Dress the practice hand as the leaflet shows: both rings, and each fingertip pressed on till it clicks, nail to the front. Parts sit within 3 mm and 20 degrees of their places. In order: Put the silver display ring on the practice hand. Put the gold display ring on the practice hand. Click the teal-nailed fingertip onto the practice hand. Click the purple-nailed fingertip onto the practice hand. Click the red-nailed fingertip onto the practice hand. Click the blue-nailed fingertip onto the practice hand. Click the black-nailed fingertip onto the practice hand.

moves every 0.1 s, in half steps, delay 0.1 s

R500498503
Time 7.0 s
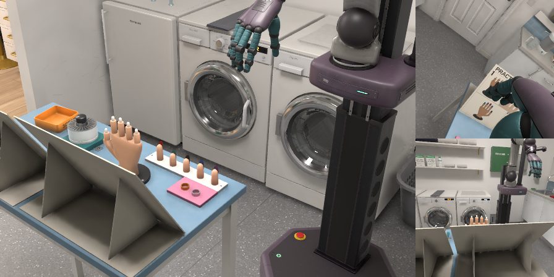C531 R535615528500600500433500425096t515488623i521606624m504606625r487607622l472604602e610538612

B498496500
B494485500
B488471500
R496498512 B483458500
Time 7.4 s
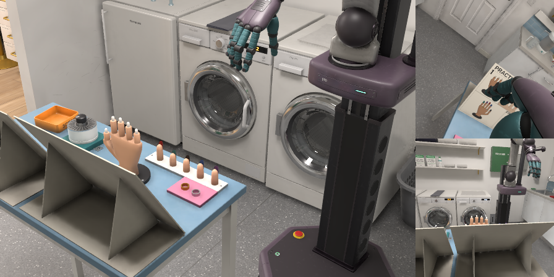C531 R533615531500600501434500425096t515488623i521606624m504606625r487607622l472604602e609538614

B480450500
B479447500
B480449500
B482456500
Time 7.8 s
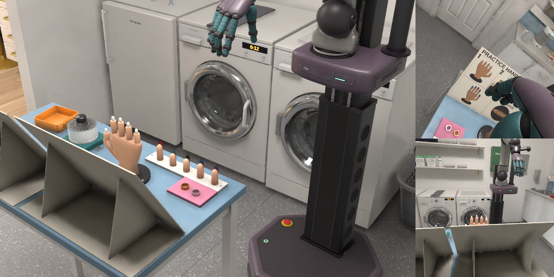C531 R522615554500600500433500426096t515488623i521606624m504606625r487607622l472604602e600538634

B486467500
B492480500
hold
hold
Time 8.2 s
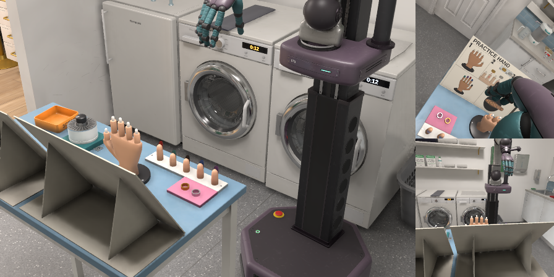C531 R516614566500600500433500425096t515488623i521606624m504606625r487607622l472604602e592538648

hold
hold
hold
hold
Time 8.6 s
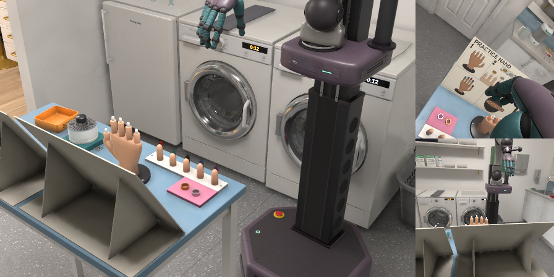C531 R517615564500600500433500425096t515488623i521606624m504606625r487607622l472604602e592538648

hold
hold
R494518499500498500500t500503501i500497501m500496500r500497500l500498501
R489542495t500512501i500488501m500488500r500488500l500491505
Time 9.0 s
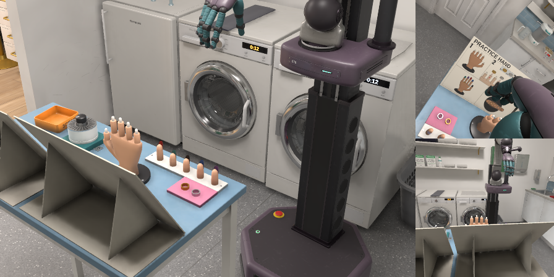C531 R517615565500600500433500425096t515488623i521606624m504606625r487607622l472604602e592538648

R480570492500494500500m500488500r500488500l500492504
R475590488500492500500t500512500i500489500m500488500r500489500l501493503
R468608486500488500500t500511500i500489500m500488500r500488500l501489503
R466620483500486500500t500513500i500488500m500488500r500488500l500487502
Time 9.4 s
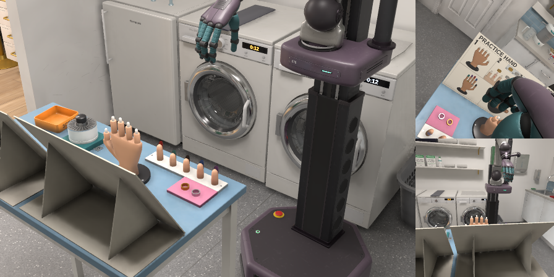C531 R514626563500600500436500423073t515503624i521591626m504591625r488592622l473592608e588539643

R460626482500484500500t500513500i500489500m500488500r500488500l499489500
R460628482500482500500t500511500i500489500m500488500r500488500
R460628482498480501500t500510500i500493500m500493500r500490500l500494499
R462626480498480501500t500502500i500494500m500495500r500495500
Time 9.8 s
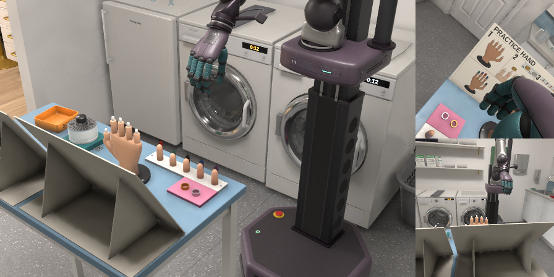C531 R507647559501600501444501417043t515518625i521576626m504575625r488576622l472578609e575543633

R462626480498480501500t500503500i500496500m500497500r500497500
R463626479498480501500m500498500r500499500
R462628478498480501500t501511498i500494499m500497499
R462628478499482498500t500503499i500498499m500499499
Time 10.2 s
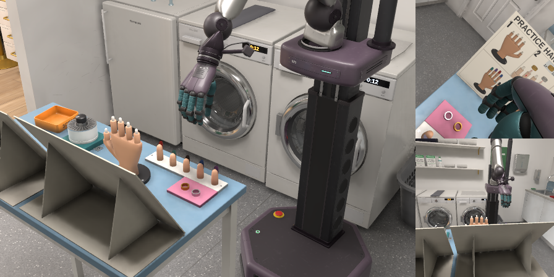C531 R501669555500600501454501411034t515522624i521571626m504572625r488572622l473574609e554552628

R461628479499482498500t500499500i500501500m500500501
R462626480500482500500m500501501
R465620481498484501500
R467612481498488501500
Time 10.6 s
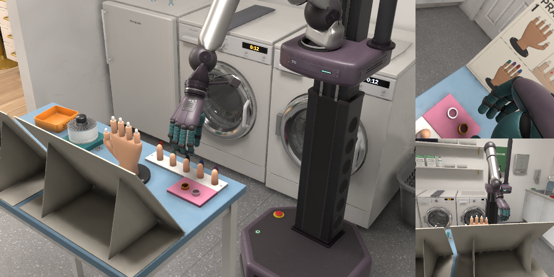C531 R494690552501600502464502407032t515523624i521570625m504571626r488572622l473574609e534569627

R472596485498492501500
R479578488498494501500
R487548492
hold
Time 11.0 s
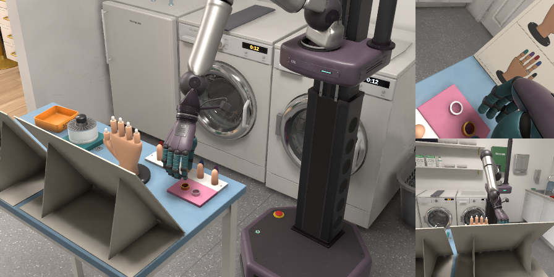C531 R490706549501600501469501405033t515523624i521570625m504571626r488572622l473574609e523585626

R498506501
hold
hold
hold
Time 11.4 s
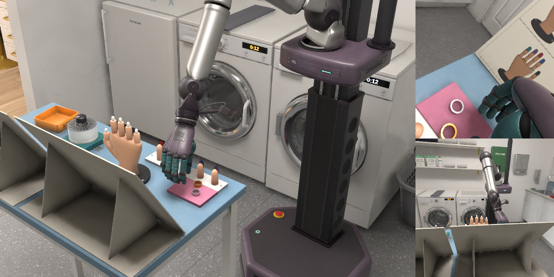C531 R489708549500600501469501405033t515523624i521570625m504571626r488572622l473574609e521588626

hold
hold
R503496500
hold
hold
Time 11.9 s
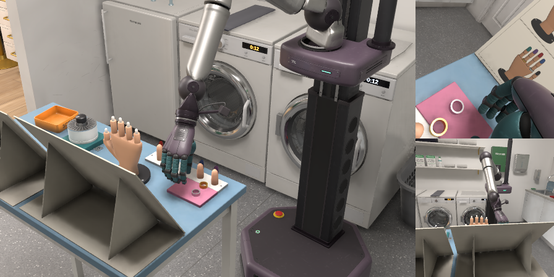C531 R489708549500600501469501405033t515523624i521570625m504571626r488572622l473574609e521588626

hold
R509498496500488500500
R515498490500476500500
R520500486500466500500
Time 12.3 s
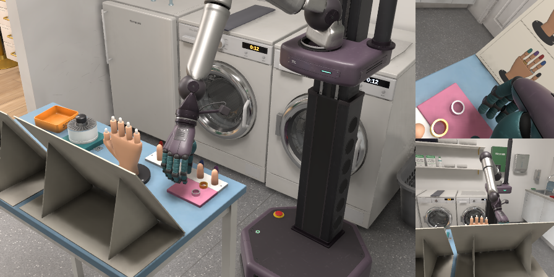C531 R490707548500600501472501404033t515523624i521570625m504571626r488572622l473574609e521588626

R518500485500462500500
R518500487500460500500
R518498487500460500500
R516498488500460500500e494520495
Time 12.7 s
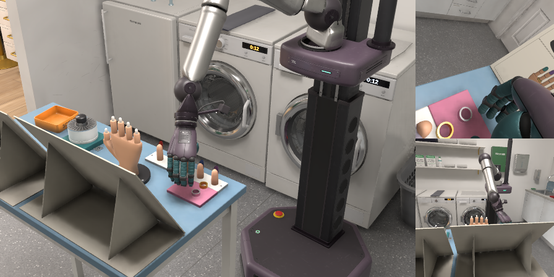C531 R493707545500600501493501400033t515523624i521570625m504571626r488572622l473574609e519591627

R515498487500462500500
R518500485500462500500
R520500483500464500500
R516498488500474500500
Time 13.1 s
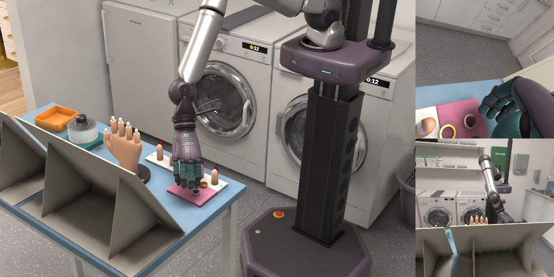C531 R495707543499600501516501401033t515523624i521570625m504571626r488572622l473574609e518594626

hold
hold
hold
hold
R502512499499500498500
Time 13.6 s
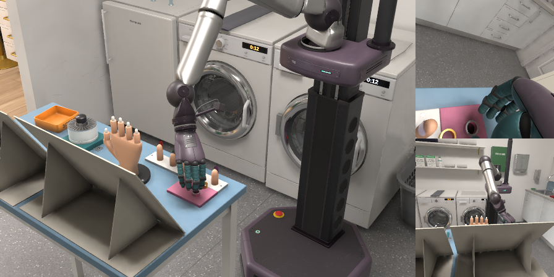C531 R497707542499600501524501403033t515523624i521570625m504571626r488572622l473574609e518596624

R502526499
R502536499
R502538499498498501500
R502530499
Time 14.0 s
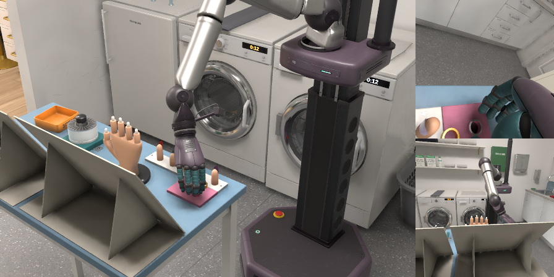C531 R497712541500600501524501403033t515523624i521570625m504571626r488572622l473574609e517599624

R501522502
R501510502500500500500
R501504502
hold
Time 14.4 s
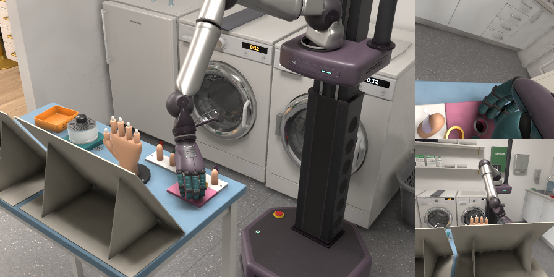C531 R497715541500600501525501403033t515523624i521570625m504571625r488572622l473574609e516602624

R501502502i500501500
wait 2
Rt500504500i500496500m500495500r500495500l500495500
hold
Rt500504500i500495500m500495500r500495500l500495500
Rt500504500i500495500m500495500r500495500l500495500
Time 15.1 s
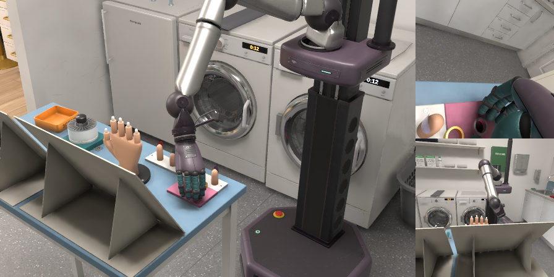C531 R497715541500600500525500403027t515526624i521568625m504567625r488568622l473570609e516603624

Ri500495500m500495500r500495500l500495500
Rt500504500i500495500m500495500r500494500l500495500
Rt500504500i500494500m500495500r500494500l500495500
Rt500499500i500494500m500500499r500494500l500495500
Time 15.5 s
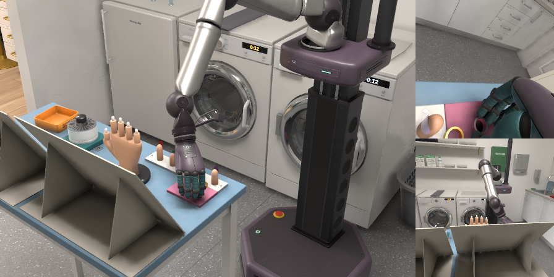C531 R497715541500600500525500403019t515529624i521564626m504562626r488562622l473564609e516603624

Rt500503499i500498499m500499499l500495500
Rt500506498m500499499l500497500
Ri500498499m500497500l500498500
hold
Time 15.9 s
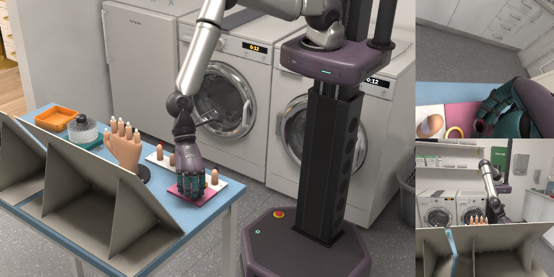C531 R497715541500600500525500403018t515529624i521563626m504561625r488556622l472558609e516603624

Ri500496499m500497499
hold
R502500503
R502498503
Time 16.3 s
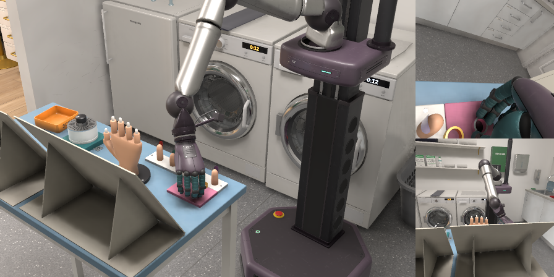C531 R497715541500600500525500403017t515529624i521563626m504561625r488556622l472557609e516603624

R502492503
R501480502
R498464504
R490446507
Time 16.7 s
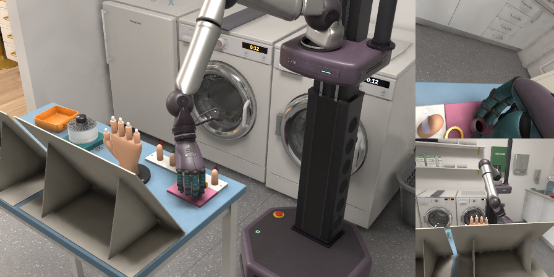C531 R497714541500600501525501403017t515529624i522562625m504561625r488556622l472557609e516602624

R476430514500502500500
R460418523500506500500
R444410532500510500500
R432404538500516500500
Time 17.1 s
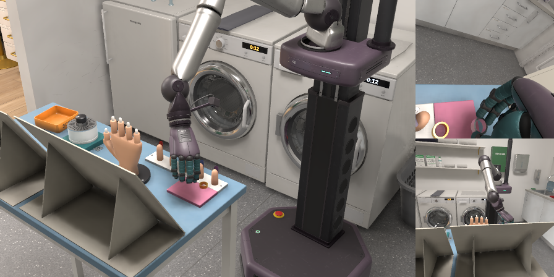C531 R492702543500600501523501403017t515529624i522562625m504561625r488556622l472557609e518595626

R422402542500522500500
R418404543500528500500
R415406545500532500500
R415408545499534498500
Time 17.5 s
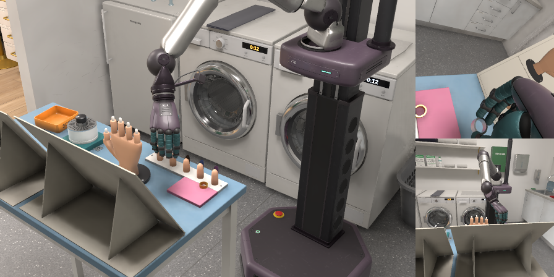C531 R479687550500600501511501401017t515529624i522562625m504561625r488556622l472557609e520586632

R410412546497534500500
R407416548498534501500
R402428552500534500500
R397442558500532500500
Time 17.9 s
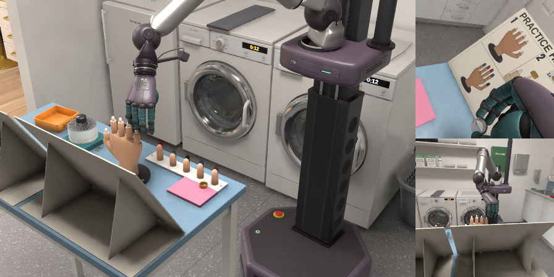C531 R464672557500600500491500400017t515529624i522562625m504561625r488556622l472557609e522580636

R398456560500528500500
R401466560500524500500
R414474555500520500500
R429478548500516500500
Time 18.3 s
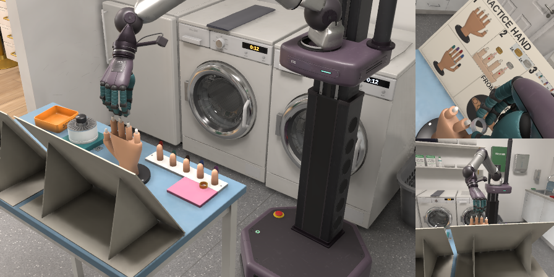C531 R447665567501600500475500403017t515529624i522562625m504561625r488556622l472557609e521581637

R451484535
hold
R491494509501502502500t501505500
hold
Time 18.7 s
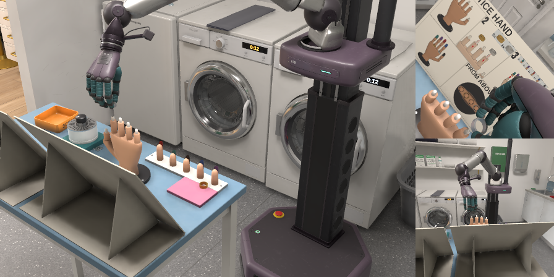C531 R439663572501600499470500405017t515529624i522562625m504561625r488556622l472557609e519585638

hold
hold
R503514498506500501500
R502528496512500499500
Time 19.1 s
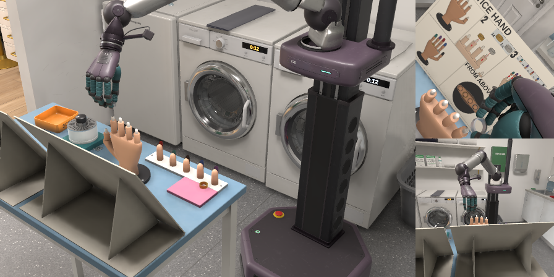C531 R439663572500600500470500405017t516529625i522562625m504561625r488556622l472557609e519585638

R504542495
R502544496
R503540500
R503534500
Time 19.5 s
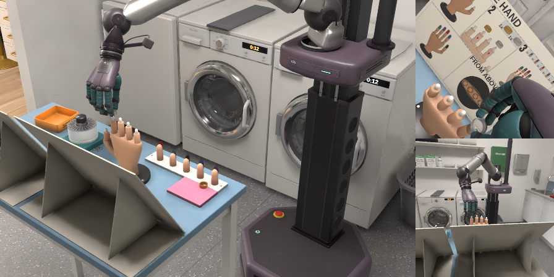C531 R439670572501600505470505405017t516529625i522562625m504561625r488556622l472557609e518588635

R503526500
R503522500
R503522500
R503524500
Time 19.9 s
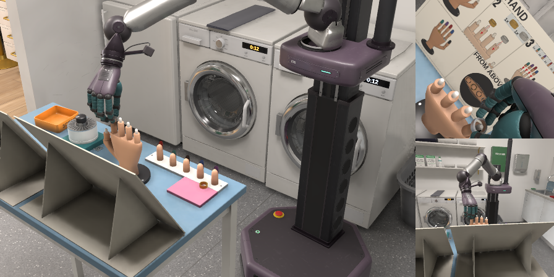C531 R439674572501600505470505405017t516529625i522562625m504561625r488556622l472557609e517590635

R501528502
R503528500
R503530500
R503530500t500506498i499498499
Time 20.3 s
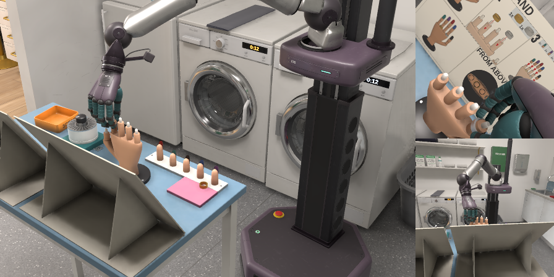C531 R439679572501600505470505405017t516529625i522562625m504560625r488556622l472557609e516593635

R503526500
R503518500
hold
hold
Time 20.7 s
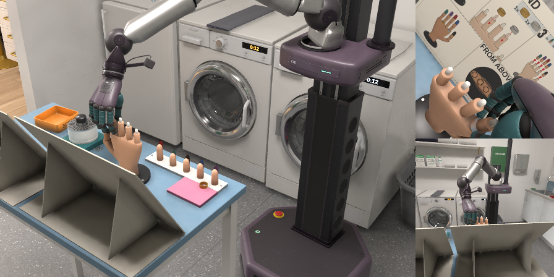C531 R439683572501600505470505405017t516529625i521562625m504560625r488556622l472557609e515595635

hold
hold
Rt500503500i500499500m500499500
Rt501500500i500499500m500499500
Rt500498500i500502500m500502500r500502500l500502500
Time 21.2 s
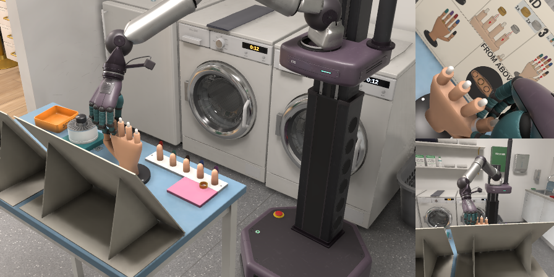C531 R439684572501600505470505405018t516529625i521562625m504560625r488556622l472557609e515595635

Rt500496500i500504500m500505500r500505500l500505500
Rt500495500i500506500m500509500r500512500l499511500
Rt499497500i500504500m500507500r500512500l499512500
R501498502t499500500l500508500
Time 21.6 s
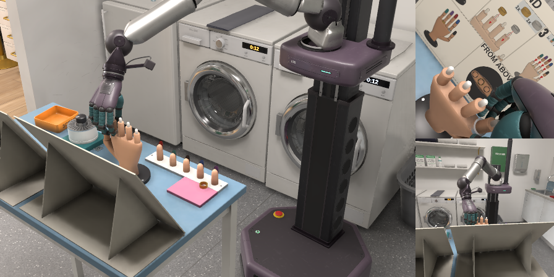C531 R439684572501600505470505405026t516525625i521566625m504566625r488562622l472563609e515595635

Ri500501500r500503500
R501486502t500499499i500503500m500502500r500503500l501503500
R503464500r500502500
R503442500
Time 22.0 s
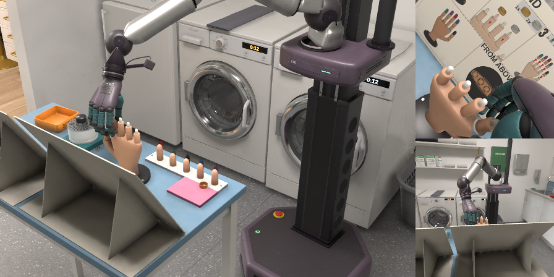C531 R439683572501600505470505405030t515524625i521569625m504570625r488570622l472571609e515595635

R504432502t500499500
R509434499
R519444492
R537456479
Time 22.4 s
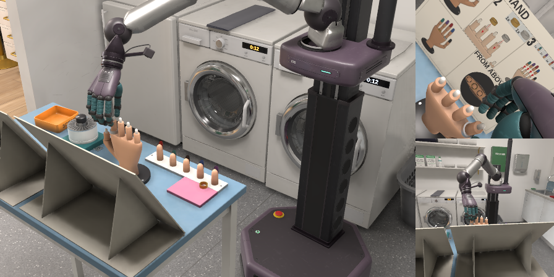C531 R439674572501600505469505405034t515522624i521571625m504571625r488571622l472573609e517590635

R556468465
R579480452500498500500e535446480
R597496444e539444480
R608514441497496500500e537450479
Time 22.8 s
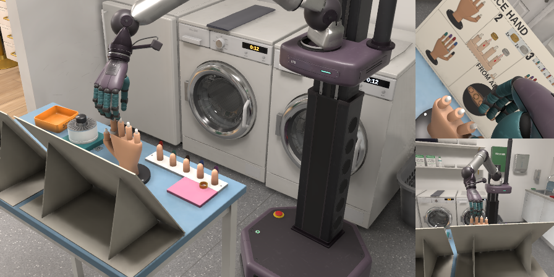C531 R446668567501600505470505405034t515522624i521571625m504571625r488571622l472573609e522582634

R612532443e530462484
R612548451497496500500e521476485
R609560457497496500500e514486488
R608570466497496500500e506496488
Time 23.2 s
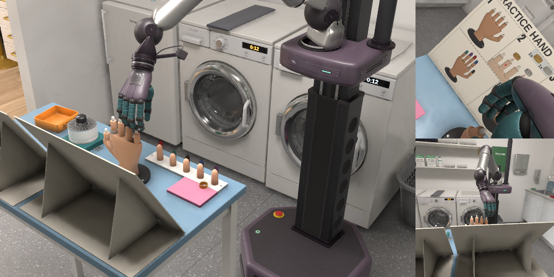C531 R464672557501600504471504404034t515522624i521571625m504571625r488571622l472573609e527575631

R604576471496496501500
R603582479496496501500
R602584485
R598582490497496500500
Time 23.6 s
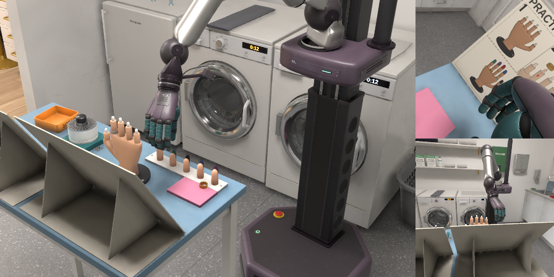C531 R481685552501600502474502404034t515522624i521571625m504571625r488571622l472573609e527575630

R593578493
R581568497
R568556499
R549538500498498501500
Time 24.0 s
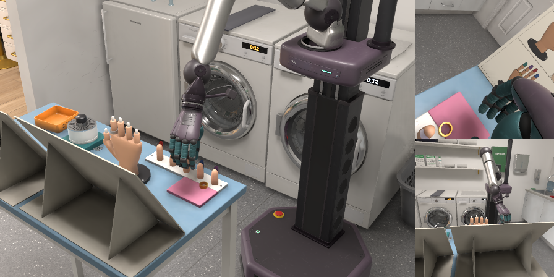C531 R496698550501600501475501403034t515522624i521571625m504571625r488571622l472573609e524579630

R528522502
hold
R504502502
hold
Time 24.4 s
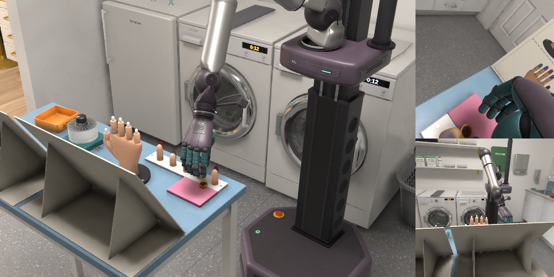C531 R502703550500600500476500403034t515522624i521571625m504571625r488571622l472573609e523582630

hold
R501512502
R500526503502502499500
R500534503
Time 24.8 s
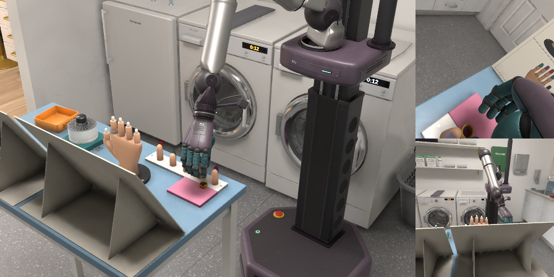C531 R502704550500600500476501403034t515522624i521571625m504571625r488571622l472573609e522583630

R498534501
R501536502
R501536502
R501530502
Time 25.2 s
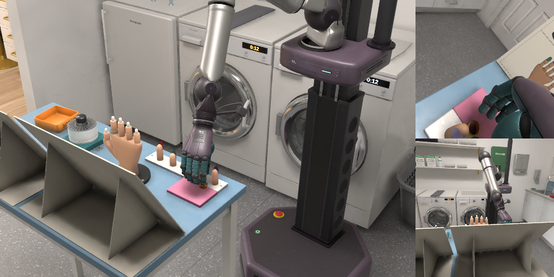C531 R502710550501600501475501403034t515522624i521571625m504571625r488571622l472573609e520587629

R501522502
R501516502
R501514502
hold
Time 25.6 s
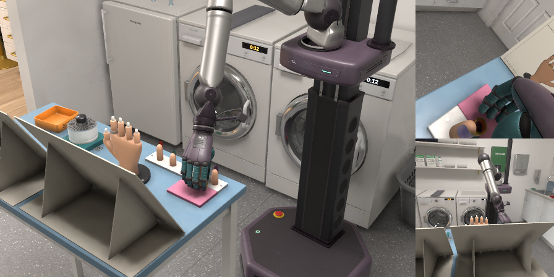C531 R502714550501600501475501403034t515522624i521571625m504571625r488571622l472573609e518591628

hold
R501502502
Rt500504500i500496500m500495500r500494500l500495500
hold
Rt500504500i500496500m500495500r500494500l500495500
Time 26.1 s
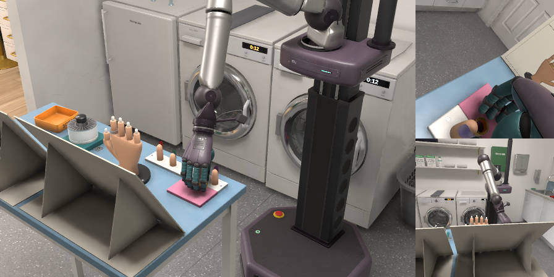C531 R502715550501600501475501403032t515523624i521570625m504570625r488570622l472572609e518592629

Rt500504500i500496500m500495500r500494500l500495500
Ri500495500m500495500r500494500l500495500
Rt500503500i500495500m500495500r500494500l500495500
Rt500504500i500495500m500495500r500494500l500495500
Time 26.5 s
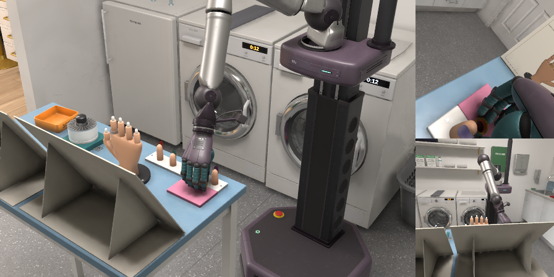C531 R502715550501600501475501403022t515528624i521567625m504563625r488562622l472565609e518593629

Rt500499500i500495500m501500500r500494500l500495500
Ri500494500m500501500r500494500l500494500
Rt500504499i500498499m500498499r500500499l500498500
Rt500507499m500497499
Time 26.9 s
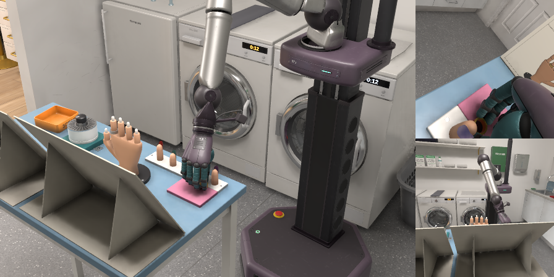C531 R502715550501600501475501403020t515527624i521563626m504562626r487554622l472558609e518592629

Rr500502500
Ri500498500
R502500503
hold
R502498503
R502496503
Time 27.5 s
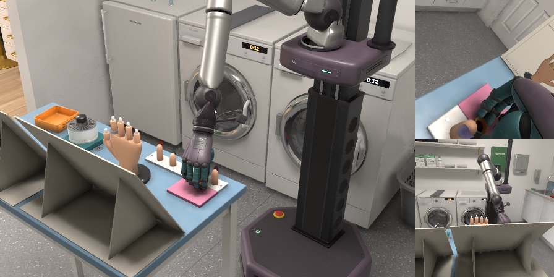C531 R502715550501600501475501403018t515529624i521563626m504561625r487555622l472558609e518592629

R502486503
R501474502
R494456502
R485440503
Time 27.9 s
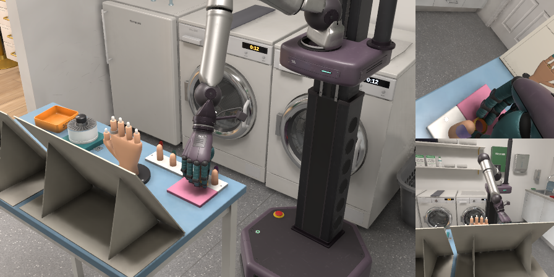C531 R502713550501600501475501403018t515529624i521563626m504561626r487555622l472558609e518591629

R466424507
R449412511
R432404514500502500500
R422400518
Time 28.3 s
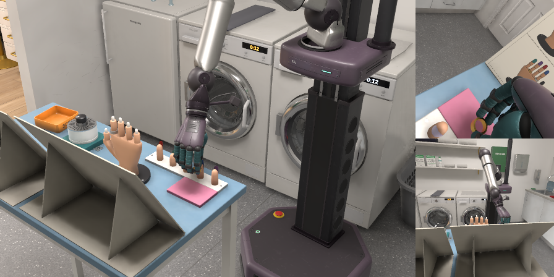C531 R496700551501600501475501403018t515529624i521563626m504561626r487555622l472558609e522582630

R413400519500504500500e527456510
R410404522498504501500e523464508
R407408524498504501500e517474507
R405412525498504501500e509486509
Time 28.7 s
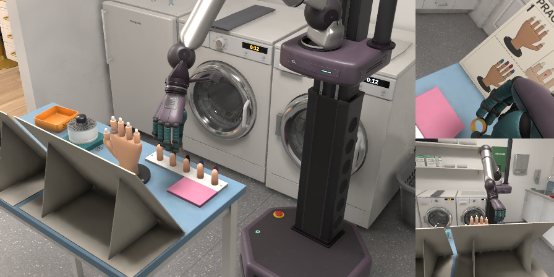C531 R482685554501600501473501404018t515529624i521563626m504561625r487555622l472558609e527575633

R400414529500506500500e501496509
R401418530e496504508
R403428532500504500500e489512505
R410438532
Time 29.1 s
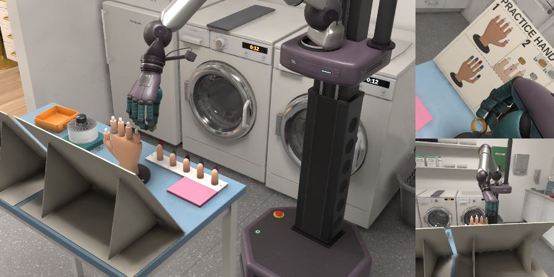C531 R465671558501600500471501404018t515529624i521563626m504561626r487555622l472558609e528573634

R422454528
R436464523498502501500
R460478516
hold
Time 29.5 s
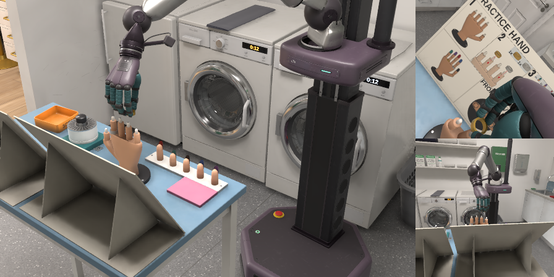C531 R452663563501600500470500405018t515529624i521563626m504561626r487555622l472558609e525576635

R497496502501502502500
hold
hold
R503498500500500500500
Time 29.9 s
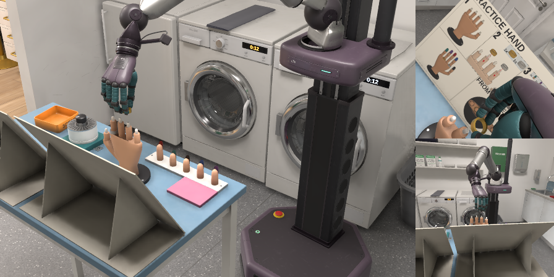C531 R451663563500600500469500405018t515529624i521563626m504561625r487555622l472558609e524577635

R501506502
R501520502
R501534502
R503544500
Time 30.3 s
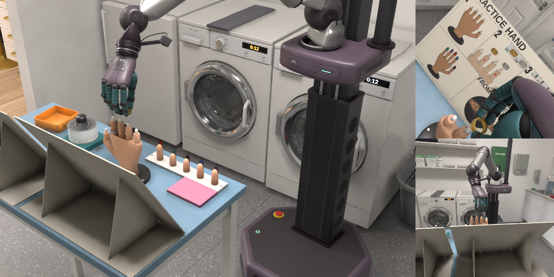C531 R451664563500600500469500405018t515529624i521563626m504561625r487555622l472558609e524577635

R503542500
R503538500
R503530500
R503524500t501504499i500497499
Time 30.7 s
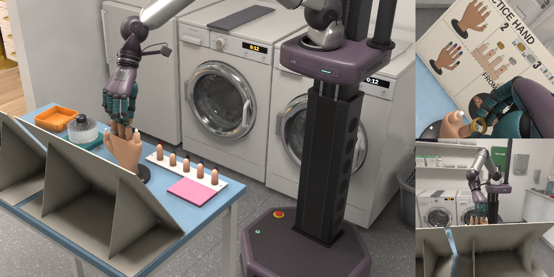C531 R451671563500600500469500405018t515529624i521563626m504561626r487555622l472558609e522581635

R503520500
R501522502
R501526502
R501530502
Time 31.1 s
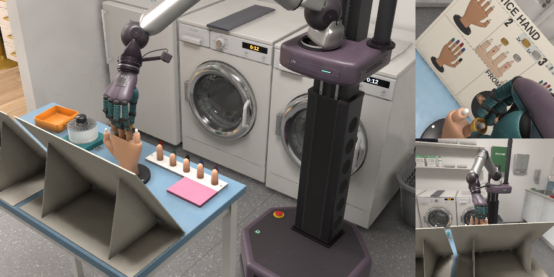C531 R451675563500600500469500405018t516529624i521563626m504561625r487555622l472558609e521583635

R503530500
R504532502
R504530502
R501524502
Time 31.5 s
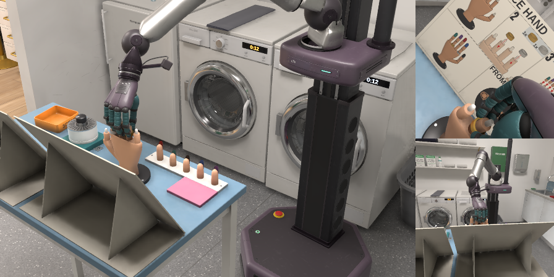C531 R451681563500600500469500405018t516529624i521562626m504561625r487555622l472558609e519585634

R501514502
hold
R503502500
hold
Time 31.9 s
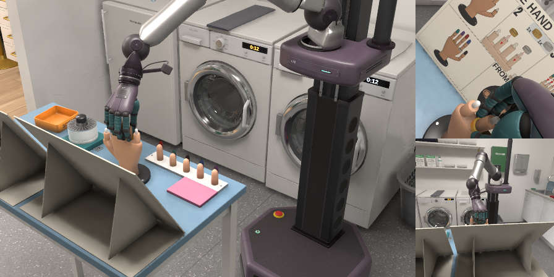C531 R450683563500600500469500405018t516529624i521562626m504561625r487555622l472558609e518587634

hold
hold
Rt500504499i500498499
Rt500501500i500499500m500499500
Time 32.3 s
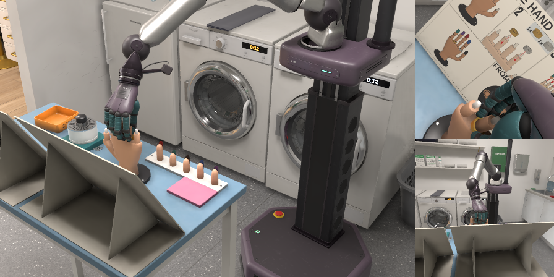C531 R451684563500600500469500405018t516529624i521562626m504561625r487555622l472558609e518587634

Rt500499500i500501500m500501500r500501500l500501500
Rt500497500i500503500m500504500r500504500l500504500
Rt500495500i500505500m500506500r500506500l500506500
Ri500505500m500507500r500509500l500510500
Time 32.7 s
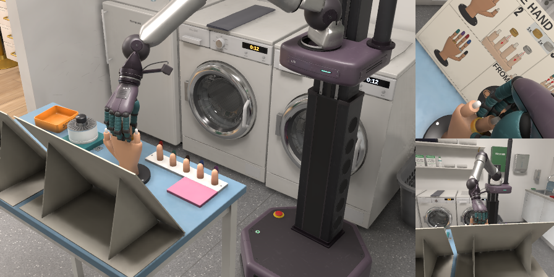C531 R451684563500600500469500405022t516527625i521565625m504563625r487558622l472561609e518587634

Rt499499500r500510500l500509500
Rl501507500
R501494502t499499500i500503500m500503500r500506500l501505500
R501474502
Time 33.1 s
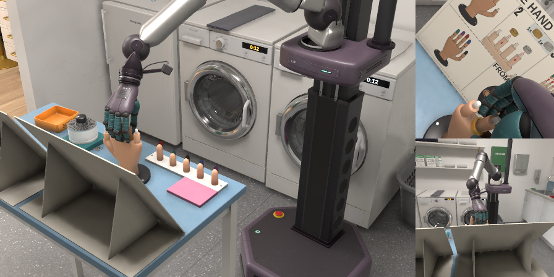C531 R451684563500600500469500405030t515524625i521569626m504569626r487569622l472571609e518587634

R501450502l500502500
R504432502
R507428503
R519436506
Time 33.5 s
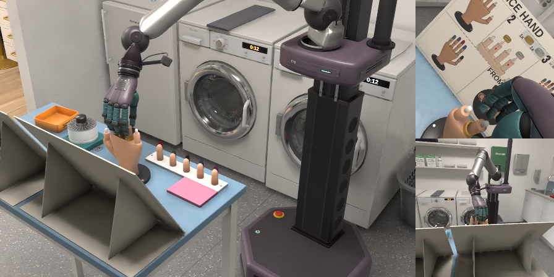C531 R451676563500600500469500405033t515523625i522571626m504571626r487571622l473573609e520584635

R534450510
R558470520
R581492528
R594522536
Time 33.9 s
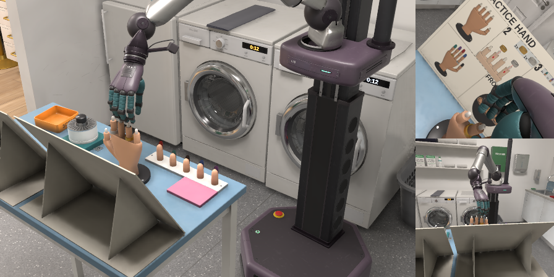C531 R456669565500600500469500405033t515523625i522571626m504571626r487571622l473574609e524576637

R598550541
R586580542
R573598541
R555606537
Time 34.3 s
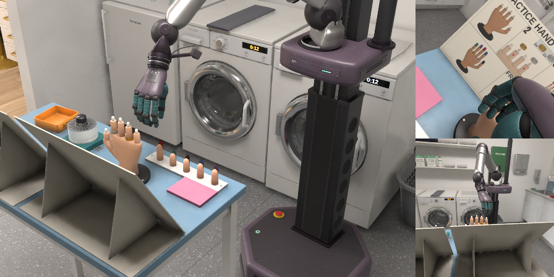C531 R471677571500600500469500405033t515523625i522571626m504571626r487571622l473574609e528570644

R543604533
R531590527
R525572522
R516544513
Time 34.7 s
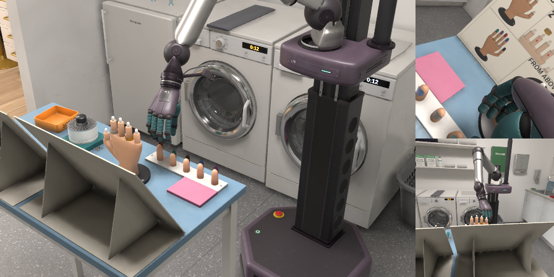C531 R478694577500600500469500405033t515523625i522571626m504571626r487571622l473574609e522577650

R510520508
R505506504
hold
hold
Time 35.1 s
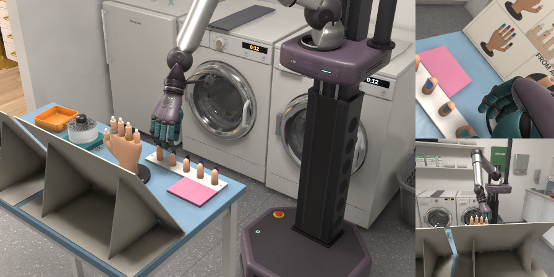C531 R479698578500600500469500405033t515523625i522571626m504571626r487571622l473574609e520581652

hold
R501516502
R501534502
R501550502
R501554502
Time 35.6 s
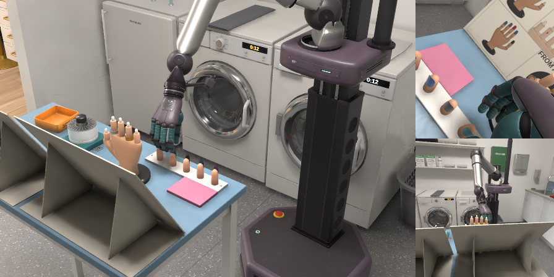C531 R479702578500600500469500405033t515523625i522571626m504571626r487571622l473574609e519583653

R501550502
R501542502
R503528500
hold
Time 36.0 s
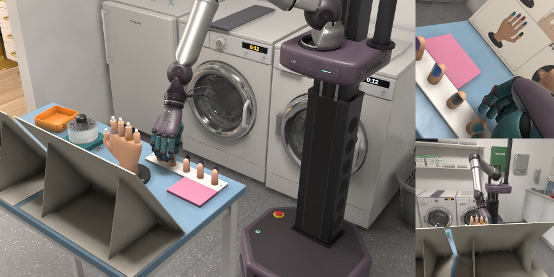C531 R479710578500600500469500405033t515523625i522571626m504571626r487571622l473574609e515590653

hold
Rt500507500i499493500m500494500r500494500l500495500
Rt500513500i499487500m500487500r500488500l500489500
Rt500512500i500487500m500487500r500488500l500488500
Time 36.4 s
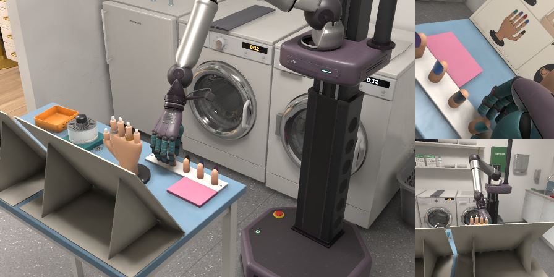C531 R479711578500600500469500405026t515527625i521567626m504568626r487568622l472571609e514592653

Rt500505499i500497499m500498499r500493500
Rt501511496i500495497m500499498r500496500l500495500
Rt502519492i499491496m500497497
R503496500t503521492i499488496m500495498
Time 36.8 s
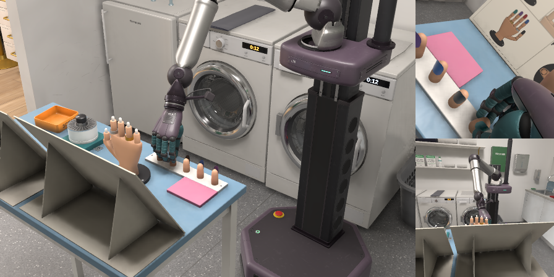C531 R479711578500600500469500405013t515534624i521562625m504562625r487558622l472560610e514592653

R503486500i499487496m501494498
R502476499t502517494
R499466498i499486495m501493497
R495460496
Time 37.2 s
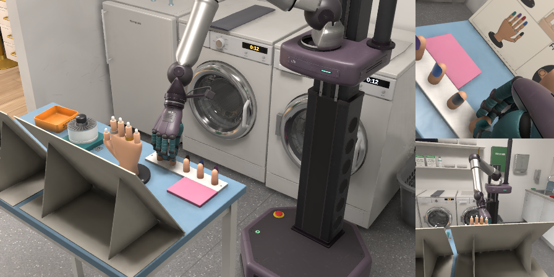C531 R479709578500600500469500405011t515536623i521562625m504562625r487557622l472559610e515590653

R489448491
R481434487
R472416481498500501500e531448471
R466402475
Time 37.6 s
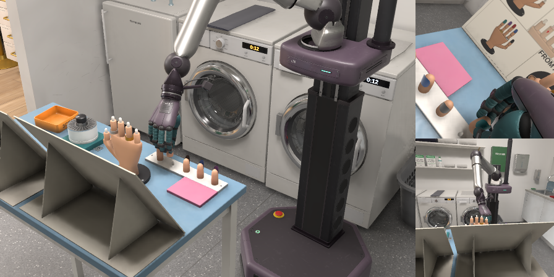C531 R477700576500600500469500405011t515536623i521562625m504562625r487557622l472559610e518584651

R461392469496500501500
R457388464494500502500
R452388460494500502500
R450392457494500502500
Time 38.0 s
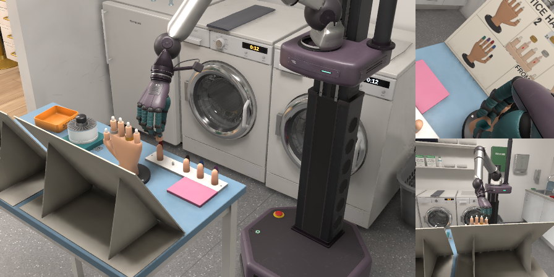C531 R470683571499600498469498405011t515536623i521562625m504562625r487557622l472559610e523576647

R451402454494500502500
R451416454494500502500
R454434459
R461452466
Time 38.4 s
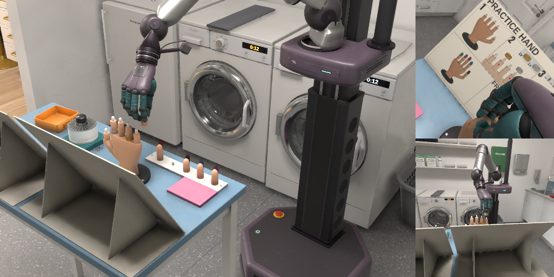C531 R461668563499600494469494405011t515536623i521562625m504562625r487557622l472559610e527572642

R477472477498500501500
R489486488
hold
hold
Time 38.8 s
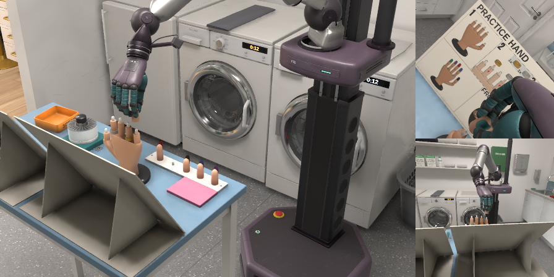C531 R457663559498600494469494405011t515536623i521562625m504562625r487557622l472559610e526574638

hold
R502512503
R502524503
R502532503
R504532502
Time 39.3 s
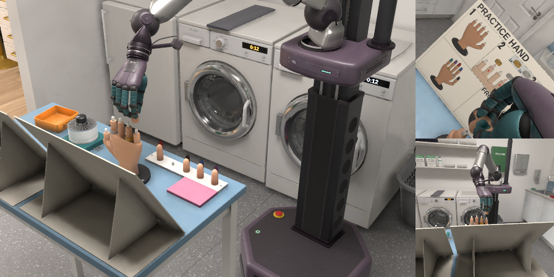C531 R457665559498600494469493405011t515536623i521562625m504562625r487557622l472559610e526575638

R504528502
R503522500
R501520502
R501520502
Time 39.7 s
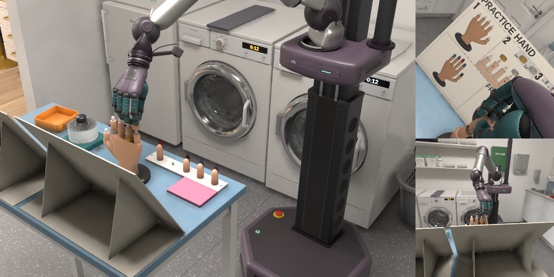C531 R457670559498600494469493405011t515536623i521562625m504562625r487557622l472559610e524577638

R501522502
R503524500
R503526500
R503526500
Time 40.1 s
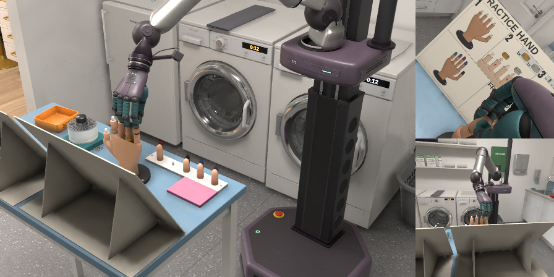C531 R457672559498600493469493405011t515536623i521562625m504561625r487557622l472559610e523579638

hold
R501516502
R502504503
R502496503
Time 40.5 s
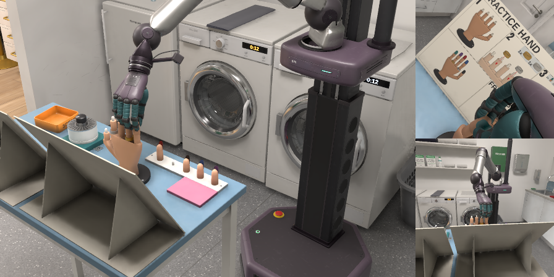C531 R457674559498600493469493405011t515535623i521561625m504561624r487557622l472559610e522579638

R501494502
hold
hold
hold
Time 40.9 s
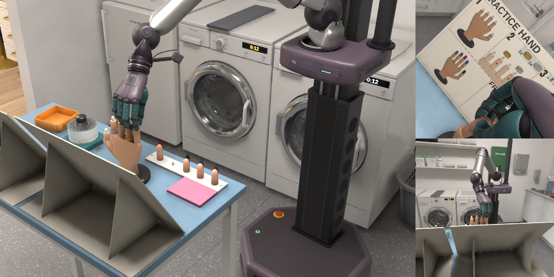C531 R457673559498600494469493405011t515535624i521561625m504561625r487557622l472559610e523579638

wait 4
Rt501509497i500493498m500497499
Rt500501500i500499500m500499500
Rt500498500i500502500m500502500r500502500l500502500
Rt500496500i500504500m500504500r500505500l500505500
Rt500496500i500504500m500505500r500505500l500505500
Rt500497500m500503500r500504500l500504500
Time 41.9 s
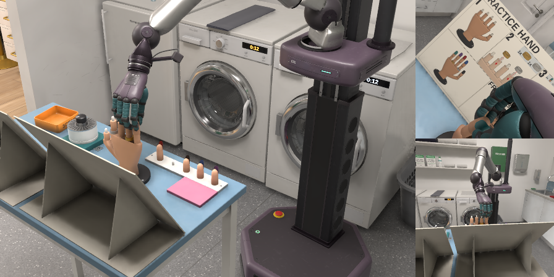C531 R457673559498600494469493405018t515532624i521565625m504565625r487560622l472562610e523579638

R504498502t500496500r500507500l500508500
Rl500506500
R503488500t500494500i500504499m500504500r500508500l500508500
R503472500i500504500
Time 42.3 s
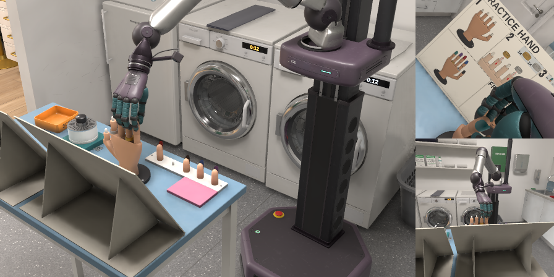C531 R457673559498600494469493405024t515527624i521567626m504567625r487568622l472570610e523579639

R504462499
R509462496
R524474488
R541488481
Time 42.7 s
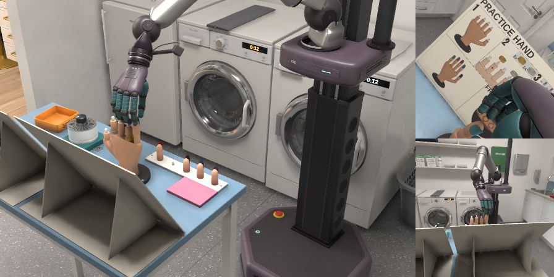C531 R458667559498600493469493405032t515523624i521571626m504570625r487572622l472574610e524576638

R562508473502500499500
R581526472
R596544476
R604558485504500499500
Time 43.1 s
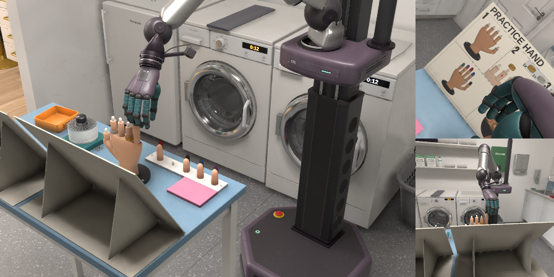C531 R468669555498600494469494405032t515523624i521571626m504570625r487572622l472574610e527572637

R607566493
R608574497506500498500
R607578503
R608578504506500498500
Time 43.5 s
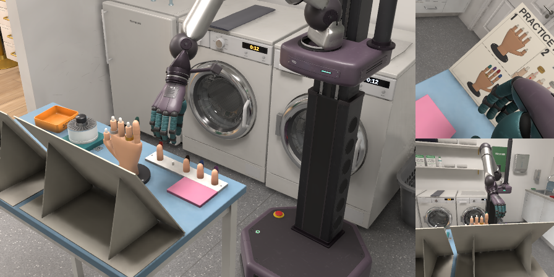C531 R485680553499600497469497405032t515523624i521571626m504570625r487572622l472574610e529570636

R605574507
R598568504
R587558502503500498500
R573546503
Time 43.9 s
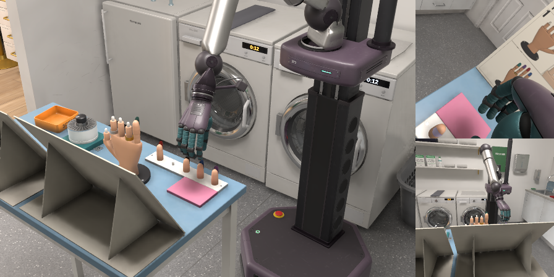C531 R502693554500600499469499405032t515523624i521571626m504570625r487572622l472574610e528573634

R554532501
hold
hold
R504500502
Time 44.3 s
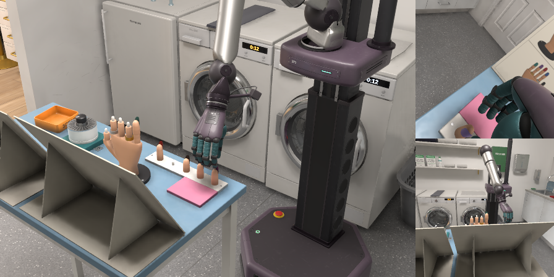C531 R510698554500600500469500405032t515523624i521571626m504570625r487572622l472574610e527575632

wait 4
R501500502
hold
R501502502
hold
hold
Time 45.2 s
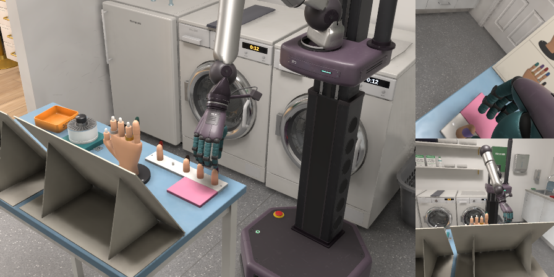C531 R510699554501600500469500405032t515523624i521571626m504570625r487572622l472574610e527575632

hold
R500516503
R500532503
R500548503
R500552503
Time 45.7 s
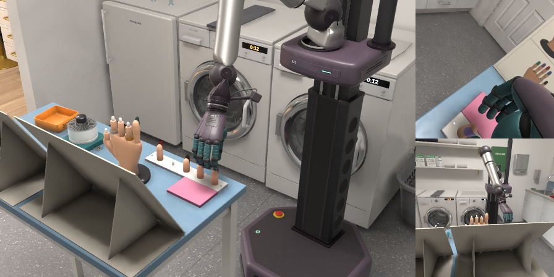C531 R510701554501600500469500405032t515523624i521571626m504570625r487572622l472574610e525577632

R501550502
R501542502
R501528502
hold
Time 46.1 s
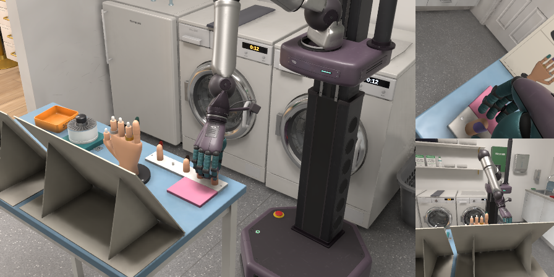C531 R510709554501600500469500405032t515523624i521571626m504570625r487572622l472574610e521585631

hold
Rt500505501i500493500m500495501r500493500l500495500
Rt500511501i500487500m500489501r500487500l500489500
Rt500511500i500488500m500488500r500487500l500489500
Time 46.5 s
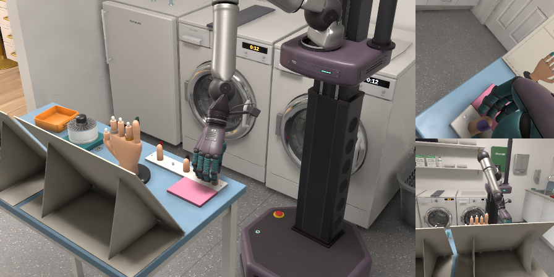C531 R510711554500600500469500405030t515524624i521569626m504569625r487570622l472573610e520587631

Rt500505499m500493499r500494499
Rt501503499i500497499m500499499r500494499l501492499
Rt501511496i500493497m500498498
Rt502519494i499490496m500496498
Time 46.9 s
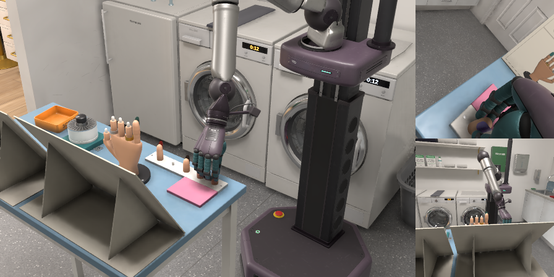C531 R510711554500600500469500405014t515531625i521560626m504560626r487558621l472560609e520587631

Rt502521493i499488496m500495498l500499500
R501496502i499487495
R501486502i499486495m501494498
R501470502i499485494
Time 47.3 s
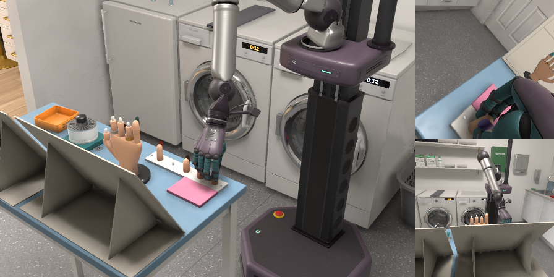C531 R510711554500600500469500405011t515535624i521561626m503560625r487554621l472557609e520587631

R494450502t503519493m501493497
R481434501
R459420504
R441410510
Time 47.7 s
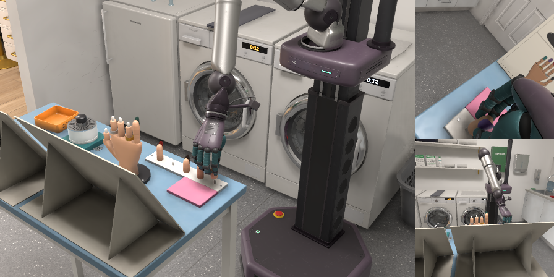C531 R509705554500600500469500405010t515535624i522560626m504560625r487554621l472557609e523581632

R427404517498500501500
R418404526
R411408533497500502500e521462537
R407412538496500501500e516472537
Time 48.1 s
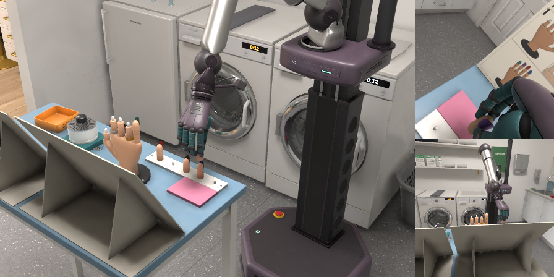C531 R498690556500600499469499405010t515535624i522560626m504560625r487554621l472557609e528571636

R404416541496500501500e511480536
R403420543496500501500e505488535
R399422544497500502500e500494532
R399426544496500501500e494502526
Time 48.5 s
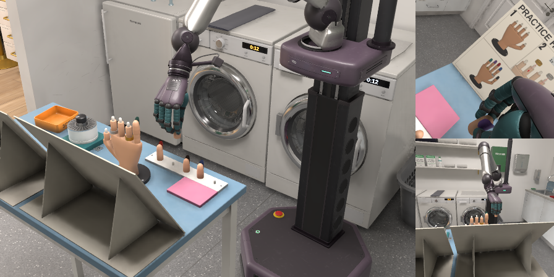C531 R482676562499600497469497405010t515535624i522560626m504560625r487554621l472557609e531567642

R397432538496500501500e487512516
R397438531496500501500e481520508
R404450514497500502500e477528494
R416464498e473534482
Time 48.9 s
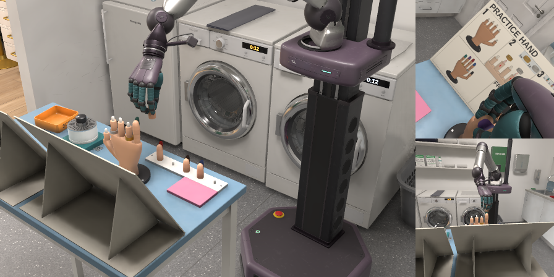C531 R465664568499600495469495405010t515535624i522560626m504560625r487554621l472557609e529568646

R436480479e474538470
R455492468498500501500
R478498472
R491500484
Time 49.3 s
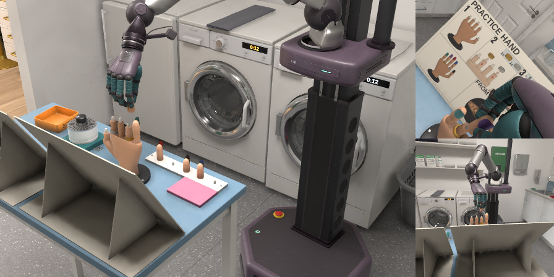C531 R452660566499600494469494405010t515535624i522560626m504560625r487554621l472557609e525574642

hold
hold
Rt504519493i498485495
hold
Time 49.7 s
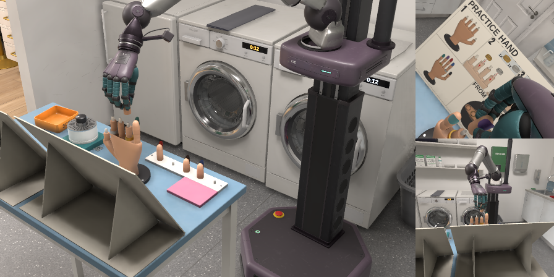C531 R451660564498600493469493405010t515535624i522560626m504560625r487554621l472557609e524575641

R502506499
R502516499
R500526497
R502530499
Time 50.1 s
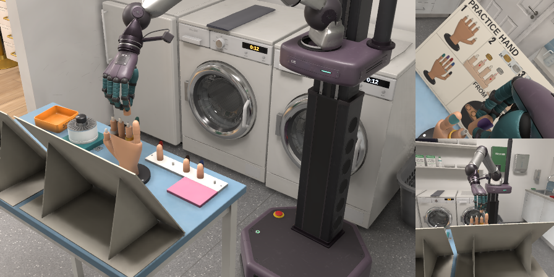C531 R451661564498600493469493405011t516535624i521561626m504560625r487554621l472557609e524576640

R502528499
R503524500
R503522500
R503520500
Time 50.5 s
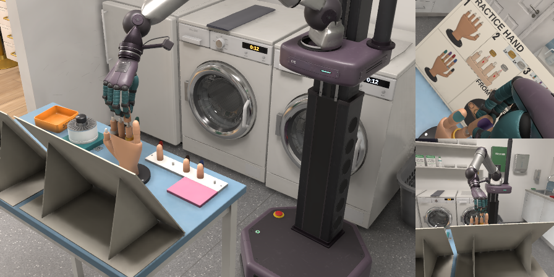C531 R451666563498600493469493405011t516535624i521561626m504560625r487554621l472557609e522579640

R503522500
R501524502t502518494i499484494m500494498
R501526502
R501526502
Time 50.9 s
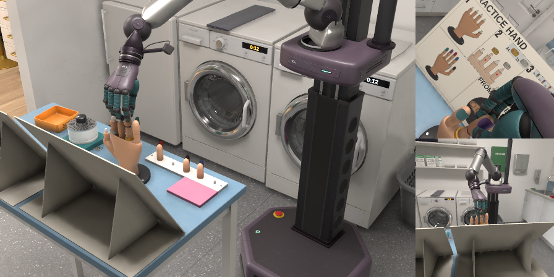C531 R451669563498600493469493405010t516535624i521561626m504560625r487554621l472557609e521580640

R503526500
hold
R501510502t502520493i499488496
R501500502
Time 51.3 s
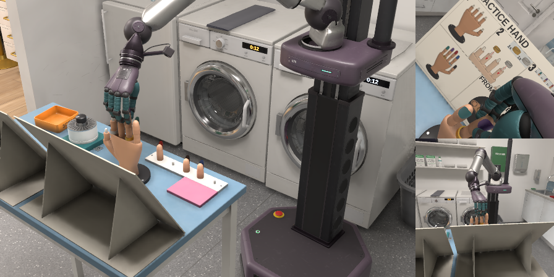C531 R451671563498600493469493405010t516534624i521560626m503559625r487554621l472557609e521581640

R501496502
hold
hold
Rt501519493
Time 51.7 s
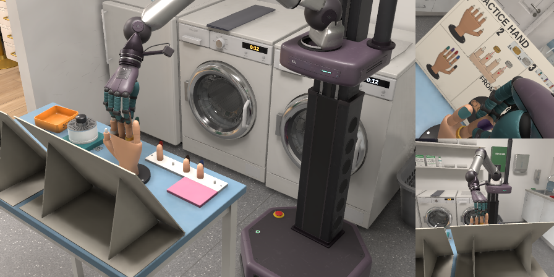C531 R451670563498600493469493405010t516534624i521560626m503559625r487554621l472557609e521581640

Rm501496498
Rt501518494
Rt501513495i500491497m500497498
Rt500505499i500497499m500499500
Rt500499500i500501500m500501500r500501500l500501500
Rt500497500i499503500m500503500r500504500l500504500
R503498500t500495500i499505500m500505500r500506500l500506500
Rt499493500i500507499m500508500r500510500l499511500
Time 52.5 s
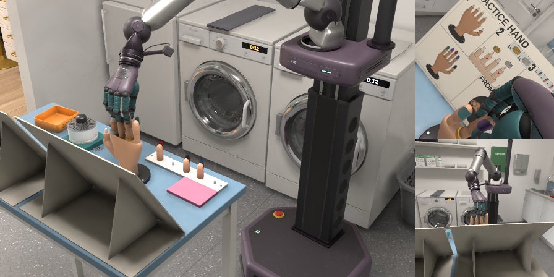C531 R451670563498600493469493405016t516531624i521563626m504561625r487557621l472559609e521581640

Rt500495500i500505499m500505500r500510500l500509500
Rt500498500i500502500l500506500
R503494500t500497500i500503500m500504500r500507500l501506500
R503476500
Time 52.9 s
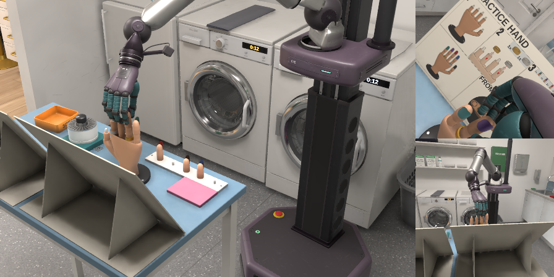C531 R451670563498600493469493405027t515526624i521568625m504568625r487568621l472569609e521580640

R504454502
R508438504l500501500
R516432508t500499500
R530440518
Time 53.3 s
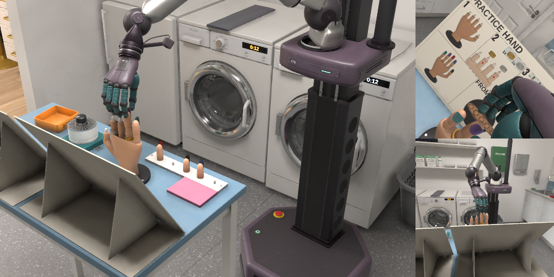C531 R451663564498600493469493405033t515523624i521571625m504571625r487572621l473573609e523578641

R543452526502500499500
R551476538
R552502546
R549536556503500498500
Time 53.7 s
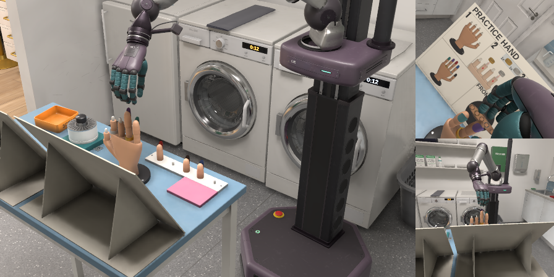C531 R458656568498600494469494405033t515523624i521571625m504571625r487572621l473573609e528569644

R544566562504500499500
R537590562506500498500
R529606558
R525614549505500497500
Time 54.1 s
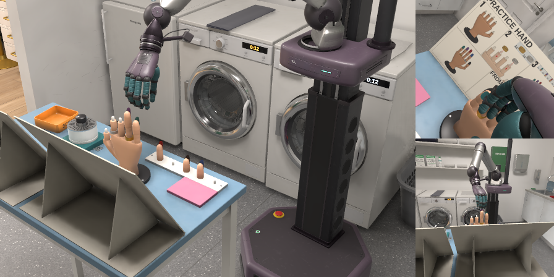C531 R464667578499600496469496405033t515523624i521571625m504571625r487572621l473573609e530568651

R520618542
R519614533504500499500
R517606525504500499500
R516588513
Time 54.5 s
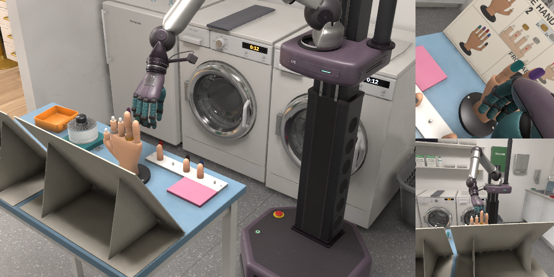C531 R467687585500600499469499405033t515523624i521571625m504571625r487572621l473573609e523576656

R513570505
R510544503
hold
hold
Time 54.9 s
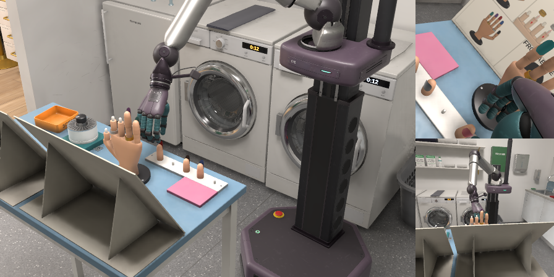C531 R469698586501600500469500405033t515523624i521571625m504571625r487572621l473573609e519583657

hold
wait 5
R503516500
R503534500
R503550500
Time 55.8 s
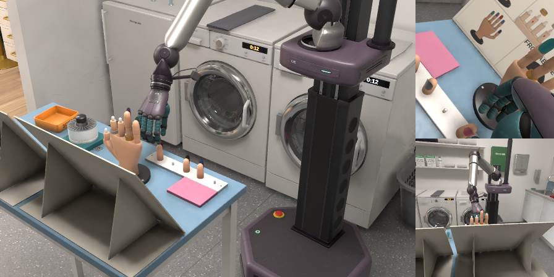C531 R469699586500600500469500405033t515523624i521571625m504571625r487572621l473573609e518584657

R500554500
R501550502
R503542500
R503526500
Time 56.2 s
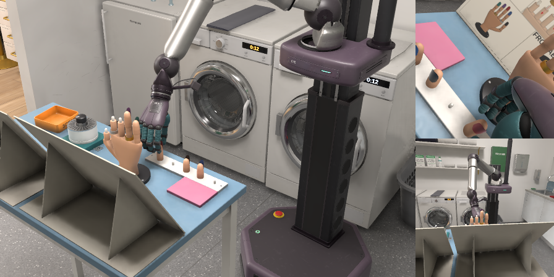C531 R469707586501600500469500405033t515523624i521571625m504571625r487572621l473573609e515591657

hold
hold
Rt500506500i500495500m500494500r500495500l500494500
Rt500512500i500489500m500488500r500489500l500488500
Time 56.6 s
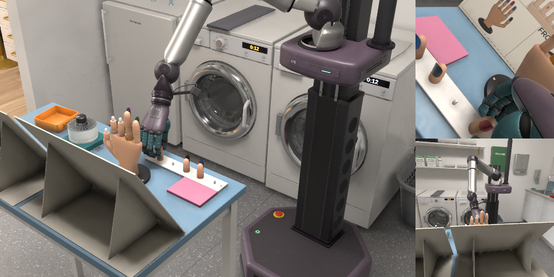C531 R469711586500600500469500405033t515523624i521571625m504571625r487572621l473573609e514594658

Rt500512500i500489500m500488500r500489500l500488500
Rt500502500i500499500m500499500l500495500
Rt501509497i500496498m501498498r500494500l500496500
R501500502t502517494i500492497m501496498
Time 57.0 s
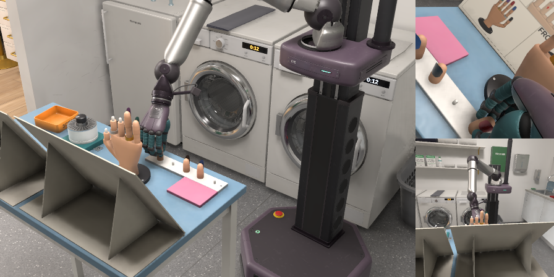C531 R469711586500600500469500405014t515532625i521562626m503561626r487560621l472561609e514594658

R501498502t502521492i500489496m501493497
R501486502t501512496i499492498m500495498
R501472502i499492498m500494498
R496454501
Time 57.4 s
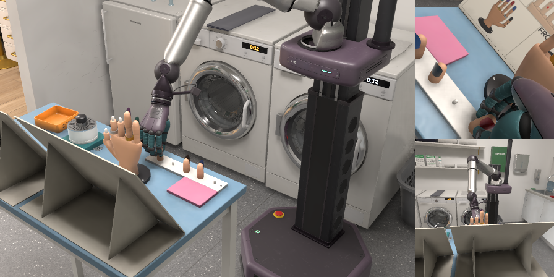C531 R469711586500600500469500405011t516536623i521561625m504562625r487556621l472559609e514594658

R487438499e519454482
R473422497e523450477
R459408494
R447396491498500501500
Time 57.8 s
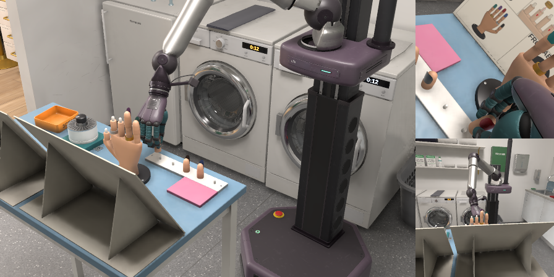C531 R467702586500600500469500405011t516535623i521561625m504562625r487556621l472559609e517587656

R440390488497500502500
R438388485494500502500
R437390480
R439390472494500502500
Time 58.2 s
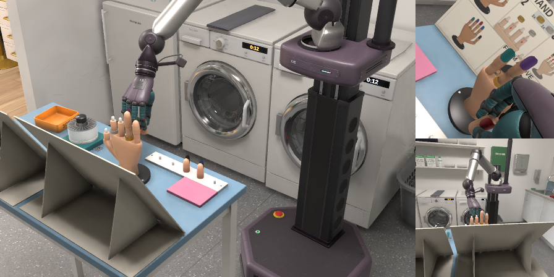C531 R457685584499600498469498405011t516535623i521561625m504561625r487556621l472559609e520580653

R442392463
R451402451494500502500
R464416445
R484440443497500502500
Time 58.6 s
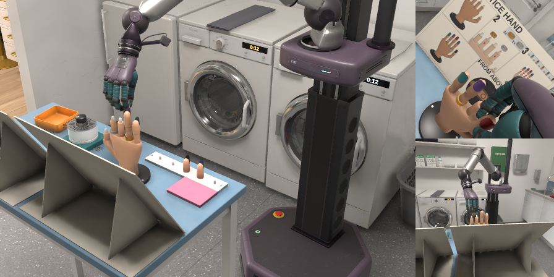C531 R447667578499600495469495405011t516535623i521561625m504561625r487556621l472559609e522578648

R499462447t500511497
R506480464
R506490481498500501500
Rt500513496i500491498m500494498r500499500l500499500
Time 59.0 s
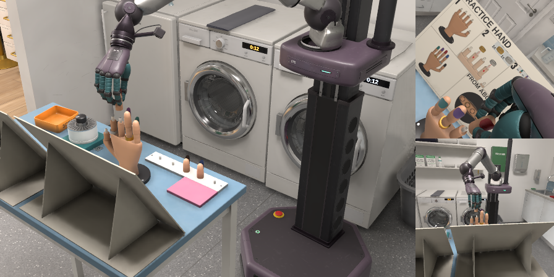C531 R445660569498600494469494405011t516535624i521561625m504561625r487556621l472559609e522578642

hold
hold
hold
R502512499502500496500
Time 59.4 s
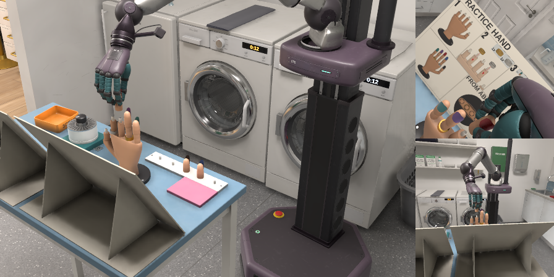C531 R445659568498600493469493405010t515535624i522560626m503561625r487556621l472558609e522578642

R500524497505500494500
R500532497
R499530498
R501526502
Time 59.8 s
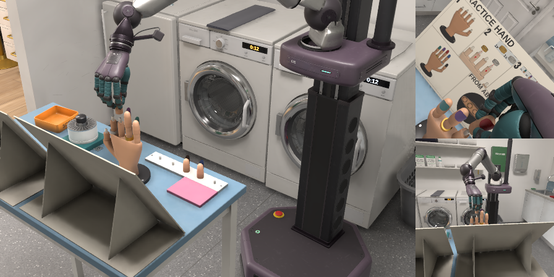C531 R445662568500600495469496405010t515535624i522560626m503561625r487555621l472558609e521580640

R501520502
R504518502
R503520500
R503522500
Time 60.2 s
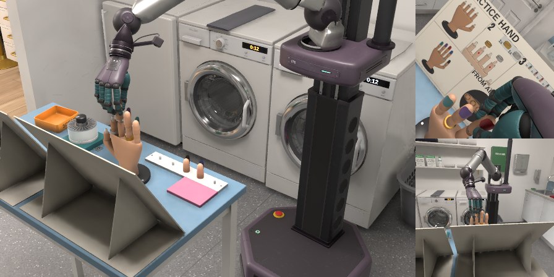C531 R445666568501600496469496405010t515535624i522560626m503561626r487555621l472558609e520582640

R503526500t501515495i499491496m501493497
R503526500t502517494i499490496m501492497
R503528500t502520493i499489496
hold
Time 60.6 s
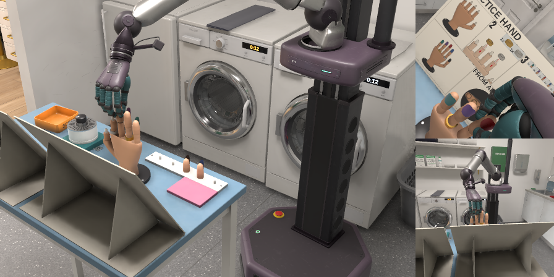C531 R445668568500600495469496405010t515535624i522559625m504561625r487555621l472558609e519584640

R501516502m501492497
R501508502t502521492i498490497m501493498
R501498502
R503496500
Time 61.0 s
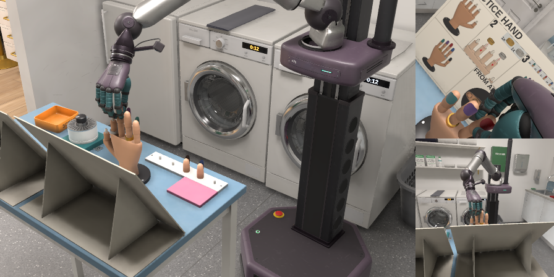C531 R445669568500600495469496405010t515535624i522559625m504561625r487555621l472558609e519584640

hold
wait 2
Rt501510497i500495498m500496499
Rt500499500i500499500m500499500
Rt500498500i500502500m500502500r500502500l500502500
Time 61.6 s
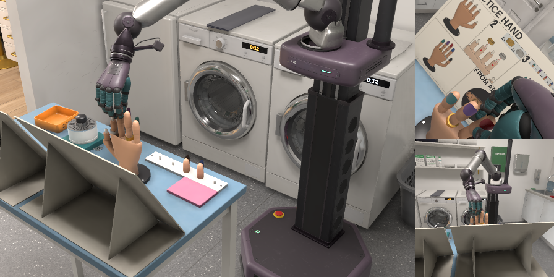C531 R445669568501600496469496405011t515535624i521560625m504561626r487555621l472558609e519584640

Rt500496500i500504500m500504500r500505500l500505500
R501500502t500494500i500508500m500507500r500509500l501509500
Rt500493500m500505499r500510500l500508500
Rt500496500i500503500l500507500
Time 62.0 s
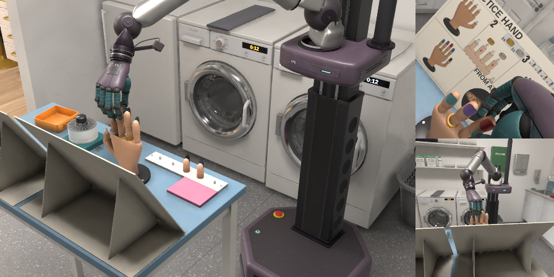C531 R445669568501600496469496405022t515529624i521566626m504567626r487562621l473565609e519584640

hold
R503486500t500497500i500503500m500503500r500505500l500506500
R503464500
R504446499t500497500
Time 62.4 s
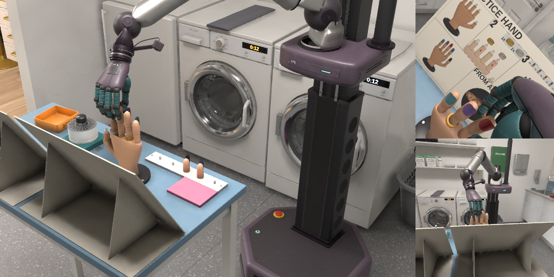C531 R445668568501600496469496405029t515525624i521569626m504569625r487570621l472572609e519584640

R507438500m500501500
R520444498
R539452497
R566470493
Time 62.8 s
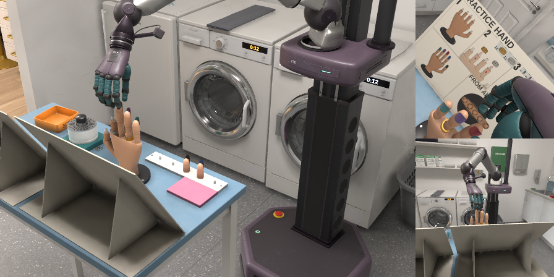C531 R447659568501600496469496405033t515523624i521571626m504571625r487572621l472574609e522579640

R590486488502500499500
R607510486
R614534485
R611558488503500500500
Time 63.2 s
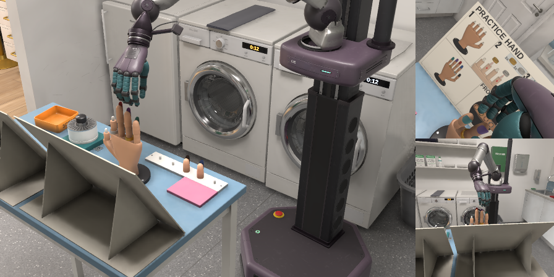C531 R461658566501600496469497405033t515523624i521571626m504571625r487572621l472574609e529570642

R602578489
R594590490503500500500
R587596492503500500500
R584600495503498500500
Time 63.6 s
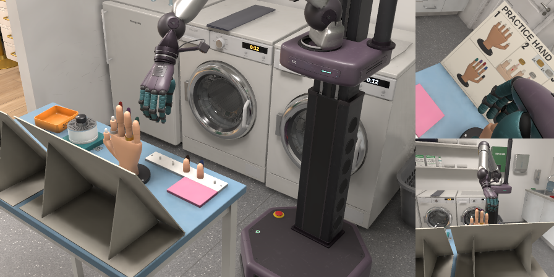C531 R477671564501600498469498405033t515523624i521571626m504571625r487572621l472574609e532566643

R584602495
R581598494503500500500
R577590495
R568578496
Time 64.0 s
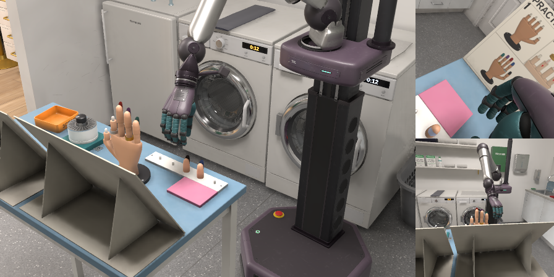C531 R490687563500600499469500405033t515523624i521571626m504571625r487572621l472574609e528571642

R557564497
R540544498
R524524500
hold
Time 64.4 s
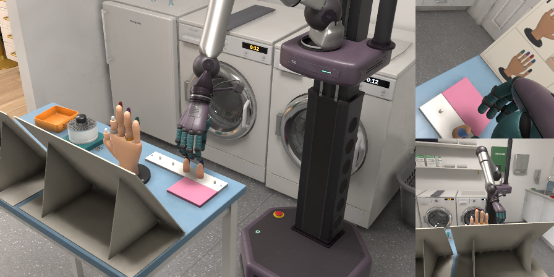C531 R499698562500600500469500405033t515523624i521571626m504571625r487572621l472574609e524576641

hold
hold
hold
R501516502
R500534503
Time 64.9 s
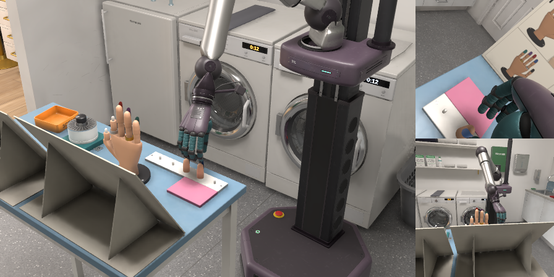C531 R500698562500600500469500405033t515523624i521571626m504571625r487572621l472574609e523577641

R500550503
R500556503
R501552502
R501544502
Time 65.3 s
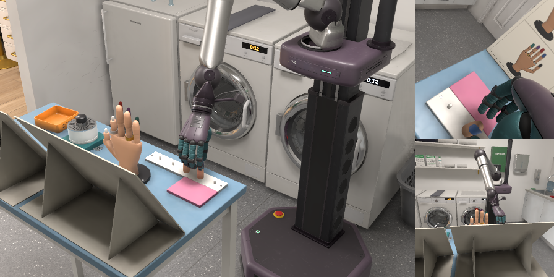C531 R500706562501600500469500405033t515523624i521571626m504571625r487572621l472574609e520583641

hold
R503512500
hold
R501500502t500506500i500493500m500494500r500495500l500494500
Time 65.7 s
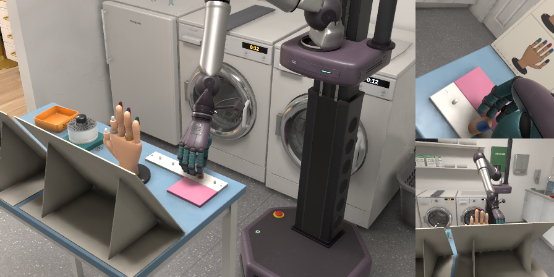C531 R500711562500600500469500405033t515523624i521571626m504571625r487572621l472574609e517588641

Rt500512500i500487500m500488500r500489500l500488500
Rt500511500i500488500m500488500r500489500l500488500
Rt500506500m500495500r500495500l500494500
Rt500502499i499496498r500492500l500493500
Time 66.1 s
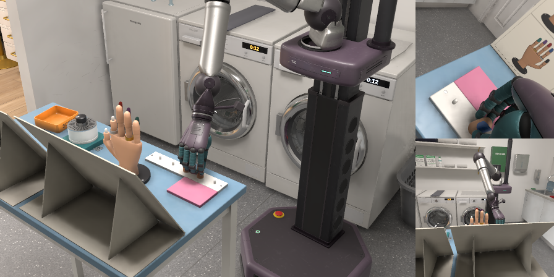C531 R500711562500600500469500405014t515531625i522560626m504560626r487561621l472562609e517589641

Rt501511496i499492497m500498498
Rt502519493i499489496m500495498
Rt503522492i499487495m500495497
R501496502t502520493i499486495m501493497r500499500
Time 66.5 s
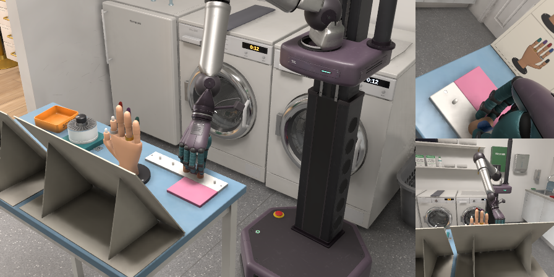C531 R500711562500600500469500405011t515534623i521560626m504561625r487554621l472556609e517589641

R501486502i499485495l501499500
R501474502
R496458505
R492448510
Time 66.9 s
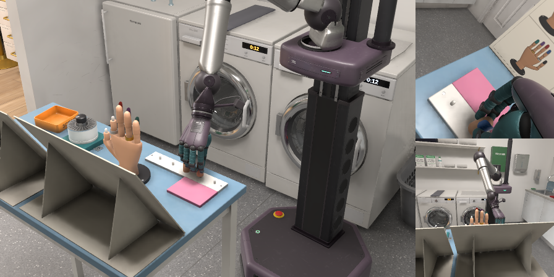C531 R500709562500600500469500405011t515534624i522559626m504561625r487554621l473555609e517587641

R478432518
R467420526
R451408535
R438402541e539440531
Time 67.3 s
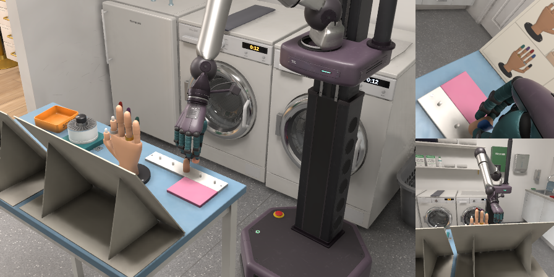C531 R496698565500600500469500405011t515534624i522559626m504561625r487554621l473555609e522579643

R427402546498500501500e536450533
R419406548e530460535
R413412547496500501500e521474534
R407416548496498501500e514484530
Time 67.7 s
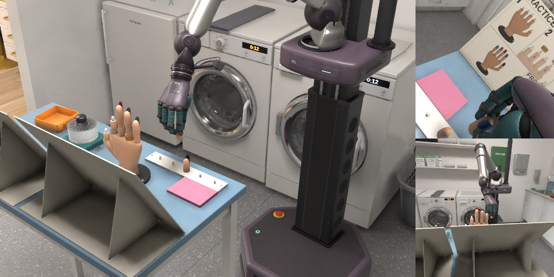C531 R483682572500600499469499405011t515534624i522559626m504561625r487554621l473555609e528570649

R401424547496500501500
R397428545496500501500
R391436540497500502500
R388442535497500502500
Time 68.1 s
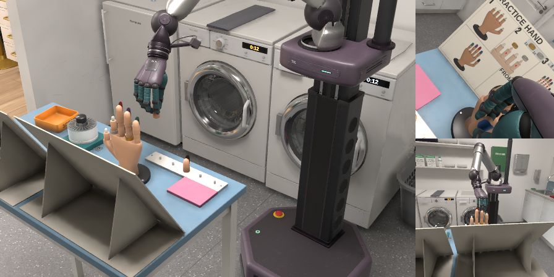C531 R467669579499600496469496405011t515534624i522559626m504561625r487554621l473555609e529568653

R386450522497500502500
R391460508
R408472487
R428482467498500501500
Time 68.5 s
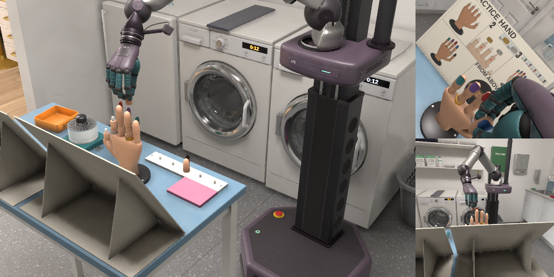C531 R448662582499600495469494405011t515534624i522559626m504561625r487554621l473555609e525574653

R454492452
R475498447
R491500460498500501500
hold
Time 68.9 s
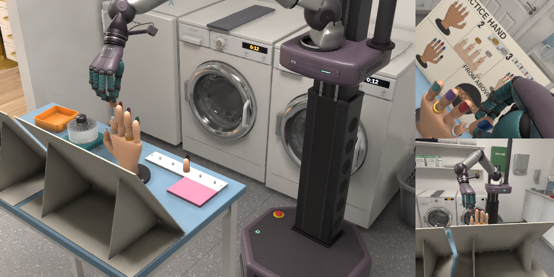C531 R440661575499600494470494405011t515534624i522559626m504561625r487554621l473555609e520582646

R501498494
hold
hold
hold
R503512498
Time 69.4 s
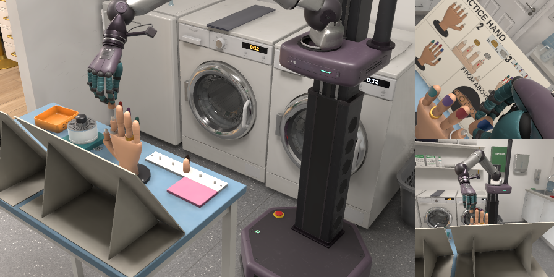C531 R439661573498600494469493405011t515534624i522559626m504561625r487554621l473555609e519583644

R502524496
R502532496
R503530498
R503524500
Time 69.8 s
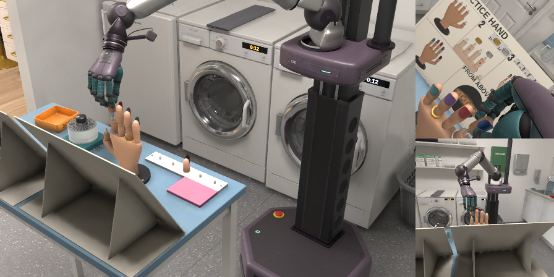C531 R439664573498600494469493405011t515534624i522559626m504561625r487554621l473555609e518585644

R503520500
R503518500
R503520500
R503522500
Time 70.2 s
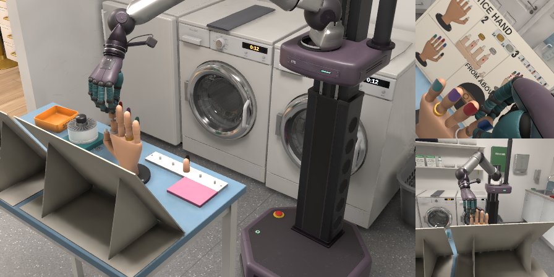C531 R439668572498600494469493405011t515534624i522559626m504561625r487554621l473555609e517587644

R503526500
R503528500t503518493
R504526502
hold
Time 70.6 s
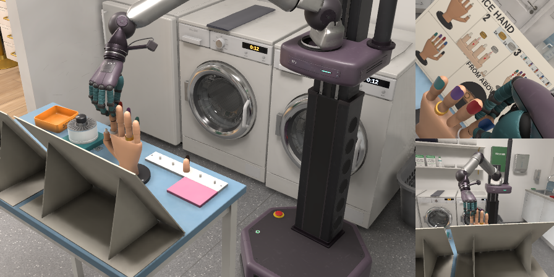C531 R439670572498600493469493405010t515534623i522559626m504560625r487554621l473555609e517588644

hold
R503504500
R503496500
R503494500
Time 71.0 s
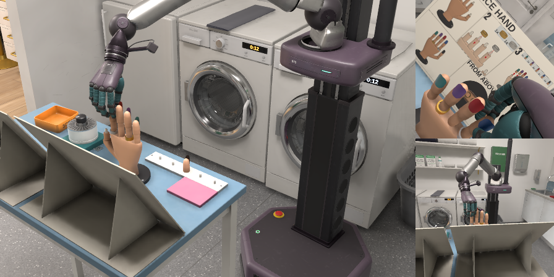C531 R439671572498600493469493405010t516534623i522558626m504560625r487554621l473555609e516588644

hold
hold
hold
hold
R504494502
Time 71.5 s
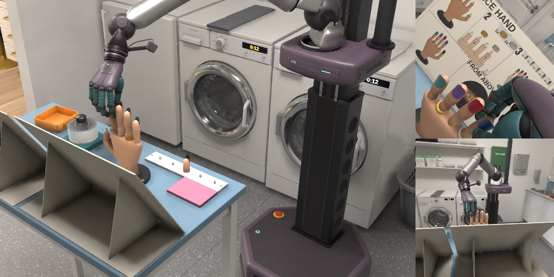C531 R439671572498600494469493405010t516534623i522558626m504560625r487554621l473555609e517588644

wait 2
Rt502514496i499489496m500495498
Rt500505499i500496499m500498500
Rt500499500i500501500m500501500r500501500l500501500
Rt500497500i500503500m500503500r500504500l500504500
Rt500496499i500505499m500505499r500506500l500506500
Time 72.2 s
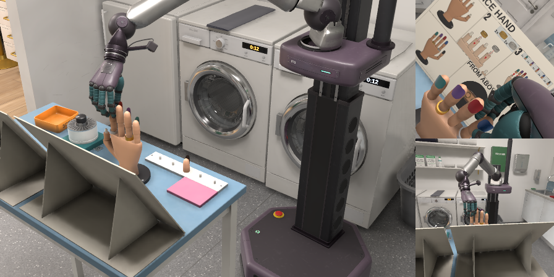C531 R439670572498600493469493405014t515532624i522560626m504561625r487554621l473556609e517588644

Rt500493500i499509499m500507500r500512500l499512500
Rt500496500i499507499m500504500
Rt500498501i499503500r500507500l500508500
R503494500t500497501i500504500m500503500r500507500l501507500
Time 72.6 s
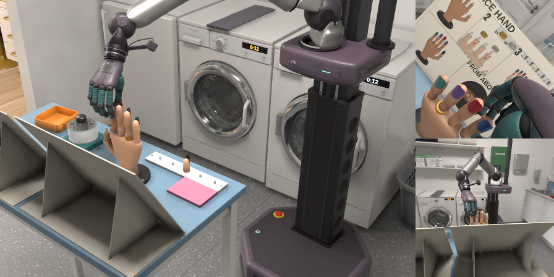C531 R439670572498600494469493405027t515526624i521568625m504568625r487566621l472568609e517588644

R503474500i500503500
R503450500i500502500m500503500l500503500
R507432493
R514426485t500499500
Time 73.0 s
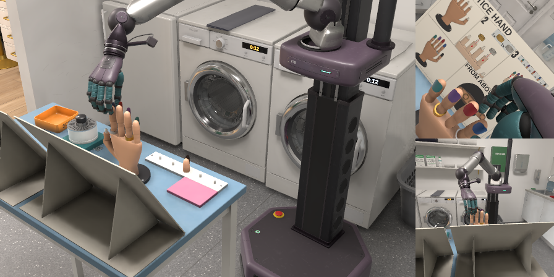C531 R439666572498600494469493405032t515524625i521571625m504571625r487572621l473573609e518586644

R530434476
R547450477
R573472483502500499500
R594490495
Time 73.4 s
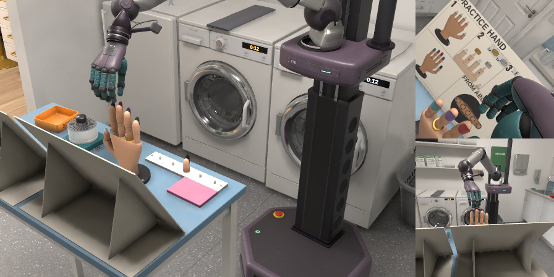C531 R444656569498600494469493405033t515523625i521571625m504571625r487572621l472573609e522579643

R611512508503500498500
R619532516504500499500
R618552522504500499500
R614568523504500499500
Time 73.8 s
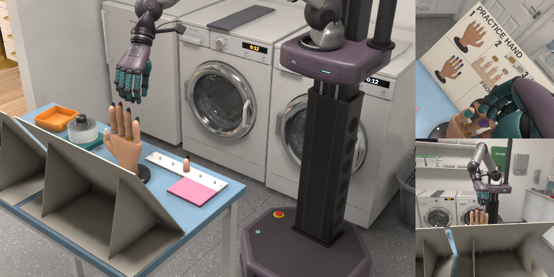C531 R462658570499600495469495405033t515523625i521571625m504571625r487572621l472573609e529568646

R604582520503500498500
R594594515503500498500
R583606507503500498500
R572612501504500499500
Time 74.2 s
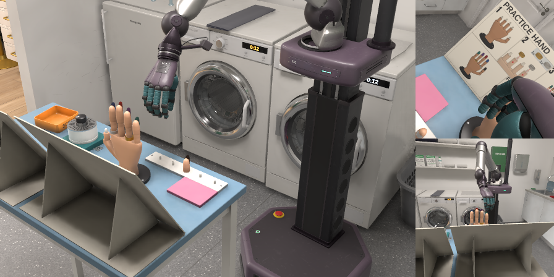C531 R478672573499600497469497405033t515523625i521571625m504571625r487572621l472573609e532565650

R559610493
R547604487504498499500
R534590486
R524574486502500499500
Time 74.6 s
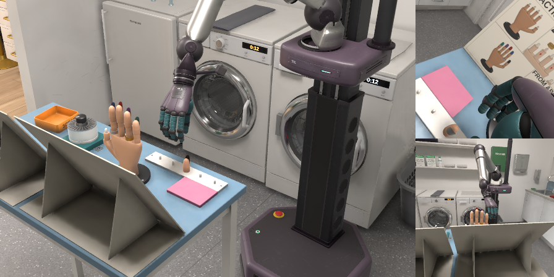C531 R488690571500600500469500405033t515523625i521571625m504571625r487572621l472573609e526572650

R516546491
hold
hold
R503500500
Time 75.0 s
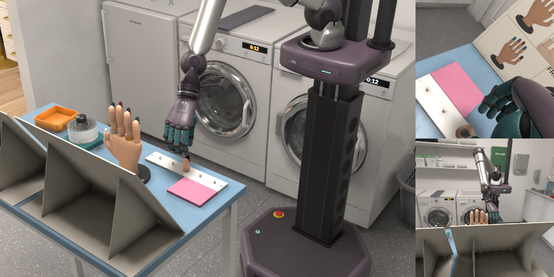C531 R490698570500600500469500405033t515523625i521571625m504571625r487572621l472573609e521579648

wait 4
R498500501
hold
hold
hold
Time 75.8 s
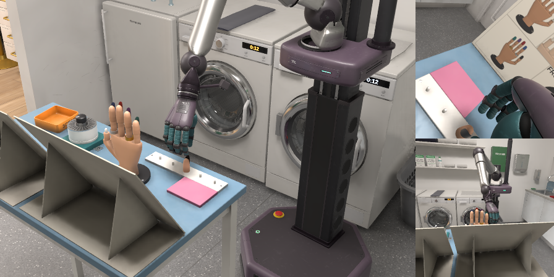C531 R490698570500600500469500405033t515523625i521571625m504571625r487572621l472573609e521579648

R502516503
R502534503
R502550503
R501556502
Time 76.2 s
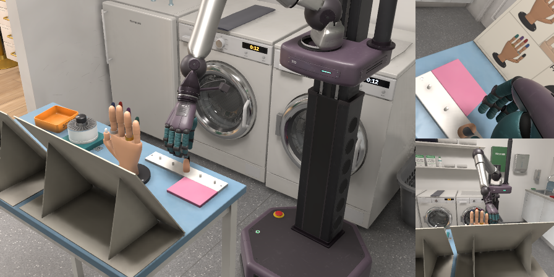C531 R490702570500600500469500405033t515523625i521571625m504571625r487572621l472573609e520581648

R503552500
R503542500
R503526500
hold
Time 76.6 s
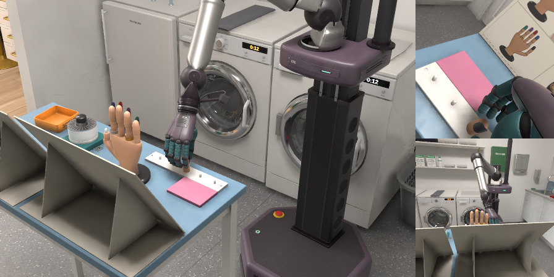C531 R490710570501600500469500405033t515523625i521571625m504571625r487572621l472573609e516588648

hold
Rt500506500i500495500m500494500r500494500l500494500
Rt500513500i500489500m500488500r500488500l500488500
Rt500512500i500489500m500488500r500488500l500488500
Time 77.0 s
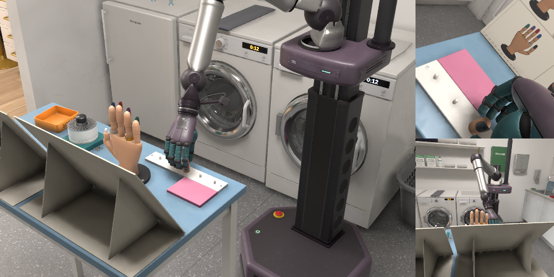C531 R490711570500600500469500405027t515526625i521568625m504568625r487568622l472570609e515590648

Rt500502499i500499500m500499500r501494500l500495500
Rt501509497i500497499m500499499r501496500l500497500
R501500502t502518494i499492497m500497498r500498500
R501498502t502521492i499488496m500493497
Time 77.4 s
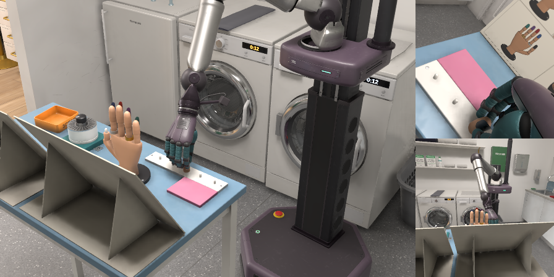C531 R490711570500600500469500405013t516534624i521562625m504562625r488559622l472561610e515590648

R501486502t500511496i499492497m500495498
R500472503t500511496i500491497m501494497r500499500l500499500
R493454507m501494498
R480440517
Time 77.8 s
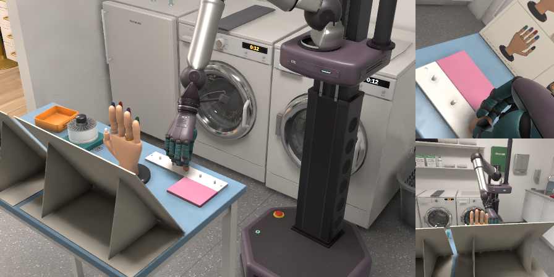C531 R489709570500600500469500405011t516536623i521562625m504562625r487557622l472559610e516589648

R456432531
R433430544
R413434554498500501500
R401438557496500501500e507488534
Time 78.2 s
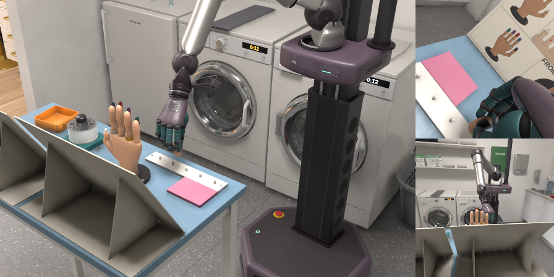C531 R482698575500600500469500405011t516536623i522562625m504562625r487557622l472559610e520581651

R392442559e500500532
R387448558496500501500e494512526
R385452552496500501500
R382454548497500502500
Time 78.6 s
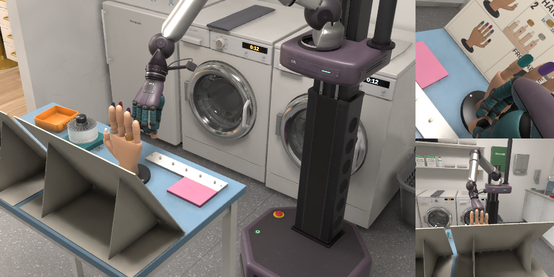C531 R464689584500600498469498405011t516536623i522562625m504562625r487557622l472559610e520581657

R380454541497500502500
R381454530497500502500t500513496i499490497m500493497
R392456513497500502500t500516495i499489497
R407456492497500502500t501518493i499488496m501492496
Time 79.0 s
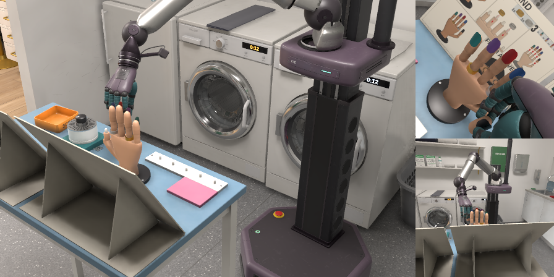C531 R443682590499600496469496405011t515535624i522561625m504562625r487557622l472559610e517587658

R432460470497500502500i499489496m501492497
R458464451t501519493i499488496m501491497r500499500l501499500
R485472440t501515495i499490497m500492497
R502478440t501512496i499492497m500493497
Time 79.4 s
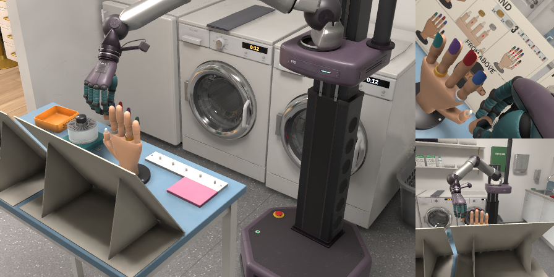C531 R432675585499600494470494405011t515536624i522561625m504562625r487556622l472558610e513594651

R509486457
Rm501493497
hold
R503498500498500501500
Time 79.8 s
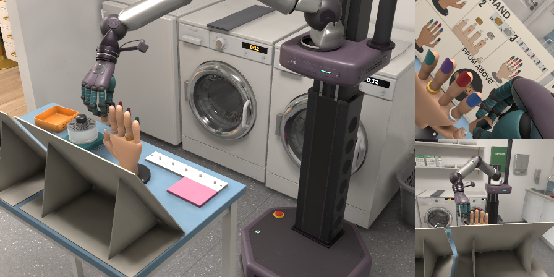C531 R432673579498600494469494405011t515535624i522561625m504561625r487556622l473558609e514595646

R503498500
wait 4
R504498499
hold
hold
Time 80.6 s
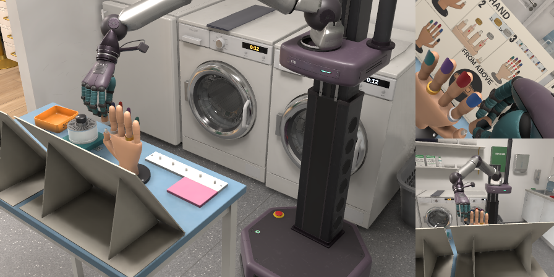C531 R432673579498600493469493405011t515535624i522561625m504561625r487556622l473558609e514595646

hold
R503510500
R502522499
R502530499
R502530499
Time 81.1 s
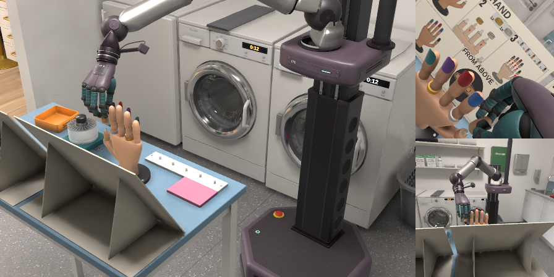C531 R433675578498600493469493405011t515535624i522561625m504561625r487556622l473558609e513595646

R503524500
R504520502
R504518502
R503520500
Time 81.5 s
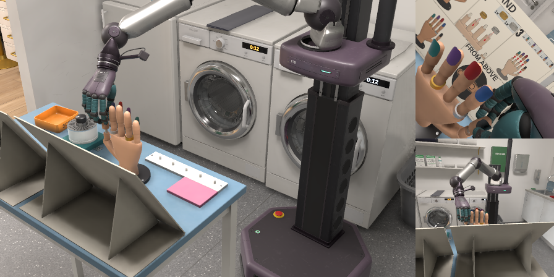C531 R432680578498600493470493405011t515535624i522561625m504561625r487556622l473558609e512598646

R503522500
R503524500t500513496i499491497
R503526500t500516495i499490497m501492497
R503526500t501518494i499489497
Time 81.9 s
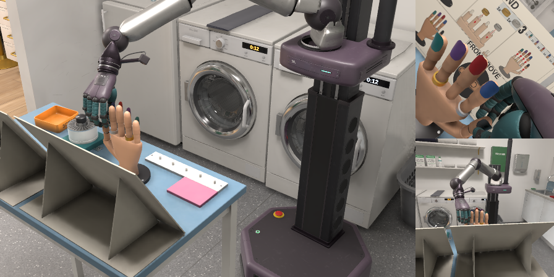C531 R432682578498600493469493405011t515535624i521560625m504561625r487556622l473558609e512600646

Rt501519493i499489496
R503518500m500491496
R503504500m500492497
R503496500
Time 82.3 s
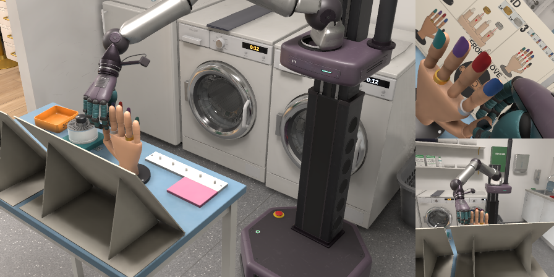C531 R432684578497600493469493405010t515535624i521560625m504561625r487556622l473558609e511601646

R503494500
hold
hold
hold
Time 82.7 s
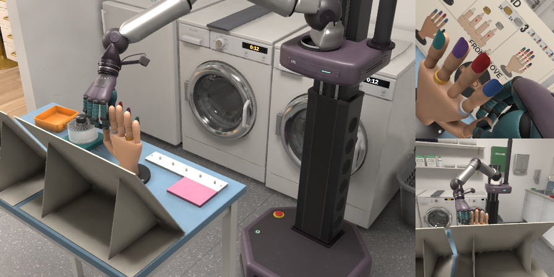C531 R433683578498600494470493405011t515535624i521560625m504561625r487556622l473558609e512600646

Rt500512496i499493498m501493497
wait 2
R503494500t500513496
hold
Rt500514495i499492497
Rt500517495i499490497
Rt501519493i499489496m501492496
Rt501520493
Rt500510497i500494498m500496498
Rt500499500i501500500m499500500
Rt500498500i500502500m500502500r500502500l500502500
Rt500496500i499504500m500504500r500505500l500505500
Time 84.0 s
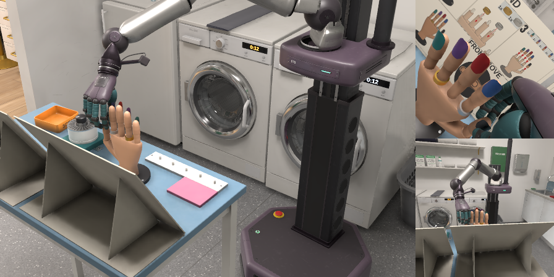C531 R433683578498600493469493405013t515533624i522561625m504562625r487556622l473558609e512600646

Rt500494500i499506500m500506500r500509500l500511500
R503500500t500494500i500506500m500504500r500510500l500510500
Rt500496500i500503500
Rt500499500
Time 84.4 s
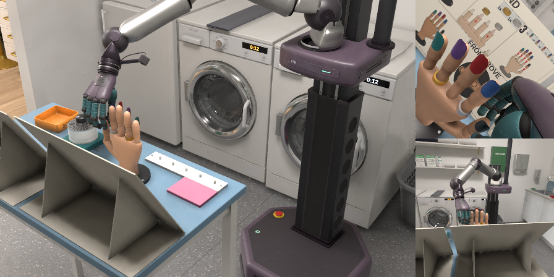C531 R432683578498600493469493405026t515527624i521568625m504567625r487566621l473569610e512600646

R503488500t500496500i500503500m500504500r500504500l500504500
R503466500
R502442506
R500424517r500501500
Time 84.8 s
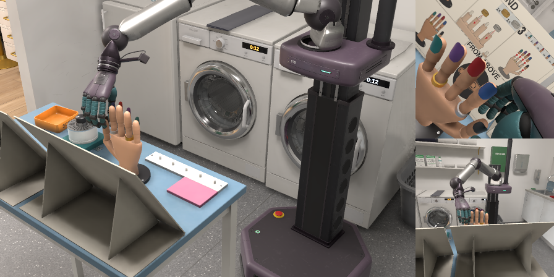C531 R432680578498600493470493405032t515523624i521570625m504571625r487571622l473573610e512599646

R503418535502500499500
R509414555503500498500
R525418570506500498500
R545422578508500497500
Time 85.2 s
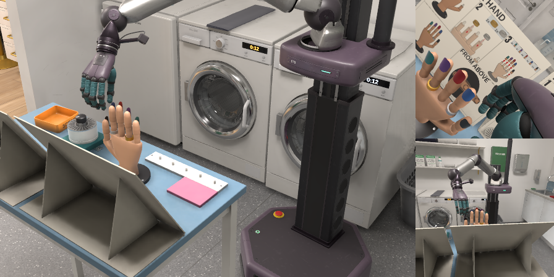C531 R433667584498600494469494405033t515523624i521571625m504571625r487571622l473573610e515591649

R563434576508500497500t500488500i500512500m500512500r500512500l500512500
R575446565508500497500t500485500i500515500m500514500r500514500l500513500
R576460552t500488500r500512500
R568472540l500505499
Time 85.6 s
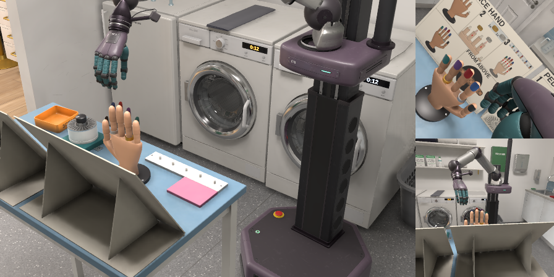C531 R442656596499600499469498405057t515511624i521583625m504583625r487583622l473585610e523577657

R550482529503500498500i500501500
R532490517
R515494507
hold
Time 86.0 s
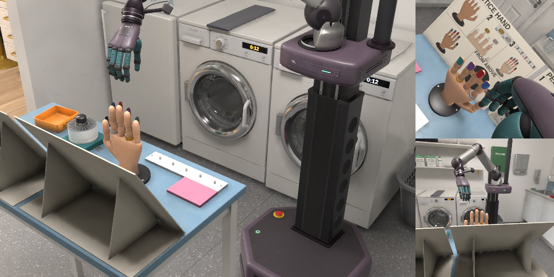C531 R450654601500600500469500405062t515508624i521585625m504585625r487586622l472588609e529569661

hold
hold
hold
hold
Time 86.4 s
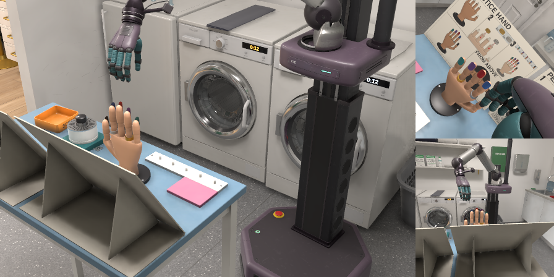C531 R450654601501600500469500405062t515508624i521585625m504585625r487586622l472588609e530568661

hold
hold
hold
hold
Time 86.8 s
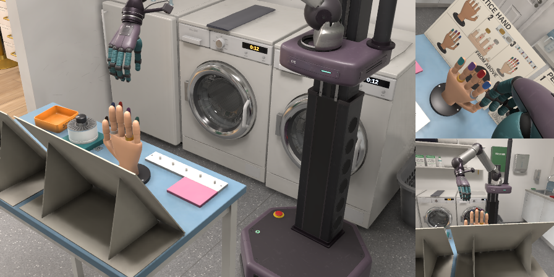C531 R450654601501600500469500405062t515508624i521585625m504585625r487586622l472588609e530568661

done
